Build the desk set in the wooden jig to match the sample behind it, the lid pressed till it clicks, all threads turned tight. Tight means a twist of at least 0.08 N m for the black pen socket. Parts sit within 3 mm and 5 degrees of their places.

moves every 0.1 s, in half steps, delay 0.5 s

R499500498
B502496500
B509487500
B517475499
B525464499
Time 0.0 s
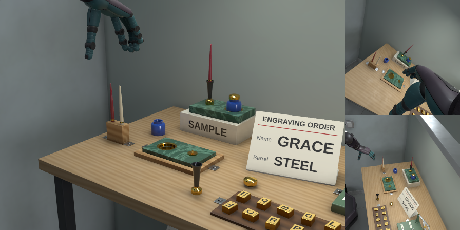C519 R464547496500600500562500579096t515488623i521606624m504606625r487607622l472604602e375451458

R509502498 B530456499
B532452498
B531453498
B529457499
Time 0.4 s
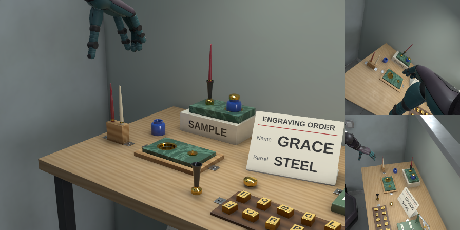C519 R467546495501600500562500579096t515488623i521606624m504606625r487607622l472604602e378451457

B524465499
B516476499
B508488500
hold
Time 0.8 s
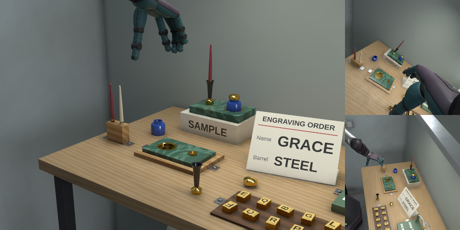C519 R492547493500600500562500578096t515488623i521606624m504606625r487607622l472604602e400451456

hold
hold
hold
hold
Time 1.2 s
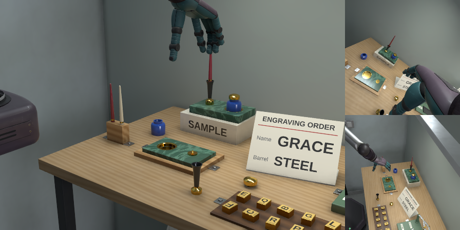C519 R509547491500600500562500578096t515488623i521606624m504606625r487607622l472604602e418451454

hold
hold
hold
hold
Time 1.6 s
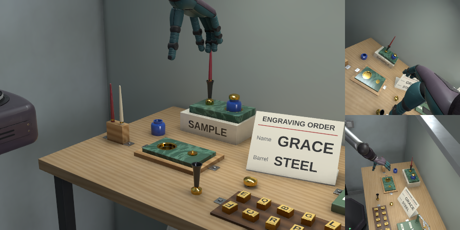C519 R508547492500600500562500578096t515488623i521606624m504606625r487607622l472604602e419451454

Ri501500500r500487501l500497502
Ri502500500m501500500r500460494l502476507
Ri502500500m502500500r502439468l506444494
Rm502500500r503450451l507439465
Rr502476453l504463454
Rr501496474l501491465
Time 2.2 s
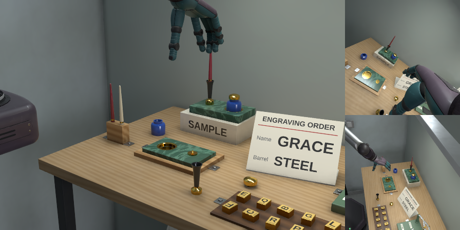C519 R509547492500600500562500578096t515488623i521606624m504606625r487606622l472604602e419451454

Rr500500491l500500488
Rt500502501i501497501m500498500r500500498l501501495
R496508511500506500500t500512501i500485501m500488500
R490520530500516500500t500511501
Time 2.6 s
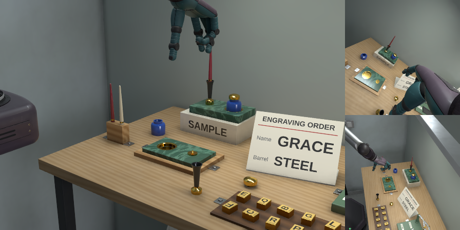C519 R509547492500600500562500578096t515488623i523606624m506606625r490541583l478540584e419451454

R482540556500530500500t500513501i500489500m500488500
R477556580500544500500t500511500m500489500
R475560586500548500500t500505500i500496500m500495500
R477554580500542497500t500504500i500496500m500495500
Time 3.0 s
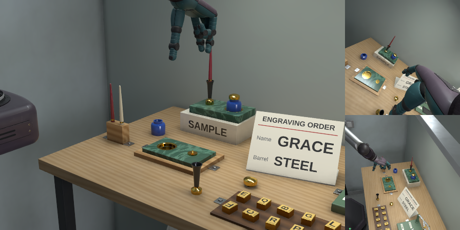C519 R509547492500600500563500578096t515489623i524604625m506605625r490540567l479539561e419451454

R480546570500536497500t500501500i500501500m500499500
R480542563502534499500t500508500i500499500m500496500r500500499l500500499e498512574
R481542562502534499500t500501500m500499500e490516590
R482542563502536499500t500507500i500494500m500495500r500500498l500500498e479524606
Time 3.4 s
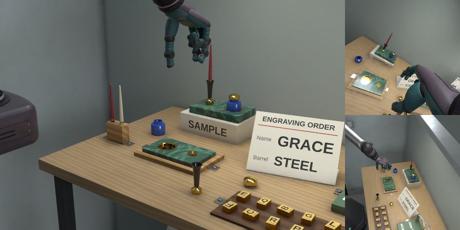C519 R506555502499600499577501564069t515505625i524589626m506589625r490540566l479539560e420451456

R482544566502536499500t500498500i500499500m501500500r500500501l501500500e468532617
R478546571500540500500m500501500r500500501l500500501e458544627
R474558585500548500500e443566650
R471570602499556498500e429592666
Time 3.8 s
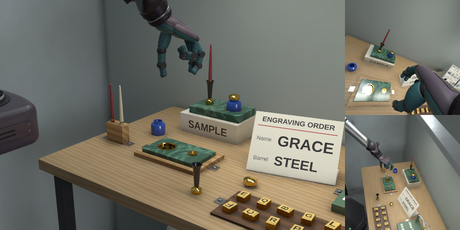C519 R502563514499600500589501546061t515510625i523587626m506585625r490540566l479539560e421453467

R468578614500562497500
R468580617500562497500
R467582615502562499500
R467586610502562499500
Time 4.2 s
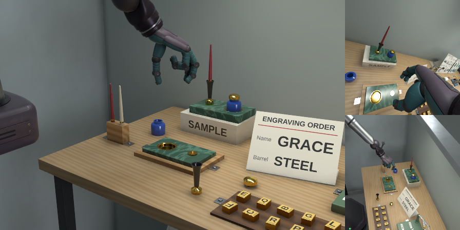C519 R499572526499600500597501524061t515510625i523585626m506585625r490540566l479539560e416458486

R469588601500556500500
R475586584500548500500
R484576555500532500500
R492558529501518502500
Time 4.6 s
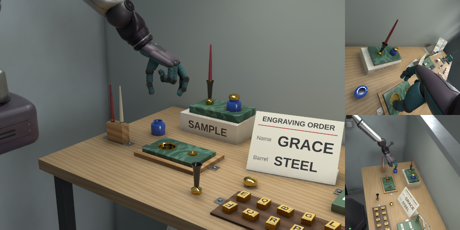C519 R494585546500600500599500488062t515509625i523586626m506585625r490540566l478539560e405476514

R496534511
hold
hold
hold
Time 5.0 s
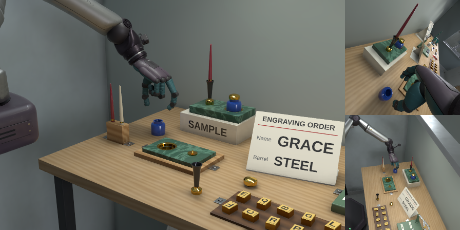C519 R489600564500600499590499456062t515509625i523586626m506585625r490540566l478539560e400499530

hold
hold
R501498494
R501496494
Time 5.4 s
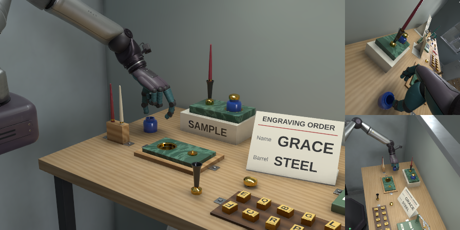C519 R488606566500600500588500452062t515509625i523586626m506585625r490540566l478539560e402507534

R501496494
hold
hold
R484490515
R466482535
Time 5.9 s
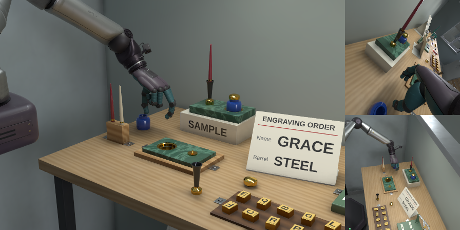C519 R488606566500600500588500452062t515509625i523586626m506585625r490540566l478539560e402506534

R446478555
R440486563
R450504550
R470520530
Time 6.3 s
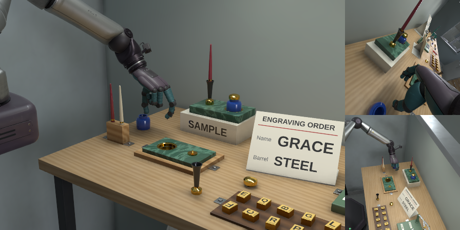C519 R488606566500600500588500452062t515509625i523586626m506585625r490540566l478539560e402506534

R487520510
R496512501
hold
hold
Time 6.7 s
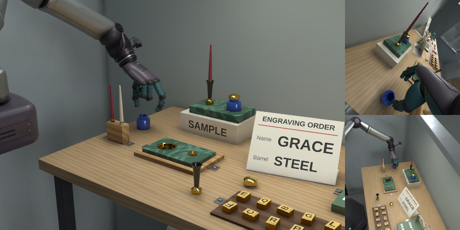C519 R479603576500600500588500452062t515509625i523586626m506585625r490540566l478539560e398507534

hold
R503520498
R503542498t500503500i500496500m500496500
R500554497t500504500i500498500m500498500r500500499l501500499
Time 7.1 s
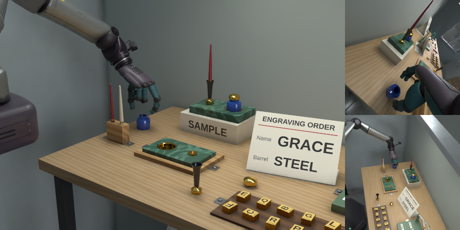C519 R476607578500600500588500452062t515509625i523586626m506585625r490540566l478539560e397510535

R499550498t500503500i500496500m500497500r500501500l501500500
R498532497t500505500m500497500r500500499l500500499
Rt500499500i501500500m500499500r500500501l500500501
R500502497t500506499i500497499m500497499r500500499l500500499
Rt500504500i500495500m500495500r500500501l501500500
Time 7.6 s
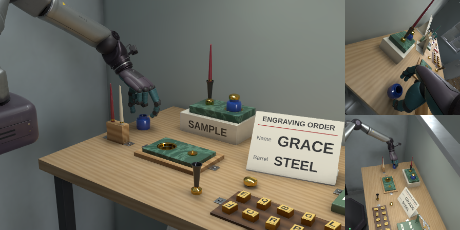C519 R477611578500600500588500452059t515510625i523584626m506584625r490540566l478539560e397512536

hold
Rt500504500i500495500m500496500
Ri500495500m500495500
Rt500504500i500495500m500495500
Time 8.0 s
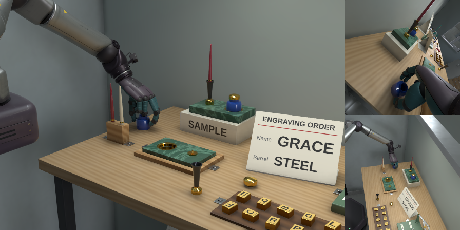C519 R476617579500600500588500452053t515513625i524582626m506581625r490540566l479539560e398517537

Rt500499500i500499500m500495500
Rt500504499i500499499m500499499r500500499
Rt500511498i499496499m500497498r500500497l500500498
Rt501517497i499494499m500495498
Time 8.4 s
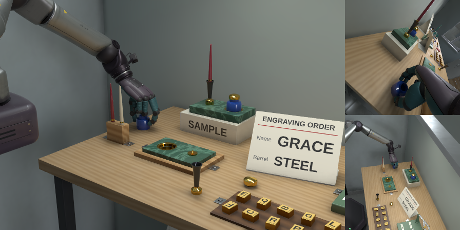C519 R477617579500600500588500452042t515518624i524575625m506576625r490540566l479539559e398517537

Rt501516497i499493499m500493498r500500497l500500497
Ri499492499r500500497
Rt501516497i499490499m500491498r500500497l501501498
Rr500500497l501501498
Rr500500497l500501498
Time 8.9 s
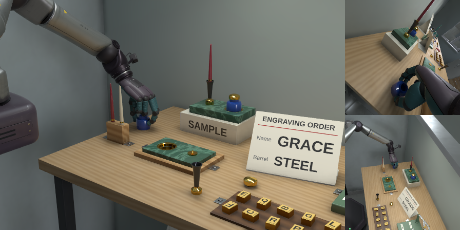C519 R477617578500600500588500452039t515519624i524573625m506574625r490540565l479539559e398517537

hold
Rt501517496i499492498r500501497l500500498
R500494497
R501474492l500501498
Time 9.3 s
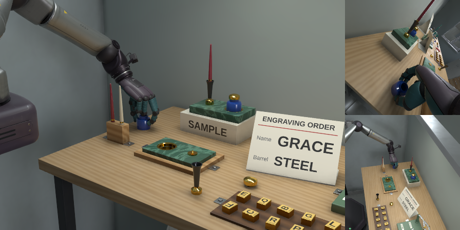C519 R477617579500600500588500452037t515521624i523573625m506573625r490540562l479539556e398517537

R506450481
R519432448m500492498r499501499
R532430413
R544444379
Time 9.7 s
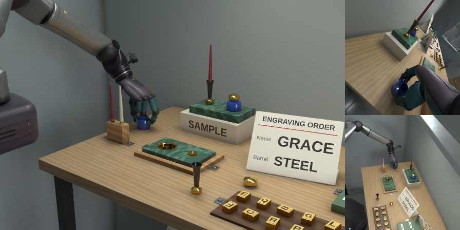C519 R477617579500600500588500452037t515520624i524572625m506573625r490540558l479540553e398517537

R551460364r500502499
R550476357
R550484357
R550496360
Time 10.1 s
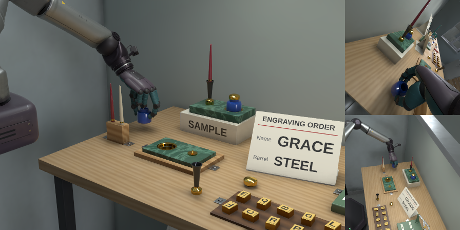C519 R478608574500600500588500452037t515521624i524573625m506573625r490541557l478541552e397511535

R545506371499502498500
R534520402
R520528437
R510522470
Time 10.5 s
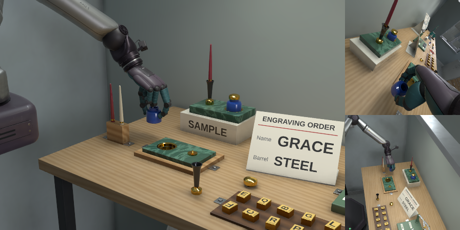C519 R487602551499600500588501452037t515521624i524573625m506573625r490543556l478541551e398498530

R505512486
R501502494
hold
hold
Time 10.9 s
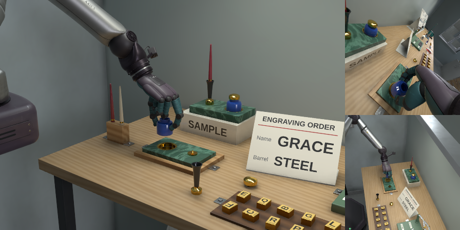C519 R494604530500600500587500451037t515521624i524573625m506573625r490543556l478541551e404493527

R500514500
R501528502
R501532502
R500526500
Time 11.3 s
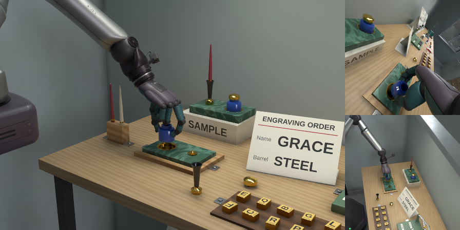C519 R495606528500600500587500451037t515521624i524573625m506573625r490543556l478541551e406494528

R499522498
R499520498
R500514497
hold
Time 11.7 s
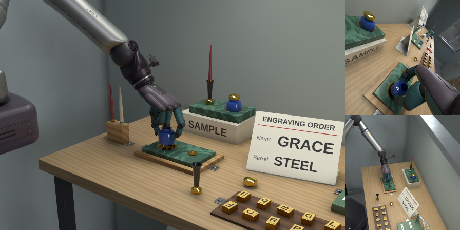C519 R495609528500600499587500451037t515521624i524573625m506573625r490543556l478541551e406496529

hold
Rt501512498i499493499m500494498
Rt500504500i500498500m500498500
Rt500499500i500501500m500501500
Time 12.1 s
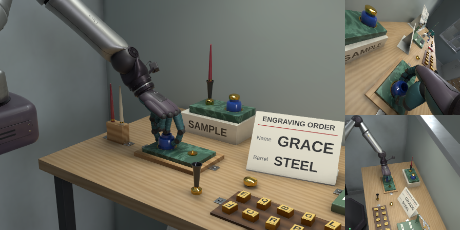C519 R495613529500600499587500451037t515521624i524573625m506573625r490543556l478541551e407499531

Rt500497500i500503500m500503500
Rt500495500i500505500m500505500
Rt500492500i500508500m500508500r500498504l500499502
Rt500494500i500505500m500506500r500499504l501498506
Rt500497500m500503500r500498507
Rr500500504l500500502
Rr500500503l500500502
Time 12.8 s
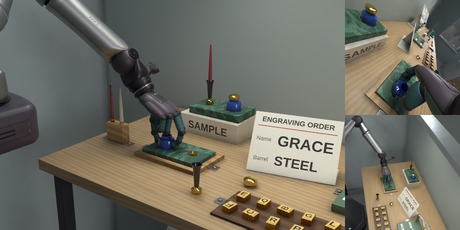C519 R495614529500600499587500451042t515518624i524575625m506575625r490543556l478541551e407500531

Rr500500502
Rr500500502
Rr500500502l500500502
Rr500500502
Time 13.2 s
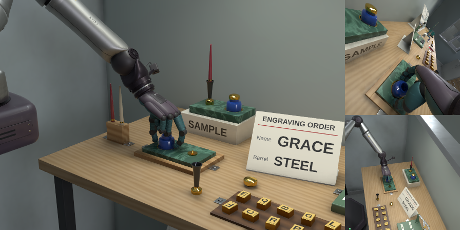C519 R495614529500600500587500451055t515512624i524581625m506582625r490541562l479539557e407500531

R500496497r500499501
R500476497
R502452496
R510442487
R524446475t500501500
R552460449t500506500i500497500m500497500l501500499
R578474424t500501500i500499500m500499500l501500500
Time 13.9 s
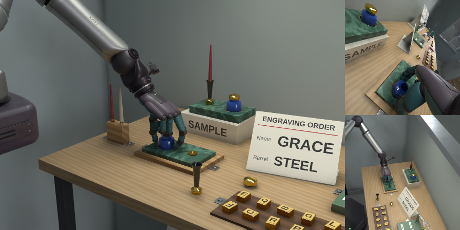C519 R495614529500600500587500451055t515512624i524581625m506582625r490541566l478539560e407500531

R595488406t500506500i500497500m500497500l501500499
R603498397t500499500i500499500m500499500l500500501
R605502396i500500499
R606506395i500501500
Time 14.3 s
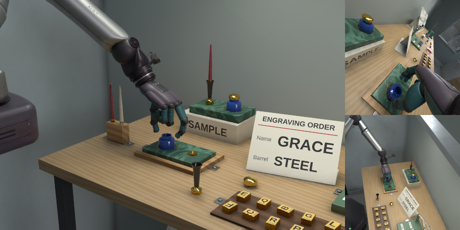C519 R497605527500600500587500451054t515512624i524581625m506582625r490540566l478540560e407494528

R605508393
R605512396
R600518400
R590528410
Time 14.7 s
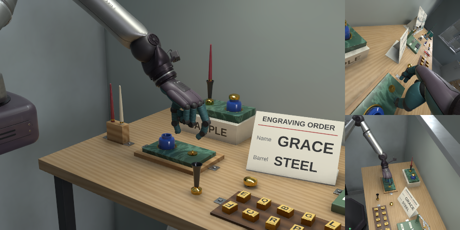C519 R512602513500600499587500451047t515517624i524578625m506579625r490540566l479539559e422490524

R564536435
R536538461
R514526482
R502514493
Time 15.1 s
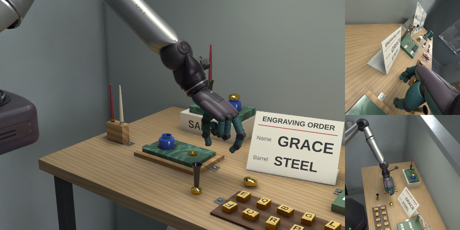C519 R531604495500600499587500451050t515514624i524580625m506579625r490540566l479539560e442491515

hold
hold
hold
hold
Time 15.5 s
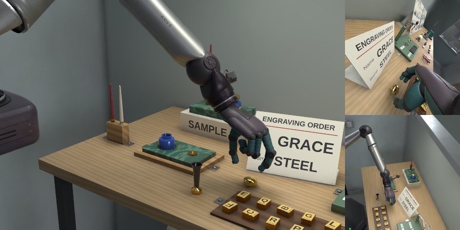C519 R543610482500600500587500451050t515514624i524580625m506579625r490540566l479540560e457495508

hold
R497498500
hold
hold
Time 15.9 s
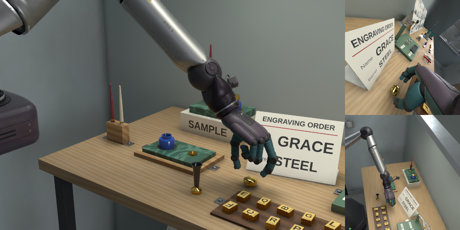C519 R544612482500600500587500451050t515514624i524580625m506579625r490540566l479540560e458497508

R497498500
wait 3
R502518499t500503500i500498500m500498500
R503534500t501512499i499494500m500494499r500500499l500500498
R502544499t500504500i500498500m500498500r500500501l500500499
R500540500t501513498i500493499m500493498r500500498l500500498
R499526498t499497500i501500500m501500500r500500501l500500501
hold
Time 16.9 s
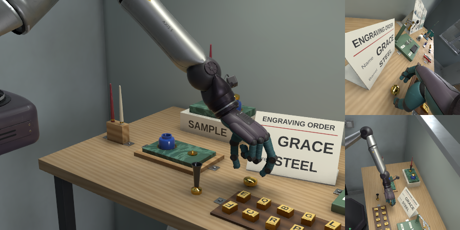C519 R544612482500600500587500451050t515514624i524580625m506579625r490540566l479540560e458497508

Rt499493501i500502500m500503501
Rt500503501i500495500m500496501
hold
Rt500506500m500495500
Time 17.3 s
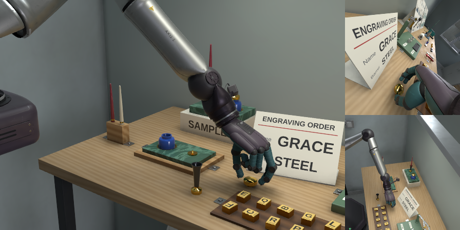C519 R544618482500600500587500451038t516522624i524575625m506575625r490540566l478540559e460502509

Rt500506500i500495500m500494500
Rt500505500i500495500m500494500
Rt500502500i500495500m500499500
Rt500506498i499498499m500497498
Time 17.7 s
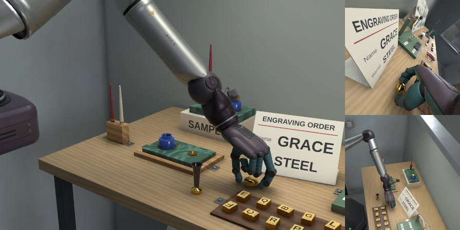C519 R544620482500600500587500451039t515520624i524574625m506574625r490540566l478540560e461503510

Rt501518495i499494498m499492497r500500497l501500498
Rt502527491i498489497m499487495
Rt502525492r500500497l501500497
Ri498488497r500500497
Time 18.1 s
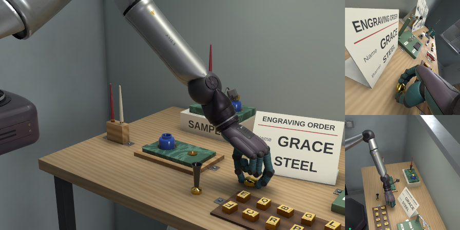C519 R544620482500600500587500451027t515526625i524568626m506568626r490540566l478540560e460503510

Rm500487495r500500497l501500498
Rr500500497l500500498
hold
Rr500500497l500500498
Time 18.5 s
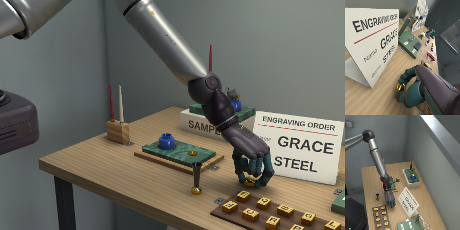C519 R544620482500600500587500451025t515528624i524567625m506568625r490540564l479540558e460503510

hold
R497494500r500501497l500501498
R494472502500498500500
R486446511500496500500
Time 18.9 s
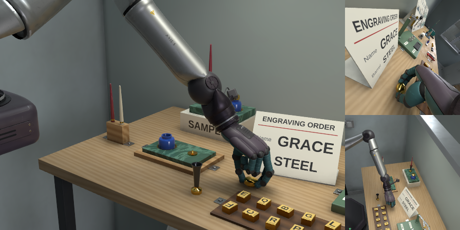C519 R544620482500600500587500451024t515528624i524567625m506567625r490540560l479540555e460503510

R460426537500490500500r499501499l500501498
R432422563500484500500
R408430584500480500500
R397444595500476500500t502527490i498486496m500486495r500502499
R391458602500474500500t503528490
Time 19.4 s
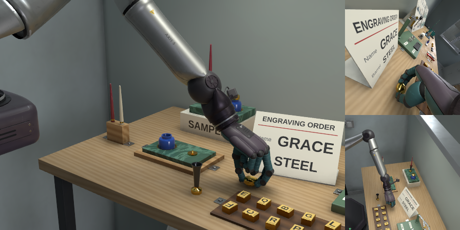C519 R544619482500600500587500452024t515528624i524567625m506567625r490540557l478540553e460502509

R390466603501474502500
R390470603501474502500
R390472600501474502500
R395480599500476500500e397480510
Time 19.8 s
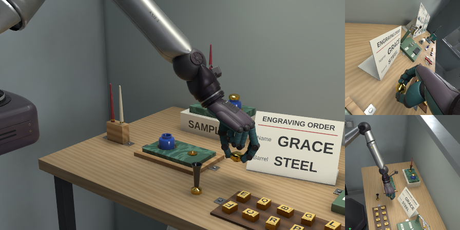C519 R534606492500600500591499459024t515528624i524567625m506567625r490541556l478541551e448490512

R403492591500478500500e410490510
R426510568500484500500e438506514
R453522540500488500500e465516516
R478522517e488516514
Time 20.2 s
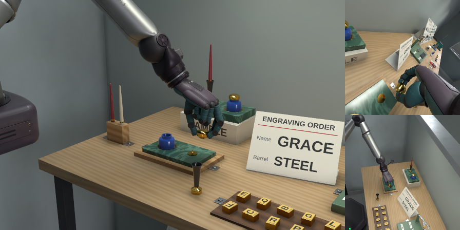C519 R515599510500600500596500474024t515528624i524567625m506567625r490543556l478541551e427483516

R494512505501498502500e498508507
hold
hold
R500498497
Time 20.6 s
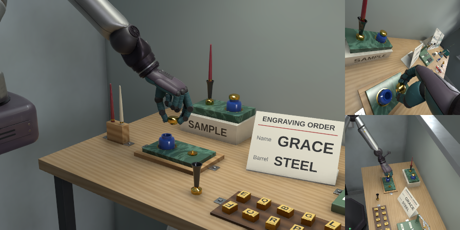C519 R498597526501600500599499487024t515528624i524567625m506567625r490543556l478541551e411481519

R499500498
R499516498
R498532497
R498538497
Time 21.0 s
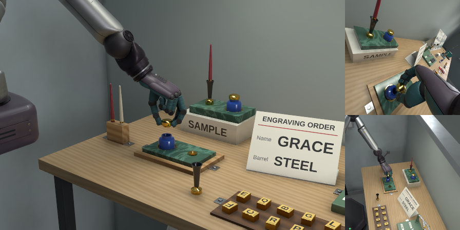C519 R495600529500600500599500489024t515528624i524567625m506567625r490543556l478541551e409483520

R499530496
R500518497
hold
hold
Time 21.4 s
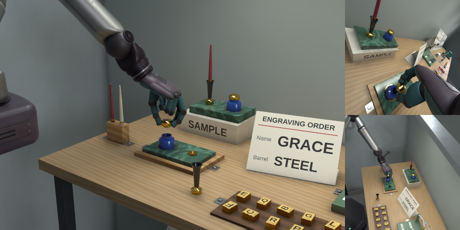C519 R495601529500600500599500489024t515528624i524567625m506567625r490543556l478541551e409483521

hold
hold
hold
hold
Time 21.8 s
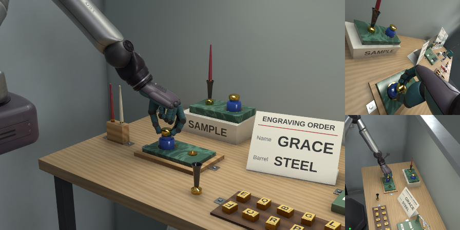C519 R495607529500600500599500489024t515528624i524567625m506567625r490543556l478541551e410488524

R502498496
hold
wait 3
R500506497
R500512497
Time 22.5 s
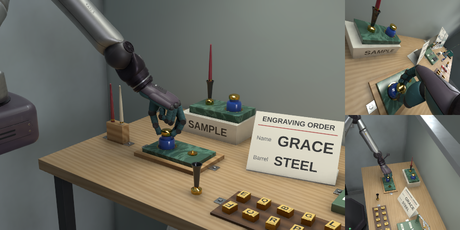C519 R495607529500600500599500489024t515528624i524567625m506567625r490543556l478541551e410488524

R500516497
R500516497
hold
hold
R499506496
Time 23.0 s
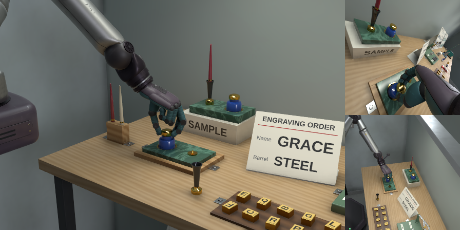C519 R495608528500600500599500489024t515528624i524567625m506567625r490543556l478541551e410488524

R498498497
R499492496
R499488496
R500488497
hold
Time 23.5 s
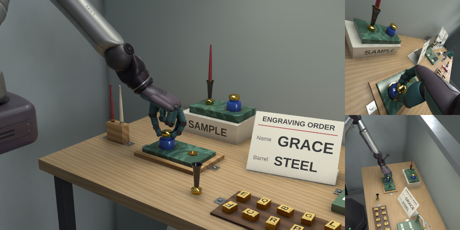C519 R495608529501600500599499489024t515528624i523566625m506567625r490543556l478541551e411489525

hold
hold
R500504497
R500510497
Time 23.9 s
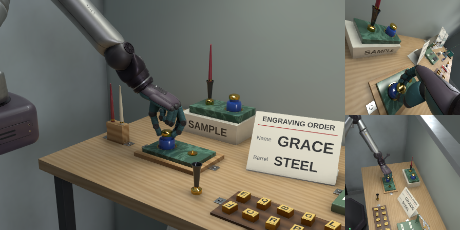C519 R495607528500600500599500489024t515528624i524566625m506567626r490543556l478541551e410488524

hold
R499504498t502521493i499489497m499489496
Rt501507498i500496499m500496499
Rt500499500i500501500m500501500
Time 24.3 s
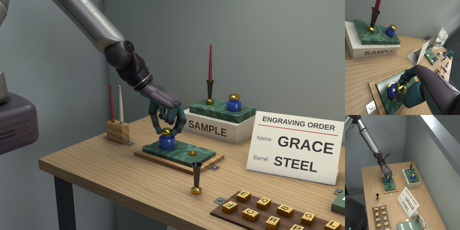C519 R495606529500600500599500489024t515528624i524566625m506567626r490543556l478541551e410488524

Rt500497500i499504500m500503500
Rt500496500i499505500m500505500
R500500497t500491500i500509500m500509500r500498504l500499504
Rt500493500i500506500m500506500r500499504l500499503
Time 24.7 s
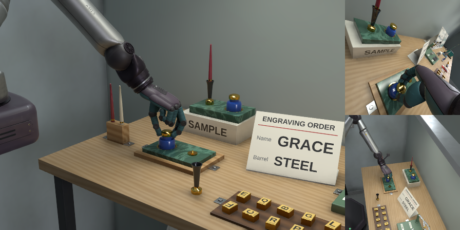C519 R495608529500600500599500489024t515528624i524566625m506567626r490543556l478541551e410489524

Rt500496500m500503500r500498507l501498506
Rl500500503
Ri500499500m500499500r500500504l500500503
Rr500500502l500500502
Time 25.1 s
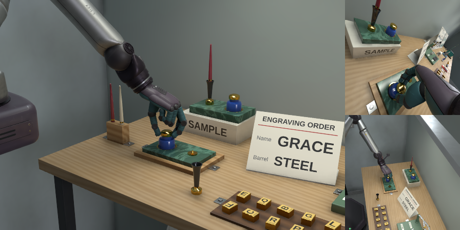C519 R495608529500600500599500489031t515524624i523570626m506570626r490543556l478541551e410489525

Rr500500502
hold
R500500497r500500502l501500501
hold
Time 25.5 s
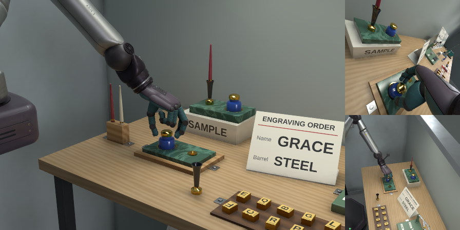C519 R495608529500600500599500489043t515518624i523576626m506576626r490540563l478540556e410489525

hold
R500478497500498500500l500499501
R501458492500494500500
R506448478500474500500
R511452462500452500500
R518464447500432500500
R518474441500422500500
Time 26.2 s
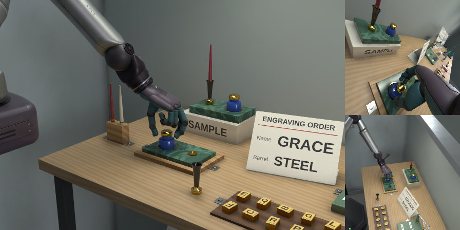C519 R495608529500600500599500489042t515518624i523575626m506575626r490541566l479540559e410489525

R519482438501418502500e629438368
R517486440503416500500e625454361
R517488440503414500500e614470362
R517490440503414500500e596484375
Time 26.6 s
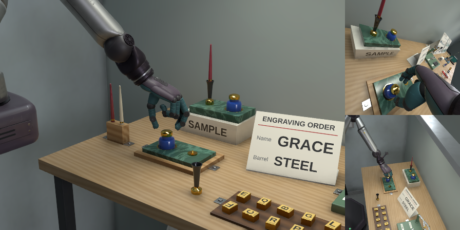C519 R496601526500600500600500503042t515518624i523575626m506575626r490541566l479539560e414480517

R519490438501414502500
R519492436501412502500
R520494430501406502500
R519494426500402503500
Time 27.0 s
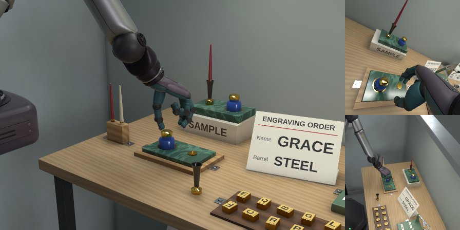C519 R499597516500600499587500549042t515518624i523575626m506575626r490541566l479539560e435468496

R518494421498400501500
R518494421498398501500
R520494420498398501500
R521496422497398502500
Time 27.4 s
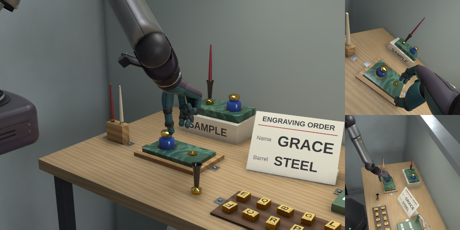C519 R503595506501600500551499586042t515518624i523575626m506575626r490541566l479539560e449467478

R522498423497400502500
R522504429498402501500
R521512434500408503500
R516526451498430501500
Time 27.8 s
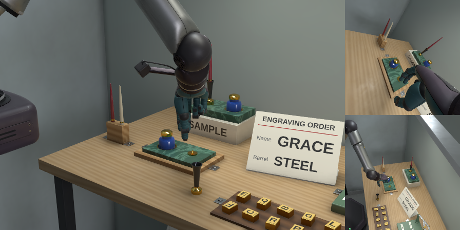C519 R507594493501600501493499600042t515518624i523575626m506575626r490541566l479539560e459473473

R509536468498456501500
R504530485
R501516494500492500500
R499504498
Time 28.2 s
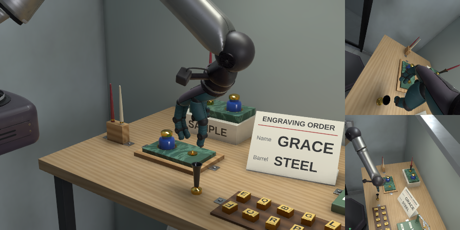C519 R510593480501600500437500578042t515518624i523575626m506575626r490541566l479539560e468481472

hold
R497500500
hold
hold
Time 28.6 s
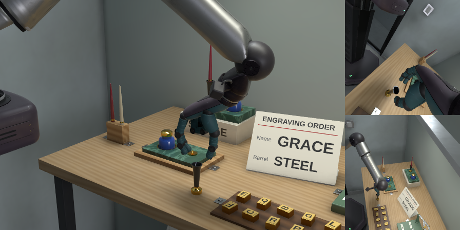C519 R513599473500600500415500553042t515518624i523575626m506575626r490541566l479539560e474489472

hold
R496500501
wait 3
R497524500
R497548502t500505500i500495500m500494500e519528498
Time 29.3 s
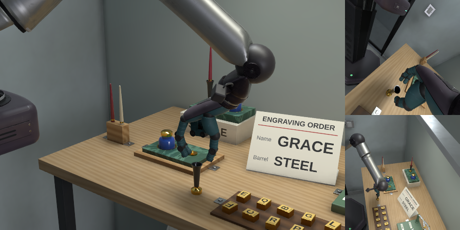C519 R513599473500600500415500552042t515518624i523575626m506575626r490541566l479539560e474489472

R497560502e523536498
R498554501t500505500i500495500e520532497
R497534500t500503499m500498499r500500499
R496516498t501508498i500496499m500496498r500500498l500501498
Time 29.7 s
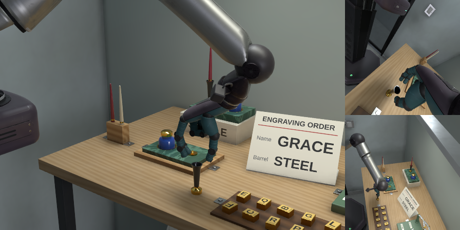C519 R513600474500600500415500552042t515518624i523575626m506575626r490541566l479539560e474489473

Rt500501500i501500500m501500500r500499500l500501500
R497500500t500502501i500495500m500496501
Rt500501501m500497501r500500501
Rt500504500i500495500m500495500
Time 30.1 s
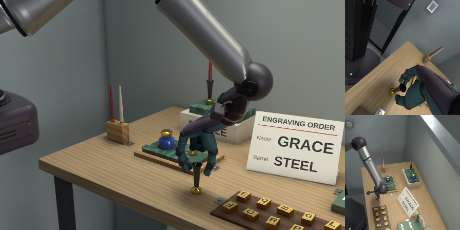C519 R512609474500600500415500552032t515523625i523570626m506570626r490541566l479539560e478494472

Rt500505500i500495500m500494500
Rt500504500i500495500m500495500
Rt500504500i500495500m500495500
Rt500504500i500495500m500494500l501499500
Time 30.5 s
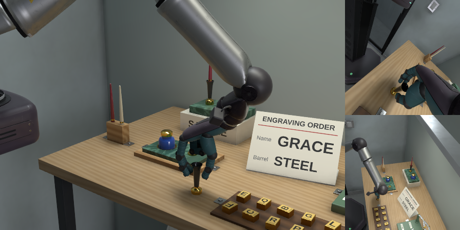C519 R512611474500600500415500552025t515526624i524566625m507567626r490540566l478540560e478496472

Rt499504500i500495500m500495500
Rt499500500i500494500m500499500
Rt500504499i499498499m500498499
Rt501511497i499497498m499495497r500500498l500501498
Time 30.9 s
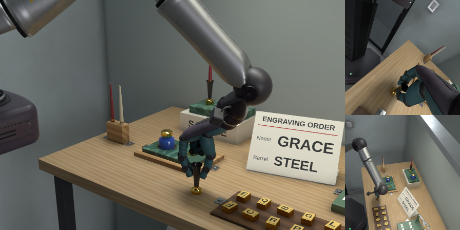C519 R512611474500600500415500552014t516531624i524560626m506560626r490540566l478540560e478496472

Rt502513496i499497498r500500497l500500497
Rr500500497l501500497
Rt501511497i499495499m500494498r500500497l501500497
Rt500510497i499494498r500500497
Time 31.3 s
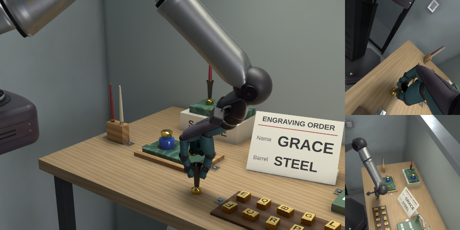C519 R512611474500600500415500552010t515531625i524555626m507557626r490540566l479539560e478496472

Rm500493497r500500497l500500498
Rr500500497l500500498
hold
R497494500r500501497l500501498
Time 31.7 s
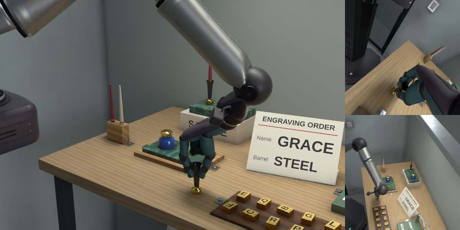C519 R512611474500600500415500552007t516534624i524556626m506557626r490540563l479539557e478496472

R497476502500498500500
R497452510500492500500
R498434534500476500500r499501499l500501499
R498428561500456500500e465480564
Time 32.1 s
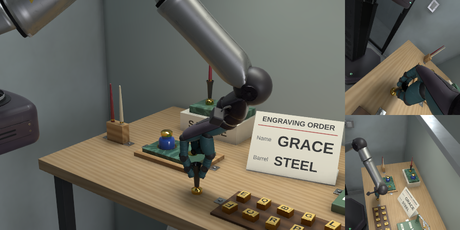C519 R512611474500600500415500552007t515534624i524555625m506556626r490540560l479539554e478496472

R498436594500432500500e457500602
R498450617497416500500r500501499l500501499e452522626
R496464631498408501500t501513496m500493497e451536627
R496474631500406500500t501514496i498494498m500492497r500501499e449544618
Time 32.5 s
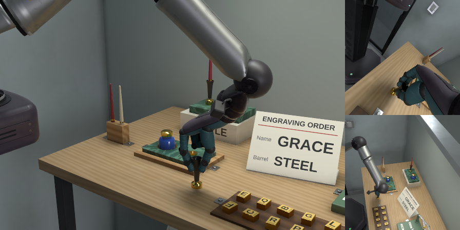C519 R512606475500600501413500550007t515534624i524555625m506556626r490541557l479540552e477494473

R495488616500416500500t501513496m500493497r500501499e452550606
R496502598500430500500t501510497i498495498m499494497e456556591
R496518568500452500500i499495498e467554570
R497526540500470500500
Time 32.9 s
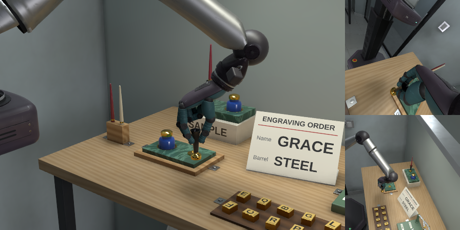C519 R512595492500600500401500511007t515534624i524555625m506556626r490542557l478542551e470492487

R499522516
R500510503
hold
hold
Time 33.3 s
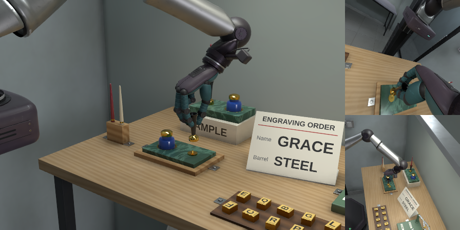C519 R512594512500600500407500462007t516534624i524555625m506556626r490543556l478542551e462500507

R499516498
R499530498501500502500
R500534497501500504500
R503526498501500504500
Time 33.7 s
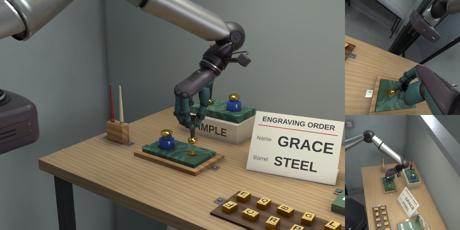C519 R512597515500600500411499454007t516534624i524555625m506556626r490543556l478542551e459506512

R500518497
R500516497
hold
hold
R499504498t500512496
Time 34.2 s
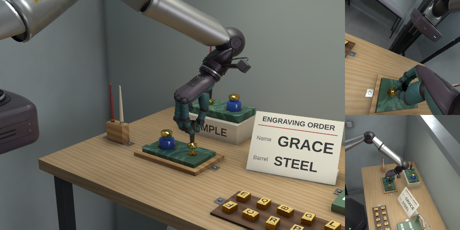C519 R512601515498600500411499454007t516534624i524555625m506556626r490543556l478542551e461508512

Rt500514496i498494498m500493497
Rt500515495i498493498
R499504498500504500500t501516494i498493497m500492496
R499504498500526500500t501517494i498492497m500491496
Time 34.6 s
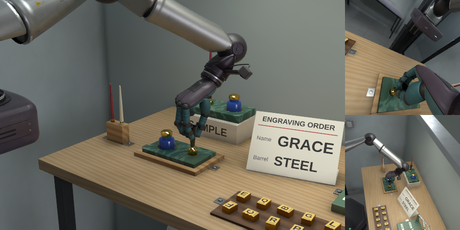C519 R512604515497600500411498454007t516534624i524555625m506556625r490543556l478542551e462511512

R499504498500556500500
R499502498500588500500
R498502497500612500500
R498502497501626502500
R499502498501632502500
R499502498503634500500
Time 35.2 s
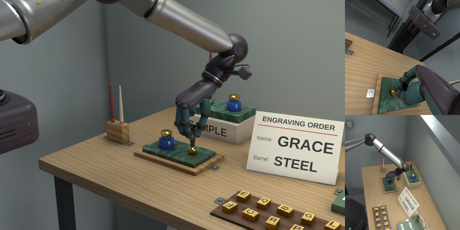C519 R512604515497600500408498462006t515534624i523555625m507556625r490543556l478542551e463511512

R499502498500636500500e484434472
R499502498500636500500
R499502498500634500500
R499502498500634500500
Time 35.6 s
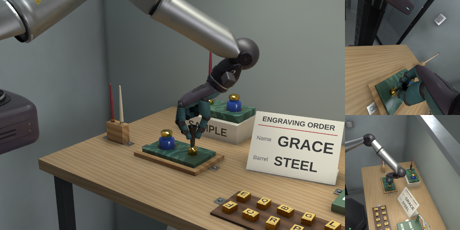C519 R512604515498600502404498526006t515534624i523555625m507556625r490543556l478542551e467508506

R499502498500634500500
R500502500500634500500
R500502500499634498500
R499502498499634498500
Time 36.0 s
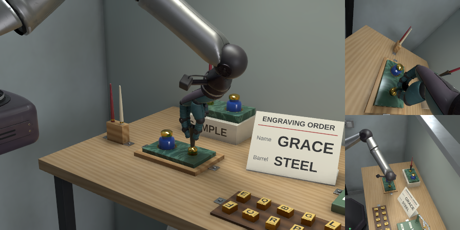C519 R512604515500600503452498588006t515534624i523555625m507556625r490543556l478542551e464497501

R498502497500634500500e413478548
R498502497500634500500
R498502497500634500500
R496502495500634500500
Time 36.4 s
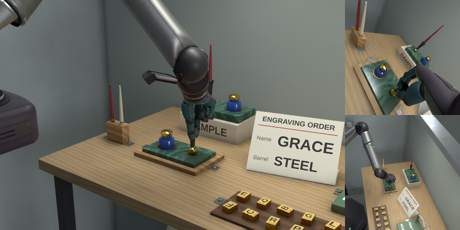C519 R512604515502600502530497595007t515533624i523555625m507555625r490543556l478542551e455486501

R498502497500634500500
R498502497500634500500e433556570
R498502497498634501500
R498502497497634500500
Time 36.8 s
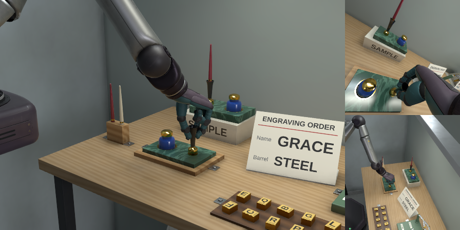C519 R512604516503600500589497545007t515533624i523554625m507555625r490543556l478542551e441480507

R498502497498634501500
R498502497500634500500
R498502497500634500500e574572509
R496502498498634501500t503518494i499494498
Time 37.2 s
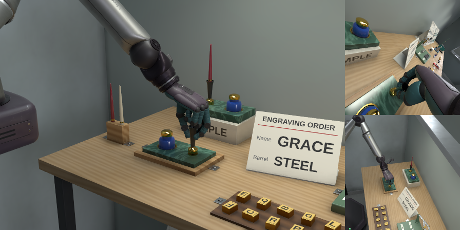C519 R512604515502600499594498466007t515533624i523554625m507555625r490543556l478542551e426486520

R498502497500634503500
R498502497501634502500
R498502497501634502500
R498502497501632502500
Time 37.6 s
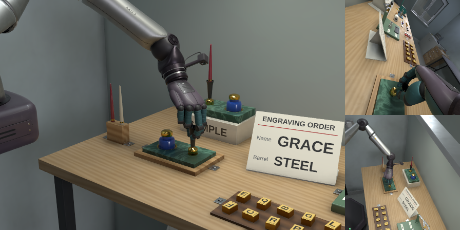C519 R512604515501600498541498409007t514533624i523554625m507556625r490543556l478542551e428498527

R499502498502628503500
R499502498502610503500
R498502497502588503500e544516469
R498502497501562502500t501509497i499497498m499495498e518524494
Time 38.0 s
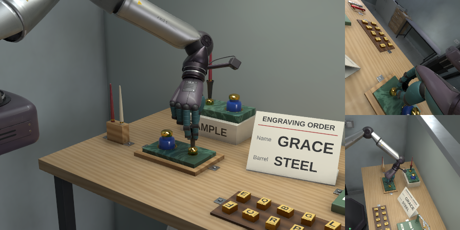C519 R512604515499600498462498407006t515534624i524555625m507556625r490543556l478542551e443509525

R499502498t500501500i500501500m500499500
Rt500498500i500502500m500502500
R499502498500504500500t500496500i500504500m501504500
Rt500491500i500512500m500512499r500499502l500499501
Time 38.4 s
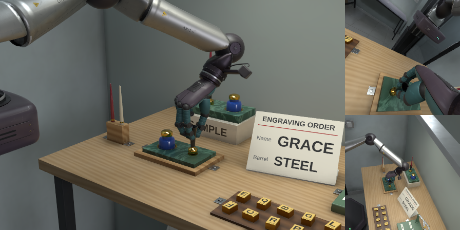C519 R512604515498600500411498455006t515534624i524555625m507556625r490543556l478542551e459514516

Rt500491500i501513500m500512500r500498506l501497503
Rt500497500i500508500m499507500r500499504l500499504
Rm499501500r500499503l500499503
Ri499499500r500499505l500501504
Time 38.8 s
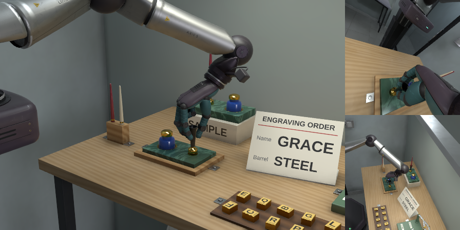C519 R512604515497600501403497474010t515532624i524556625m507557626r490543556l478542551e460517516

Rl501499504
Rt500501500r500500504l501499504
hold
Rr500500501
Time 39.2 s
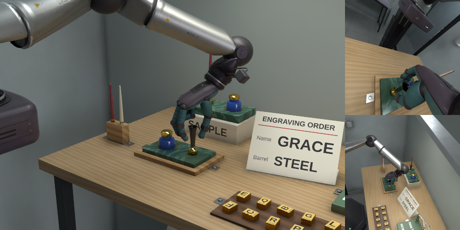C519 R512605515497600500403497475029t515524624i524568625m507569625r490541560l478540554e461517516

hold
R499500498502486499500t500496500i500504500m500504500
R499502498500460497500
R499504498499426496500m500503500
R497506500499396496500e431504552
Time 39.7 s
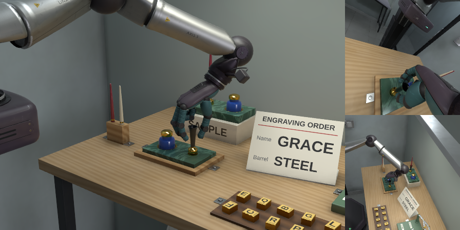C519 R512605515497600500403497475026t515526624i523567625m506568625r490540566l479539559e461517516

R497506500500376497500
R497506500500368497500
R499504498499364498500
R499504498499364498500
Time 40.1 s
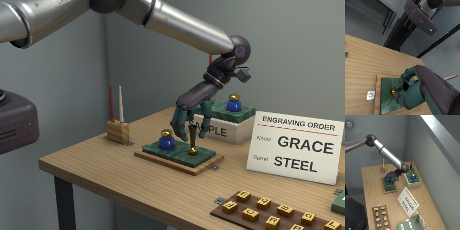C519 R512605515498600501408498462033t515523624i523571625m506571625r490540566l479539559e459517517

R499504498497364500500
R499504498499364498500
R497506500499364498500
R496506498499364498500
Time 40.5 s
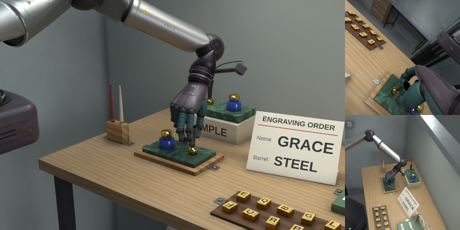C519 R512607515500600501457501410034t515522624i523571625m506571625r490540566l479539559e446516526

R498506497499364498500
R498506497499364498500
R499506498502364499500
R499506498502364499500
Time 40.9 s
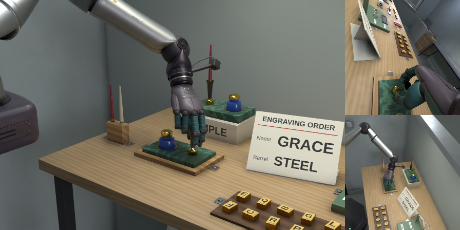C519 R512608515500600500536501407034t515522624i523571625m506571625r490540566l479539559e429507530

R497506500503366500500e627430379
R497504500504370499500
R496502501504376499500
R497500502504382499500
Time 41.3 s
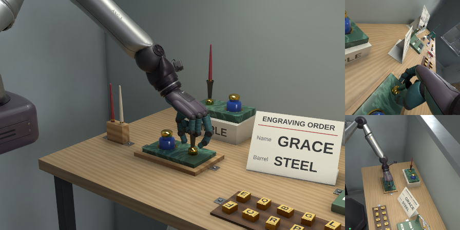C519 R512609515499600499593500463034t515522624i523571625m506571625r490540566l479539559e424495526

R498500501504386499500e590504400
R500502500503382500500e568526447
R498506497502374503500
R495508494500368503500
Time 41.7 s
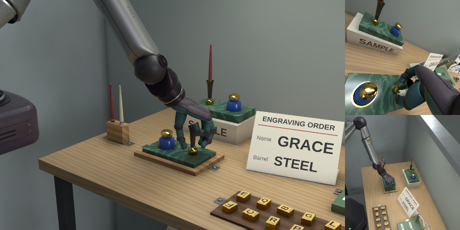C519 R512611515500600498591501541034t515522624i523571625m506571625r490540566l479539559e444482507

R496510491498366504500
R496508491500366503500
R497508492500364503500
R498506494500364503500
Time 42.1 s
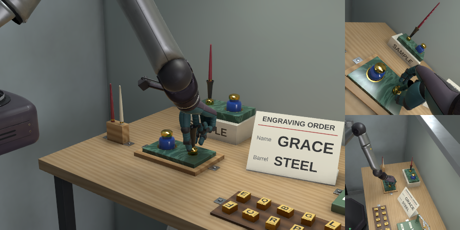C519 R513611516502600500542499591034t515522624i523571625m506571625r490540566l479539559e460482490

R499506496498364501500
R498504497498366501500
R499502498498366501500t500504500i500497500m500497500
R499500498498366501500t500505500i500496500m500495500e476564571
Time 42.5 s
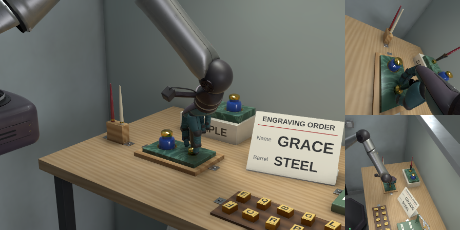C519 R512613516501600501463500593034t515522624i523571625m506571625r490540566l479539559e468492490

R499500498498366501500t500505500i500496500e450562593
R497498500498378501500t500504500i500496500m500495500e433552598
R498498501497398500500t500504500i500496500m500495500e427544590
R498498501499432498500t500499500i500496500m500495500
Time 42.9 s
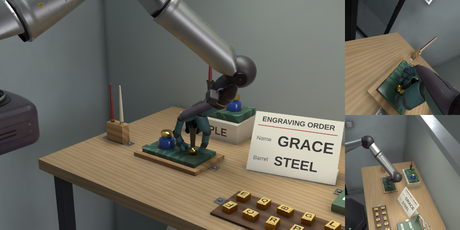C519 R512614515500600501407500536034t515523624i523571625m506571625r490540566l479539559e472505496

Ri500496500m500495500
R497498500500488500500i500496500m500500499
Ri500495500m500501500
Rt499505499i500499499m500497499
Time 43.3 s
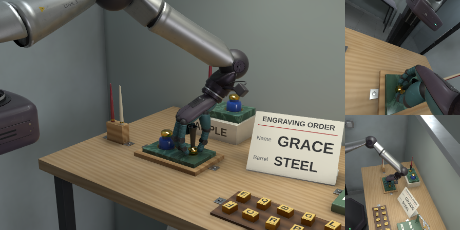C519 R512614515500600500408500461023t516527624i523566625m506565625r490540566l479539559e466515510

R499498498500502500500t500513497i499496498m500493498r500501498l500500498
R499500498500522500500i499495498m500493498r500500497l501500497
R499500498500548500500t501514496i499493498m500493497
R499498498500582500500t501516496i499492498m499492497r500500497l501501497
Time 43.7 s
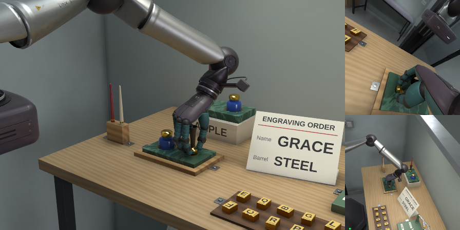C519 R512614515500600500419500441022t516526625i524562626m506563625r490540566l479539559e459517517

R500498497500608500500t502518495m499491497r500500497
R500498497500624500500t502519494i498492497m499491496r500500497l500500498
R500498497501632502500t502521493i498491496m500490495r500500497l500500498
R499498498502634499500t502523492i498489496m500488495l500500498
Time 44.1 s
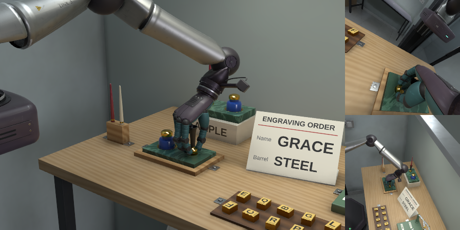C519 R512614515500600500415500447018t515528624i524561625m507561625r490540564l479539557e459518517

R499498498502634499500t502524492m500488495r500501497l500501498
R499498498502634499500l500501498
R499498496502632499500
R499498496500632500500r499501499l500501499
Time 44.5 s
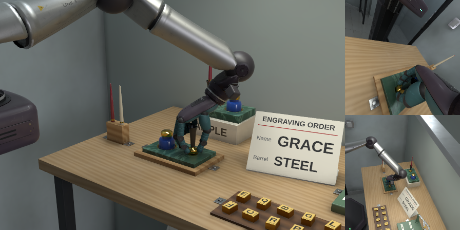C519 R512614515500600499400500508017t515529624i524561625m506561625r490540560l479540554e465516511

R498498497500632500500
R498498497500634500500
R498498497500634500500m499487494r500501499
R498498497500632500500
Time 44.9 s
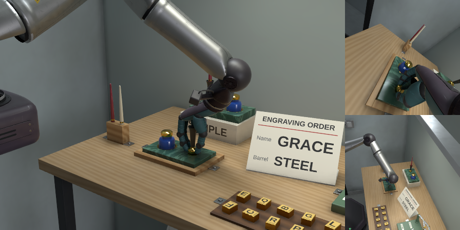C519 R512614515500600500437500578017t515529624i524561625m507561625r491541557l479541552e466507506

R498498497499632498500
R498500497499632498500e416476548
R498500497497632500500
R496500495497632500500
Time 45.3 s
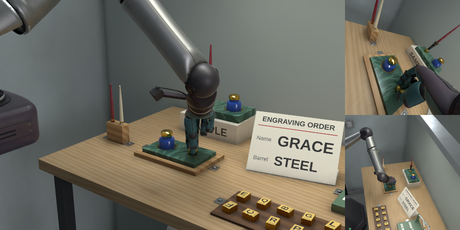C519 R512614515500600500513500599017t515529624i524561625m507561625r490542557l478541551e460496505

R496498495497634500500
R498500497499634498500
R496500498500634500500e428548561
R496500498500632500500
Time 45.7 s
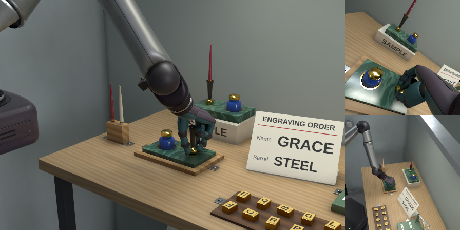C519 R512614515500600501580500560017t516529624i524561625m507560625r490542556l478541551e449489509

R497500500498632501500
R497500500498630501500e516562525
R497500500498630501500
R499500498498630501500
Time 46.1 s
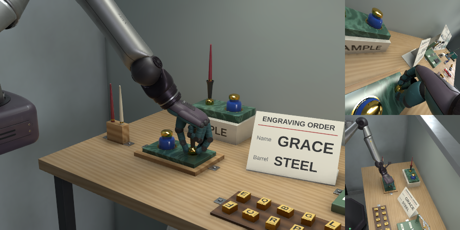C519 R512614515500600500599500483017t516529624i524561625m507560625r490542556l478541551e433491521

R499500498498632501500
R499500498500632503500
R500500497501632502500
R500500497501630502500
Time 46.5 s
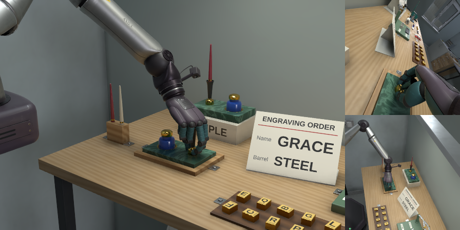C519 R512614515500600501556500417017t516529624i524561625m506560625r490542556l478541551e428501528

R500500497501630502500
R500500497501616502500
R500500497501598502500t501521493i498491497m499490496r500501500
R500500497501564502500t500509498i499496499m500496499
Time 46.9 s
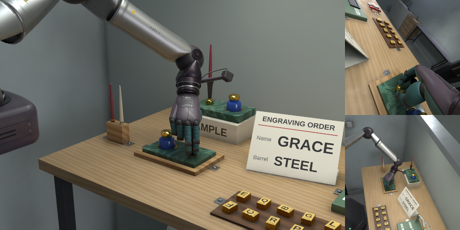C519 R512614515501600500479500402017t516529624i524561625m506560625r490542556l478541551e440512527

R500500497501534502500t500499500i500501500m500501500r500499500
Rt500497500i500503500m500503500r500499500
R500500497t500496500i500505500m500504500
Rt500495500i500507500m500508500r500500503l500500502
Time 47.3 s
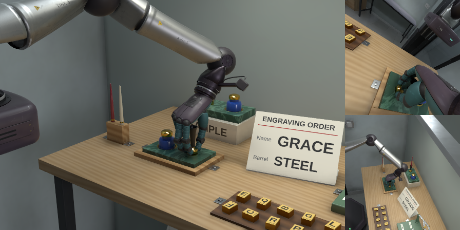C519 R512614515500600499418500443017t516529624i524561625m506560625r490542556l478541551e456519520

Rt499497500r500499504l500499503
Rt499499500r500497504l501498506
Rt499501500m500501500r500499506
Rl500500503
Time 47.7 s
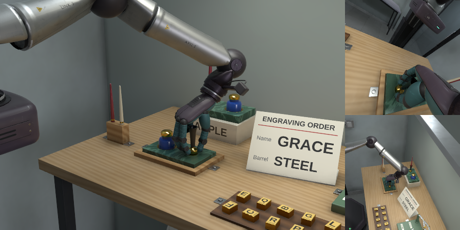C519 R512614515500600500408499462022t516526624i524563625m506563625r490542556l478541551e461519516

Rl500500502
Rr500500502l500500502
hold
hold
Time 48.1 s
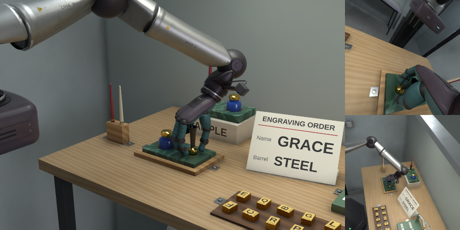C519 R512614515500600500408499462032t515523624i524569625m506570625r490540561l479540556e462519515

R499498498500472500500t500499500i500502500m500501500
R499498498500442500500
R497498500500406500500
R499500498500384500500t500499500m500501500
R499498498499370498500
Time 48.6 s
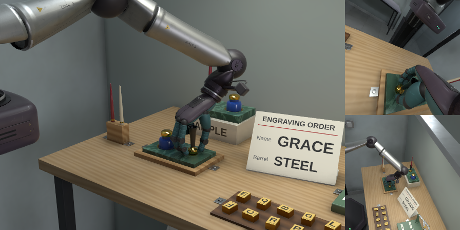C519 R512614515500600500408500462031t515524624i524570625m506570625r490540565l479540559e462519515

R499496498499364498500
R499496498499362498500
R499496498499362498500
R499498498499362498500
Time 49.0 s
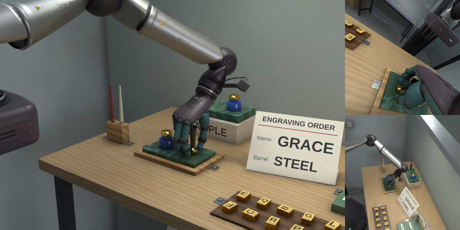C519 R512614515500600500428500430033t515523624i524571625m506571625r490540566l479540559e457519519

R499498498499362498500
R499498498499362498500
R499498498499362498500
R497498500500362500500
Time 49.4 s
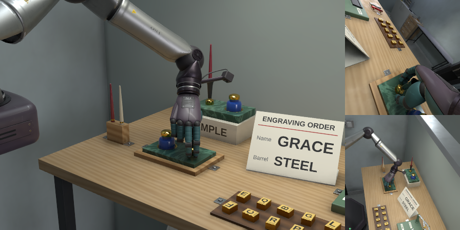C519 R512614515500600500502500400034t515522624i524571625m506571625r490540566l479540559e441512527

R497498500500362500500
R499498498502364499500e572452439
R497498500503364500500e593462427
R496498498503362500500
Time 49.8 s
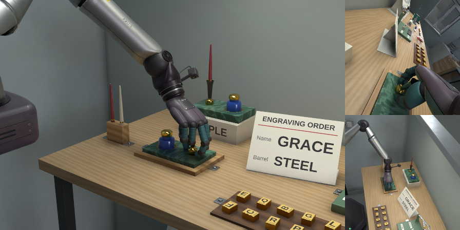C519 R512614515500600500575500434034t515522624i524571625m506571625r490540566l479540559e428501528

R496498498504362502500e607488419
R496498498504362502500
R496498498504364502500
R496498495502364503500
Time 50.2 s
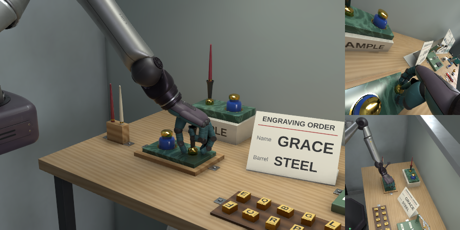C519 R513614515500600498599500511034t515522624i524571625m506571625r490540566l479540559e434491520

R497500492501364502500e564554479
R497500492500362503500
R497500492500362503500
R498498494500362503500
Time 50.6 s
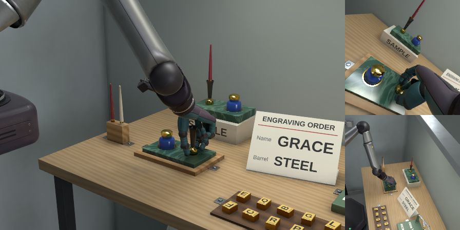C519 R512614516501600499559500581034t515522624i524571625m506571625r490540566l479540559e451488507

R498498494500364503500
R499498496500364503500
R499500496498364501500
R500500497498364501500
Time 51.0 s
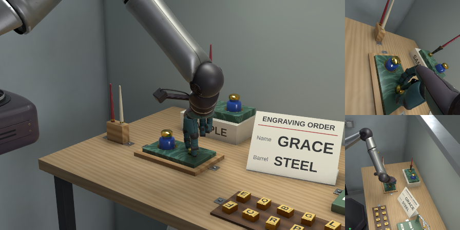C519 R512614516501600500480500598034t515522624i524571625m506571625r490540566l479540559e462496503

R499498498498364501500t500505500i500496500m500495500
R499498498498364501500
R499498498498366501500t500505500i500496500m500495500
R500498500498382501500t500505500i500496500m500495500e433528568
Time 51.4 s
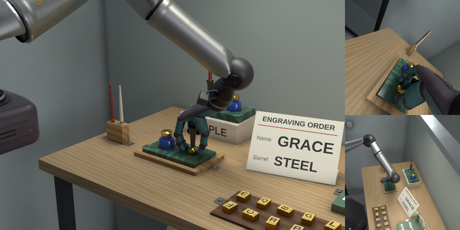C519 R512614515500600500414500551034t515522624i524571625m506571625r490540566l479540559e468508504

R498498501498404501500t499500500i500496500m500495500e424530569
R497498500500440500500t500499500i500496500m500495500
R497498500500470500500i500496500m500499499
Ri500496500
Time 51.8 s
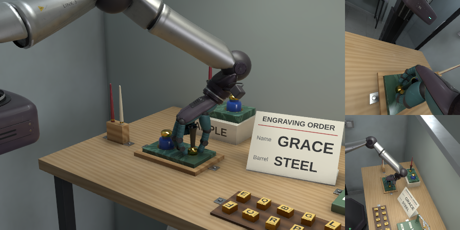C519 R512614515500600500404500471026t515526625i524568625m506567625r490540566l479540559e465516511

Ri500495500m500501500
Rt500508498i499498499m500497499
Rt501516496i499495498m500493498r500501498l500500498
Rt501513497r500500497
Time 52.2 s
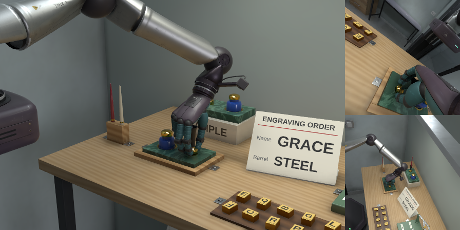C519 R512614515499600500432500427022t515526625i524563625m506562626r490540566l479540559e454520522

R500498497t501514497i499493498m499493498l501500497
Rt501516495i498492497m499492497r500500497
Rt502518495r500500497l501501498
Ri498491497m500491496r500500497l500500498
Rr500500497l500500498
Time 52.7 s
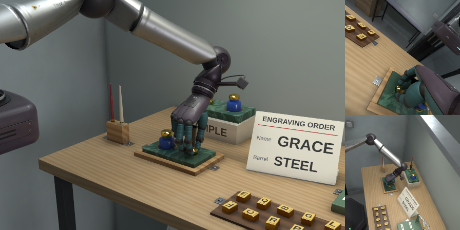C519 R512614515499600500434500425019t515528624i524562625m506562625r490540565l479540559e453520523

Rl500500498
Rr500501497l500501498
R500498497500514500500
R500498497500540500500
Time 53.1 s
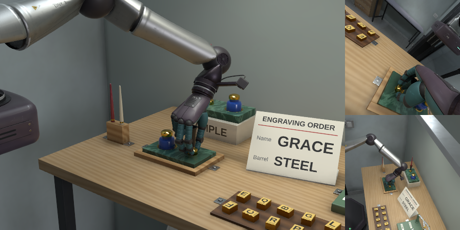C519 R512614515499600500434500425018t515529624i523561625m506561625r490540561l479540556e453520523

R500500497500572500500r499501499l500501499
R500500497500600500500t502521493i499490497m499490496
R500500497500620500500t502523492i499489496m499488495r499501499l500501499
R500498497500628500500t503526491i498488496m499487495r500502499
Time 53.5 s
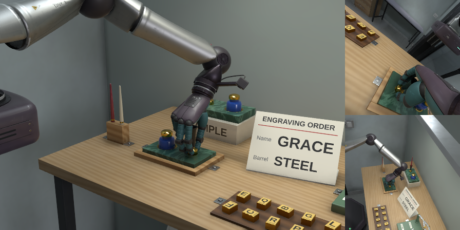C519 R512614515500600500433500425018t515529624i523561625m506561625r491541558l479541553e453520523

R500498497500632500500t503525491m500487494
R500498497502632499500
R500500497502632499500
R500498497502632499500
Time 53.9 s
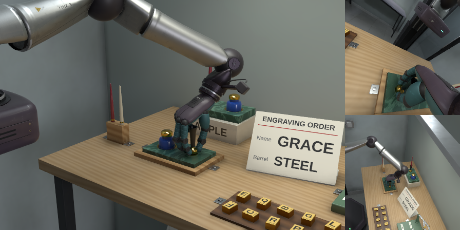C519 R512614515500600500408500462017t515529624i524561625m506561625r490542557l478542552e459521518

R500498497500632500500
R500498497500634500500
R499498496500632500500
R499498496502632499500
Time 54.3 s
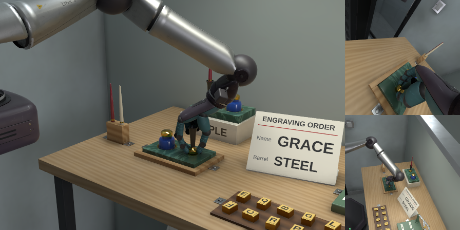C519 R512614515500600500408500538017t515530624i523561625m506561625r490543556l478542551e465517511

R499500496502632499500
R499500496500632500500
R499498496500630500500e427458530
R498498497497630500500
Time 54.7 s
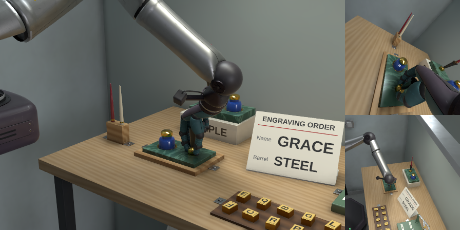C519 R512614515500600500463500593017t516530624i524562625m506561625r490543556l478542551e463507509

R498498497499630498500
R498500497499630498500e410488547
R499500496499630498500
R500500497498630501500t500525491
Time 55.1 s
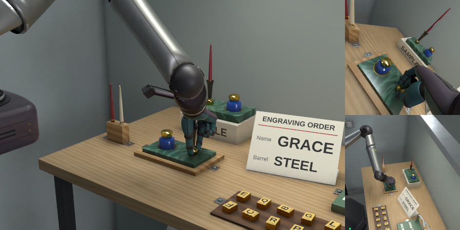C519 R512614515500600501541499591017t516530624i524562625m506561625r490543556l478542551e455496510

R499500498500630500500
R499500498500630500500e464530532
R499500498497630500500
R500500497497630500500
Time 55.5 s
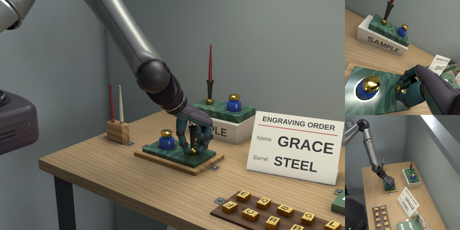C519 R512614515500600501594500535017t516529624i524562625m506560625r490543556l478542551e441491517

R500500497498630501500
R500500497498630501500
R500500497500630503500e575562496
R502500499500630503500
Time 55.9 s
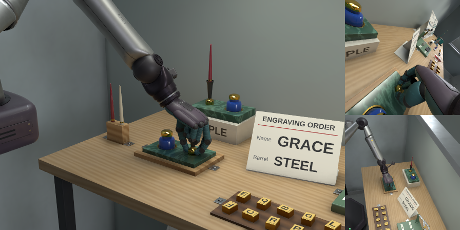C519 R512614515500600501590500457017t516529624i523561625m506560625r490543556l478542551e430494523

R502500499501630502500
R502500496501628502500
R502500496501628502500
R502500496501630502500t499525491
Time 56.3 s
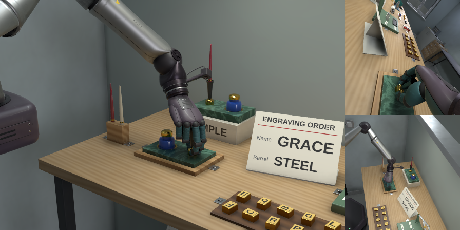C519 R512614515501600500533500406017t516529624i523561625m506560625r490543556l478542551e433503527

R502500496501618502500
R502500496501594502500
R502500496501572502500t501520494i499491497m500490496e528524481
R500500497500546500500t501508498i500497499m500496498e506526501
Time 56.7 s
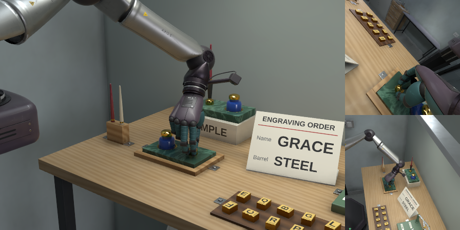C519 R512614515501600500456500410017t516529624i523561625m506560625r490543556l478542551e448513523

Rt502499500i500501500m500501500
Rt502497500i499504500m500502500
Rt501496500i500505500m500504500
Rt501495500i500508500m500507500r500499502l500500502
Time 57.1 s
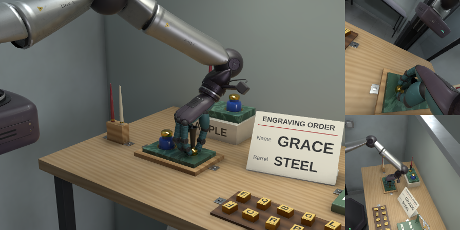C519 R512614515500600500410500457017t513529624i523561625m506561625r490543556l478542551e461518515

Rt501497500i500506500m500507500r500498506l501498505
Rt501499500m500504500r500498504l501497505
Rm500501500r500497504l501498505
Rt500501500r500498504l500500503
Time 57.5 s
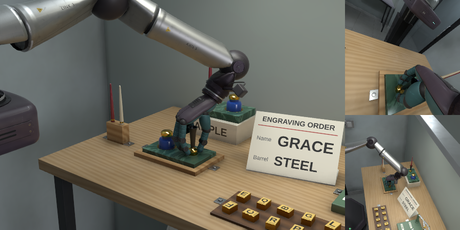C519 R512614515500600500404499471022t514526624i523563625m506563625r490543556l478542551e462520515

Rl500500502
Rl500500502
Rr500501502
hold
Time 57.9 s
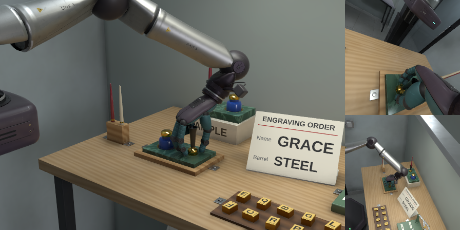C519 R512614515500600500404500471032t515523624i524570625m506570625r490541561l479540556e462521515

R499500498500496500500t500499500i500501500m500501500
R499500498500476500500
R499498498500448500500
R500498500502414499500t500499500
R499498498500388500500
R497498500500372500500
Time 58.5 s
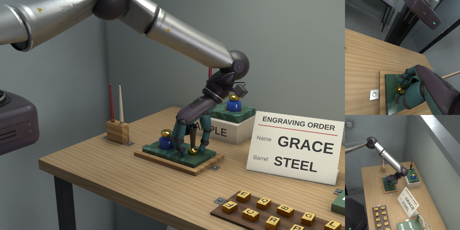C519 R512614515500600500404500471031t515524624i523570625m506570625r490540565l479539559e462521515

R497498500500366500500e398472557
R499496498499364498500
R499496498499364498500
R499496498497364500500
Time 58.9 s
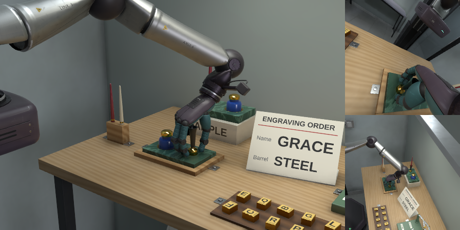C519 R512615515500600500415500447033t515523624i523571625m506571625r490540566l479539560e458521518

R499496498497364500500
R499498498499364498500
R499498498500366497500
R498498497500366497500
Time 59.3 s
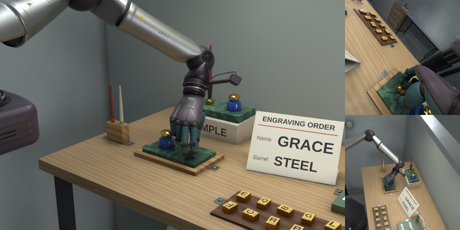C519 R512615515500600501478501402034t515522624i523571625m506571625r490540566l479539560e442515528

R498498497500366497500
R498498497500364500500
R496498498502364499500e597438417
R497498500503364500500
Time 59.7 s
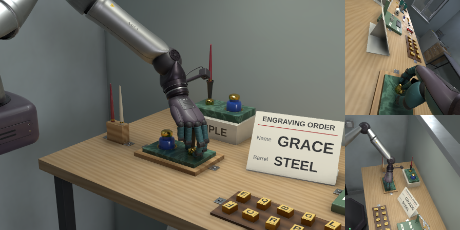C519 R512614515499600500556500417034t515522624i523571625m506571625r490540566l479539560e428505530

R496498501503366500500e619466395
R497498500503366500500e611484399
R497498500504366502500e596504415
R498498497504364502500
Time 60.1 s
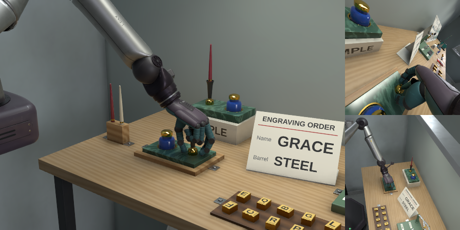C519 R512614515500600499599500485034t515522624i523571625m506571625r490540566l479539560e431493522

R495498494502364503500
R496498491500366503500
R496498491500366503500
R497500492500366503500
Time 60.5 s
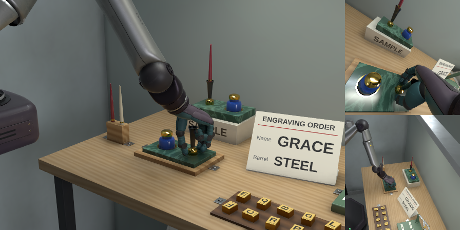C519 R513614516501600498579500562034t515522624i523571625m506571625r490540566l479539560e450486506

R498500494500366503500
R500500493500366503500
R501498494498366501500
R499500496498366501500
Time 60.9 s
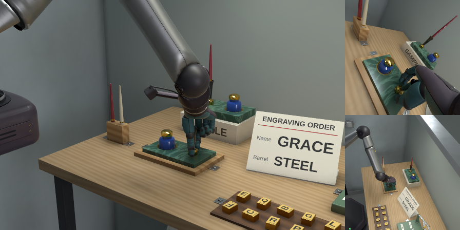C519 R512614516501600500508500600034t515522624i523571625m506571625r490540566l479539560e463491497

R499498498498366501500t500505500i500496500m500496500
R499500498498366501500m500495500
R499498498498368501500t500505500i500496500e462546563
R499500498498382501500t500504500i500496500m500495500e447538570
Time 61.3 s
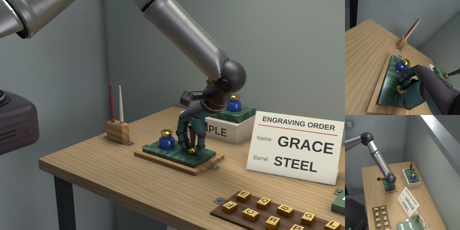C519 R512614516501600501433500574034t515522624i523571625m506571625r490540566l479539560e469502499

R497498500498402501500t500504500i500496500m500495500e438534571
R498498501498436501500t500499500i500496500m500495500
R497498500i500496500m500498500
Ri500496500m500501500
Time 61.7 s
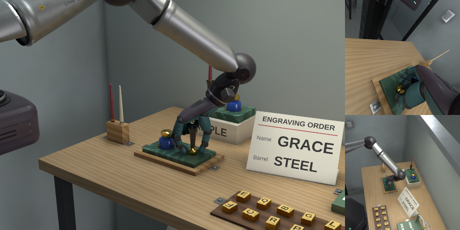C519 R512614515500600501400500502027t515526624i523568625m506568625r490540566l479539560e469513506

Rt499502500i500499500m500499500
Rt500512497i499496498m500495498r500500499l500500499
R499500498502502499500t501517496i499494498m499492497r500500497l500500497
R499500498502524499500t501514496l501500497
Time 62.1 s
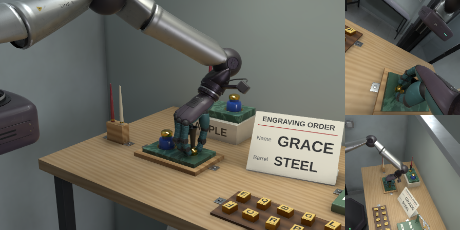C519 R512614515499600500417500444021t516527625i523564625m506563625r490540566l479539560e460518517

R499498498500552500500t501515496i499493498r500500497
R499498498500588500500t501517495i499492497m500492497r500500497l501501498
R499498498500612500500t501519494i499491497l500500498
R499498498500628500500t502520493m500491496r500500497l500500498
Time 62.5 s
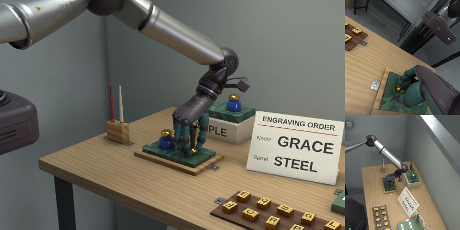C519 R512614515499600500420499440020t515527625i524562625m507562625r490540566l479539559e459518518

R499498498500632500500t503523492i498490496m500490495r500500497l500500498
R499498498502634499500t504525491i498489496m499488495l500501498
R499498498502636499500r500501498l500501498
R499498498502636499500l500501498
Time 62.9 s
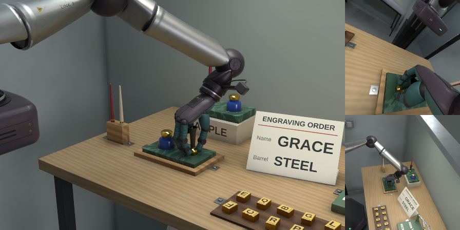C519 R512614515500600500407500464017t515529624i524561625m506561625r490540562l479540556e462519515

R499498498502636499500
R499498498500634500500r499501499l500501499
R499498498500634500500
R499498498500634500500
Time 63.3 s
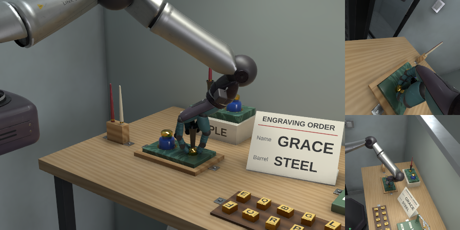C519 R512614515500600499408500540017t514529624i524561625m506561625r490540558l479540553e467513508

R498498497499634498500r500502499
R498498497499634498500
R498498497499634498500
R498498497499634498500e412480553
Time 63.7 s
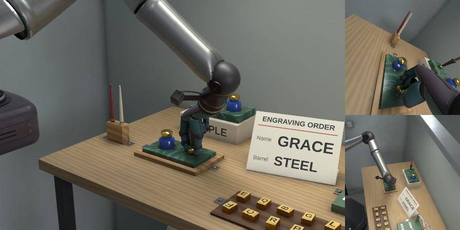C519 R512614515500600500467500594016t515529624i524561625m505561625r490541557l478541551e464502505

R498498497499634498500
R498500497499634498500
R498500497499634498500
R497498500498634501500
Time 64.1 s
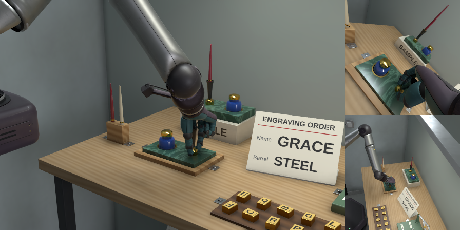C519 R512614515500600500546500589016t515529624i524560625m505561625r490543556l478542551e454492507

R497498500498634501500e441548552
R497500500500634500500
R497500500499634498500
R499500498498634501500e530564520
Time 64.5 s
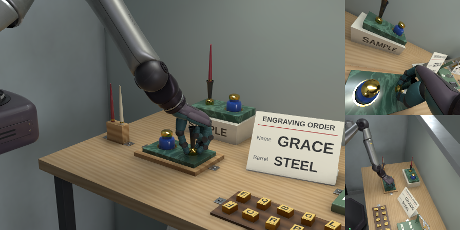C519 R512614515500600501596500527016t515529624i524561625m505561625r490543556l478542551e439490517

R499500498500634503500
R499500498500634503500
R499500498500634503500
R499500498500632503500
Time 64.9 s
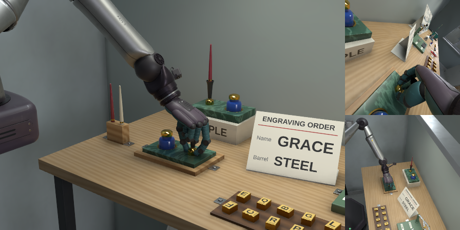C519 R512614515500600501585500448016t515529624i524561625m505561625r490543556l478542551e428497526

R499500498501632502500
R498500497501634502500
R498500497501632502500t508523492i497489496m500487494
R498498497501618502500
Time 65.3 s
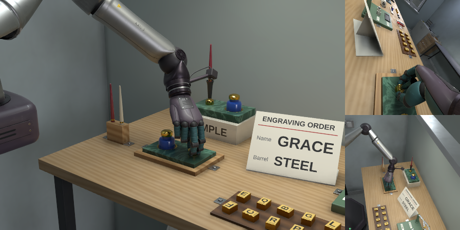C519 R512614515501600500520500402016t515530624i525561625m505561625r490543556l478542551e435508529

R500498497501598502500t513523492i496488496m500488494e552512459
R502498496501564502500
Rt516522492i497486495m500492496
Ri497485494m500496498
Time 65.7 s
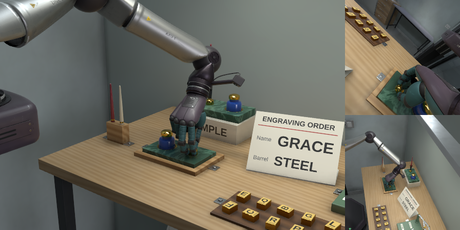C519 R512614515501600500443500418015t510531623i525560625m505562625r490543556l478542551e451518523

R503498490500504497500t516523492i497482494m500495499
hold
Rt516523491i497481493
Rt512519494i498485494m500498499
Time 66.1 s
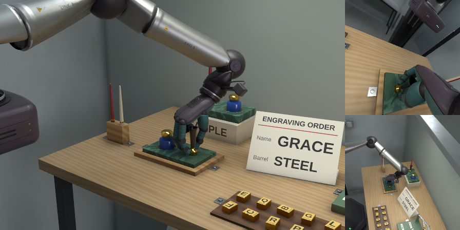C519 R511615516499600500406499466011t508533623i524562625m506555623r490543556l478542551e461520516

Rt505507498i499494498m500500499
Rt500499500i500501500m500501500
Rt500497500i500503500m500503500
Rt501496500i500505500m500505500
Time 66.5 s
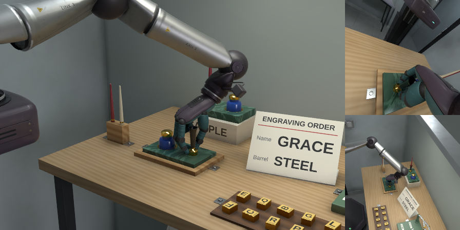C519 R511615517499600500404499471008t510534623i523562626m506552622r490543556l478542551e462520515

Rt504489500i500511499m500516501r500500503l500500502
Rt507488501i500508500m500521503r500500504l501498505
Rt505493501m500521503r500499504l500499503
Rm500506501r500498506l501498505
Ri500499500m500498501r500498504
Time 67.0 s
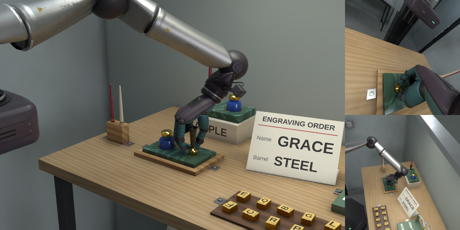C519 R511614516499600501404499472012t508531623i523564626m506554622r490543556l478542551e462520515

R500498497500496500500t501496500i500504500m500501500r500498503e496508505
R500486497500486500500m500503500r500500502l500500502
R499468498500470500500r500500502
R499442498500446500500l500500501
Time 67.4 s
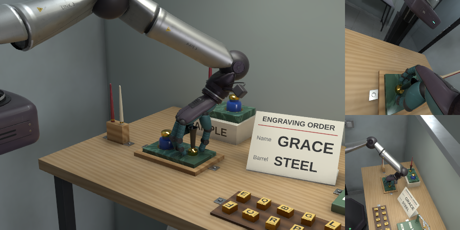C519 R512614515500600500404500472039t514520624i523573626m506574625r490543560l478540555e462520515

R499422498500424500500
R497412500500412500500
R497412500500412500500
R499426498497428500500
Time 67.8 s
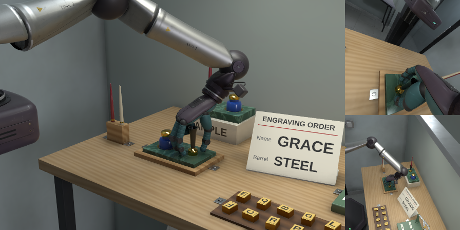C519 R512614515500600500405500469044t515518624i523576626m506577625r490540564l479539558e462520516

R499446498497446500500
R500470497497470500500
R500486497500486500500
hold
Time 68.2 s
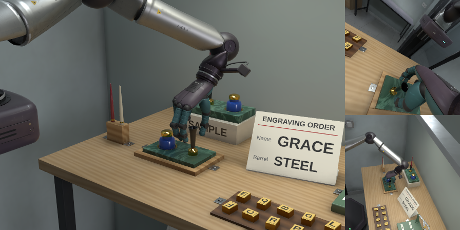C519 R512602515500600501425500434046t515516624i523577626m506578625r490541566l479539559e453513520

hold
hold
Ri500501500m500499500
Rt500494501i499508501m499490495
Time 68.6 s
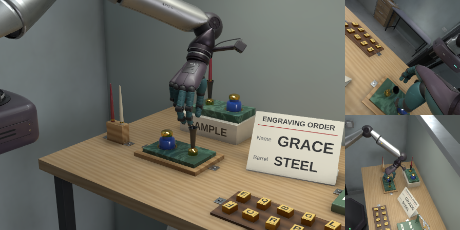C519 R512592515500600500453500412046t515516624i523577626m506578625r490541566l479539559e444505523

Rt500484502i496518501m499478483
Rt500476500i495524499m500471464
Rt500478498i494518498m501479460
Ri495510497m501489472
Rm501496489
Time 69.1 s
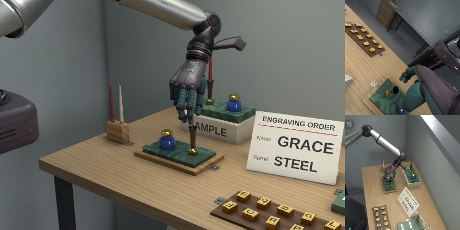C519 R512592515500600500454500411046t515516624i523578626m506577625r490541566l479539559e444504523

Ri499503499m500498493
hold
hold
hold
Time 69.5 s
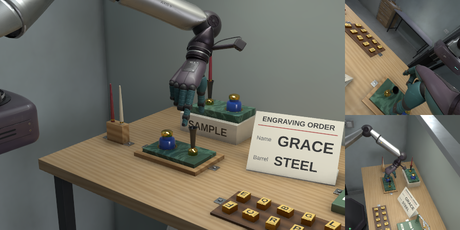C519 R512592515500600500454500411068t515491624i517603625m506546584r490541566l479539559e444504523

R478490511500496500500t500515501i500489501
R455480526500492500500t500516501
R424466549500488500500t500514501i500487501
R402458563500484500500t500512500i500487500
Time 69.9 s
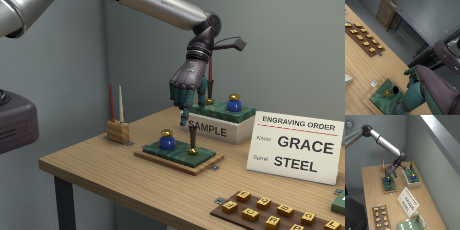C519 R512592515500600500454500411071t515488623i515605624m506543574r490541566l479539559e444504523

R388452574500480500500t500513500i500487500
R382450576500480500500t500513500i500488500
R381450577500480500500t500511500i500488500
R382450576498480501500t500509500i500488500
R383452578498480501500t500508500i500490500
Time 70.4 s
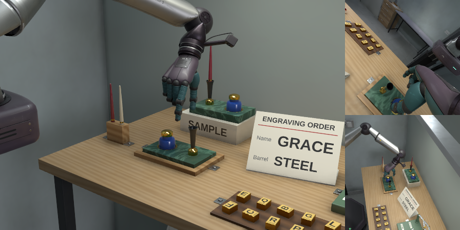C519 R506589519500600500458500409050t515503624i515593625m506543574r490541566l479539559e437500524

R385454577501480502500t500502500i500495500e417480493
R390466573501480502500t500503500i500497500e425488494
R401478565501482502500t500503499i500497499
R429502546500488500500t501509498i501491498m500501498r500500498l500500498
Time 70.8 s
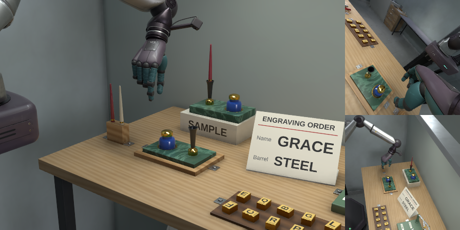C519 R486580533500600500469500405027t515518625i515577625m506543574r490541566l479539559e419492525

R461518524500494500500t500503499i500497499m500501500r500499500l501500500
R483520508t500505499i500495499m500500499r500500499l500500499
Rt499496501i499505501m500500502r500500501l500500501
Rm500500501r500500501l500500501
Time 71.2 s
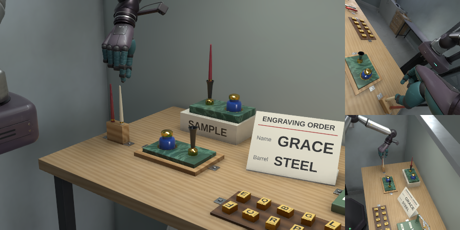C519 R465573547500600500481500402017t515524625i516568625m506543574r490541566l479539559e404487524

hold
hold
hold
hold
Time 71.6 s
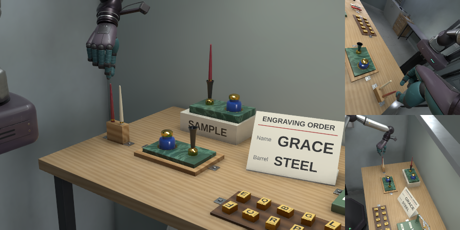C519 R456574553500600500486500401009t516530623i516563624m506544573r490540565l479539559e399488524

hold
R502498496
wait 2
R500516497
R500534497t500504500i500497500
R502552499
R502558499t500501500i499500500
R502552499t500505499i500496499m500500499r500500499l500500499
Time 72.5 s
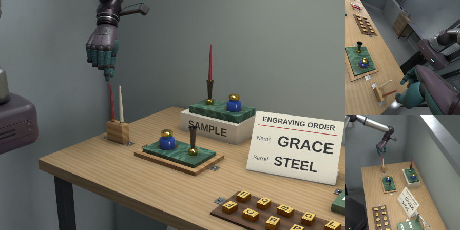C519 R456575553500600500486500401014t515526624i515567625m506544574r490540566l479539560e399488524

R500542497t500501500i500498500m500500501r499500500l501500500
R500524497t500503499i500497499m500500499r500500499l500500499
Rt501505499i501495499m500500497r500500497l500500498
Rt500501500i500499500m500501500r500500501l500500501
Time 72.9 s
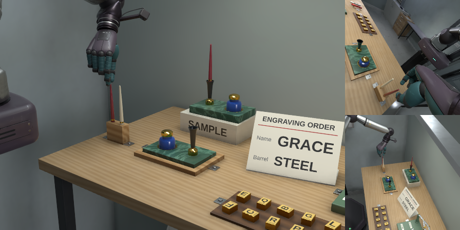C519 R456579554500600500486500401011t515529624i515565625m506544574r490540566l479539560e400490526

Rt500503500i500498500m500500499r500500499l500500499
Rt500501501i500500501m500500502r500500502l500500501
Rt500502501i500499501
Rt500502501i500498501
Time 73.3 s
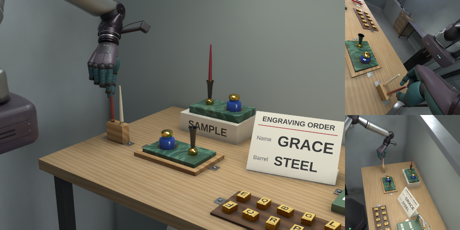C519 R456588554500600500486500401007t515531624i515563625m506543574r490540566l479539559e400494528

Rt500504500i500496500
Rt500505500i501495500
Rt500505500i501495500
Rt500505500i501495500
Rt500503498i500496498
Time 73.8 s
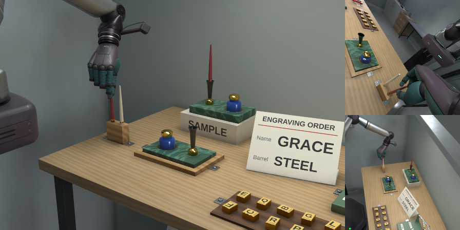C519 R456588554500600500486500401002t515535624i516560625m506544573r490540565l478539559e400495528

Rt501507497i501493497m500500497r500500497l501500498
hold
Rt500509498i501492498m500500497r500500497l501501497
Rm500500497r500500497
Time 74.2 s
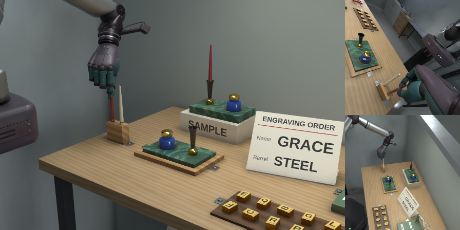C519 R456588554500600500486500401000t515539625i516557626m506544574r490540566l478539559e400495528

Rm500500497r500500497l500500498
Rt501508497m500500497r500500497l500500498
hold
R500494497m500500497r500501498l500501498
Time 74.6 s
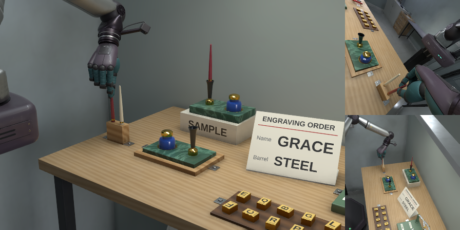C519 R456588554500600500486500401000t515539624i516555625m506544572r490540564l479539558e400495528

R500472497
R500444497
R505422496m500501499r500501499l500501499
R514416495
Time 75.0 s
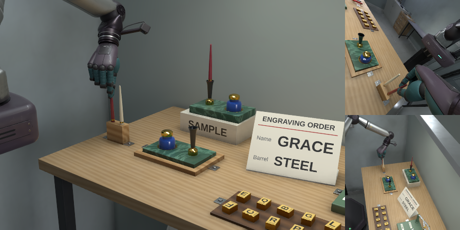C519 R456588554500600500486500401000t515540625i516556626m506544568r490540560l479540555e400495528

R548424497
R587436499
R621450501
R639462498r499501499
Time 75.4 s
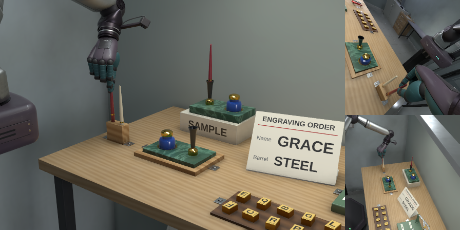C519 R456582554500600500486500401000t515540624i516555626m506544565r490541559l478541553e400493527

R645468483
R644470465
R631468434
R613470407
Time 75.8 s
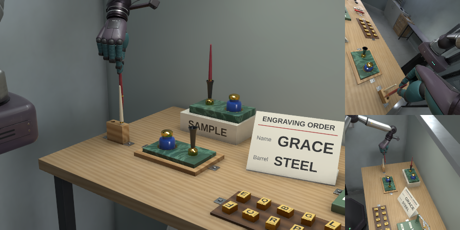C519 R465569554500600500486500401000t515540624i516555626m506545565r490541558l478542552e404488525

R589470383
R571474369
R555482364
R545494371
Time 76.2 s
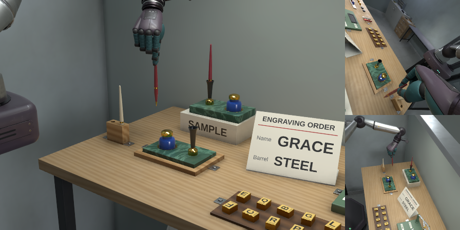C519 R491564551500600500486500401000t515540624i516555626m506545565r490542557l478542552e422494526

R532512403
R520524437
R508522471
R503512488
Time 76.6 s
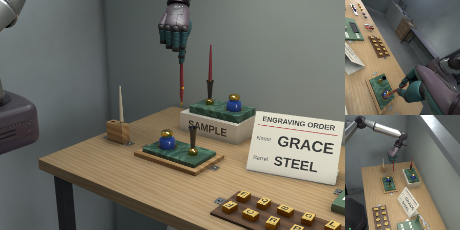C519 R506559531500600500486500401000t515540624i516555626m506545565r489542557l478542552e430490521

hold
hold
hold
R497508492494500499500
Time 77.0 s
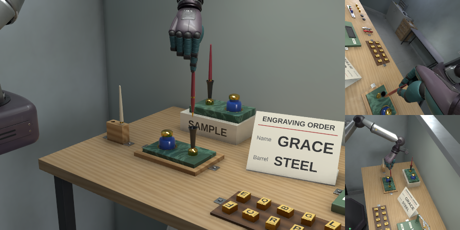C519 R512561516500600500486500401000t515540624i516555626m506545565r489542557l478542552e432486517

R496518491490498500500
R496532498486500501500t502507498
R498544507486500501500
R499552508
R498556504
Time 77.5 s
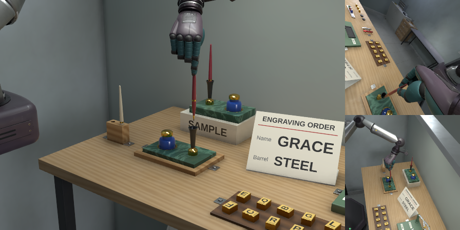C519 R512562515500600500486500401000t515540624i516555626m506545565r489542557l478542552e432486517

R499550498
R498542497
R500532497500500500500
R500522497
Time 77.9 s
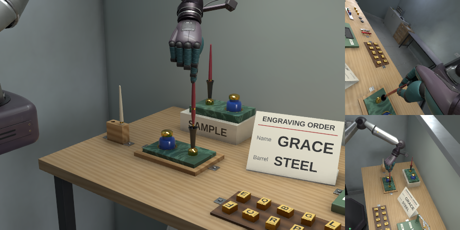C519 R512568515500600492487492401000t516539624i516555626m506545565r489542557l478542552e433490520

R500512497
hold
hold
hold
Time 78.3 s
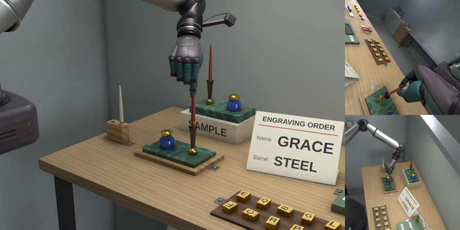C519 R512577515500600491487491401000t516539625i516555626m506545565r489542557l478542552e434495523

hold
Rt501506498i501494498
Rt500502499i500498499
Rt500499500i500501500
Rt500497500i500503500
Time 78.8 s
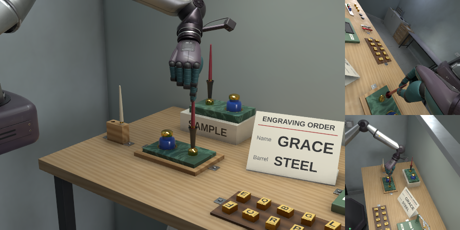C519 R512579515500600490487491401000t516539624i516555626m506545565r489542557l478542552e435497523

Rt500495500i499505500
Rt500488499i499512499m500500502r500499504l500500502
Rt500491500i499509500m500497505l501498505
Rm500498505l500499503
Ri500501500m500500503r500500502l500499502
Rm500500502r500500502l500500502
R499496498t500495500i500504500m500500502
R499478498t500487500i500512500m500500502r500500502
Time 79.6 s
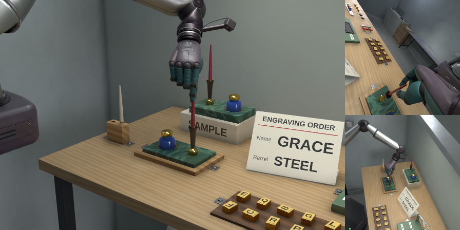C519 R512579515500600490487491401005t515533624i515561625m506545565r490542558l478542553e435497523

R498450497m500500502r500500502l501500501
R495416494i500508500m500500502
R489394488m500501502r500500502
R469390478l500499501
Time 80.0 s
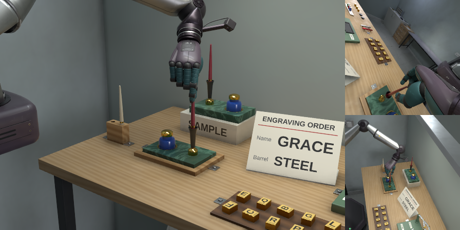C519 R512579515500600490487491401013t515527624i515567625m507543570r490541562l478540557e435497523

R452402466r500499501
R445428464
R454454469
R473476480
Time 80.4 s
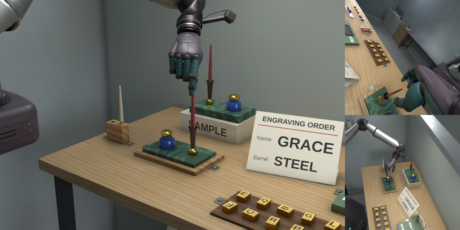C519 R511572515500600490487491401031t515515624i515578625m507543573r490541565l479540558e433493522

hold
hold
hold
hold
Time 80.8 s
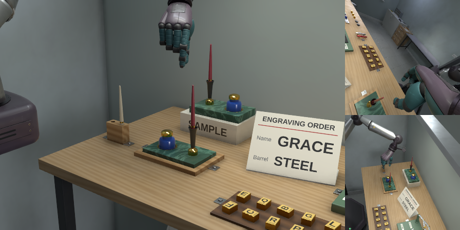C519 R505555511500600491487491401033t515514624i515579626m507544574r490540566l478539559e425482516

hold
hold
hold
hold
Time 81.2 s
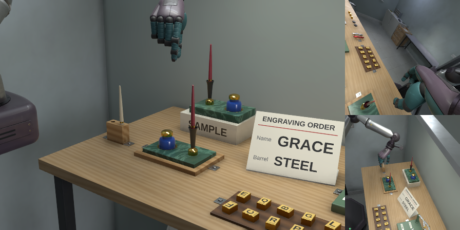C519 R501552509500600491487491401033t515514624i515579626m507544574r490540566l478539559e422479514

hold
hold
hold
hold
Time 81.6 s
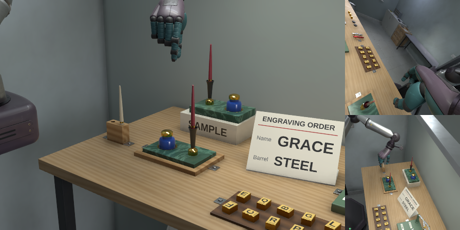C519 R501552509500600490487491401033t515514624i515579626m507544574r490540566l478539559e422479515

hold
hold
hold
hold
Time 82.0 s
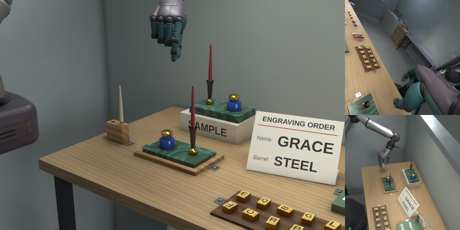C519 R501552509500600490487491401033t515514624i515579626m507544574r490540566l478539559e422479515

done
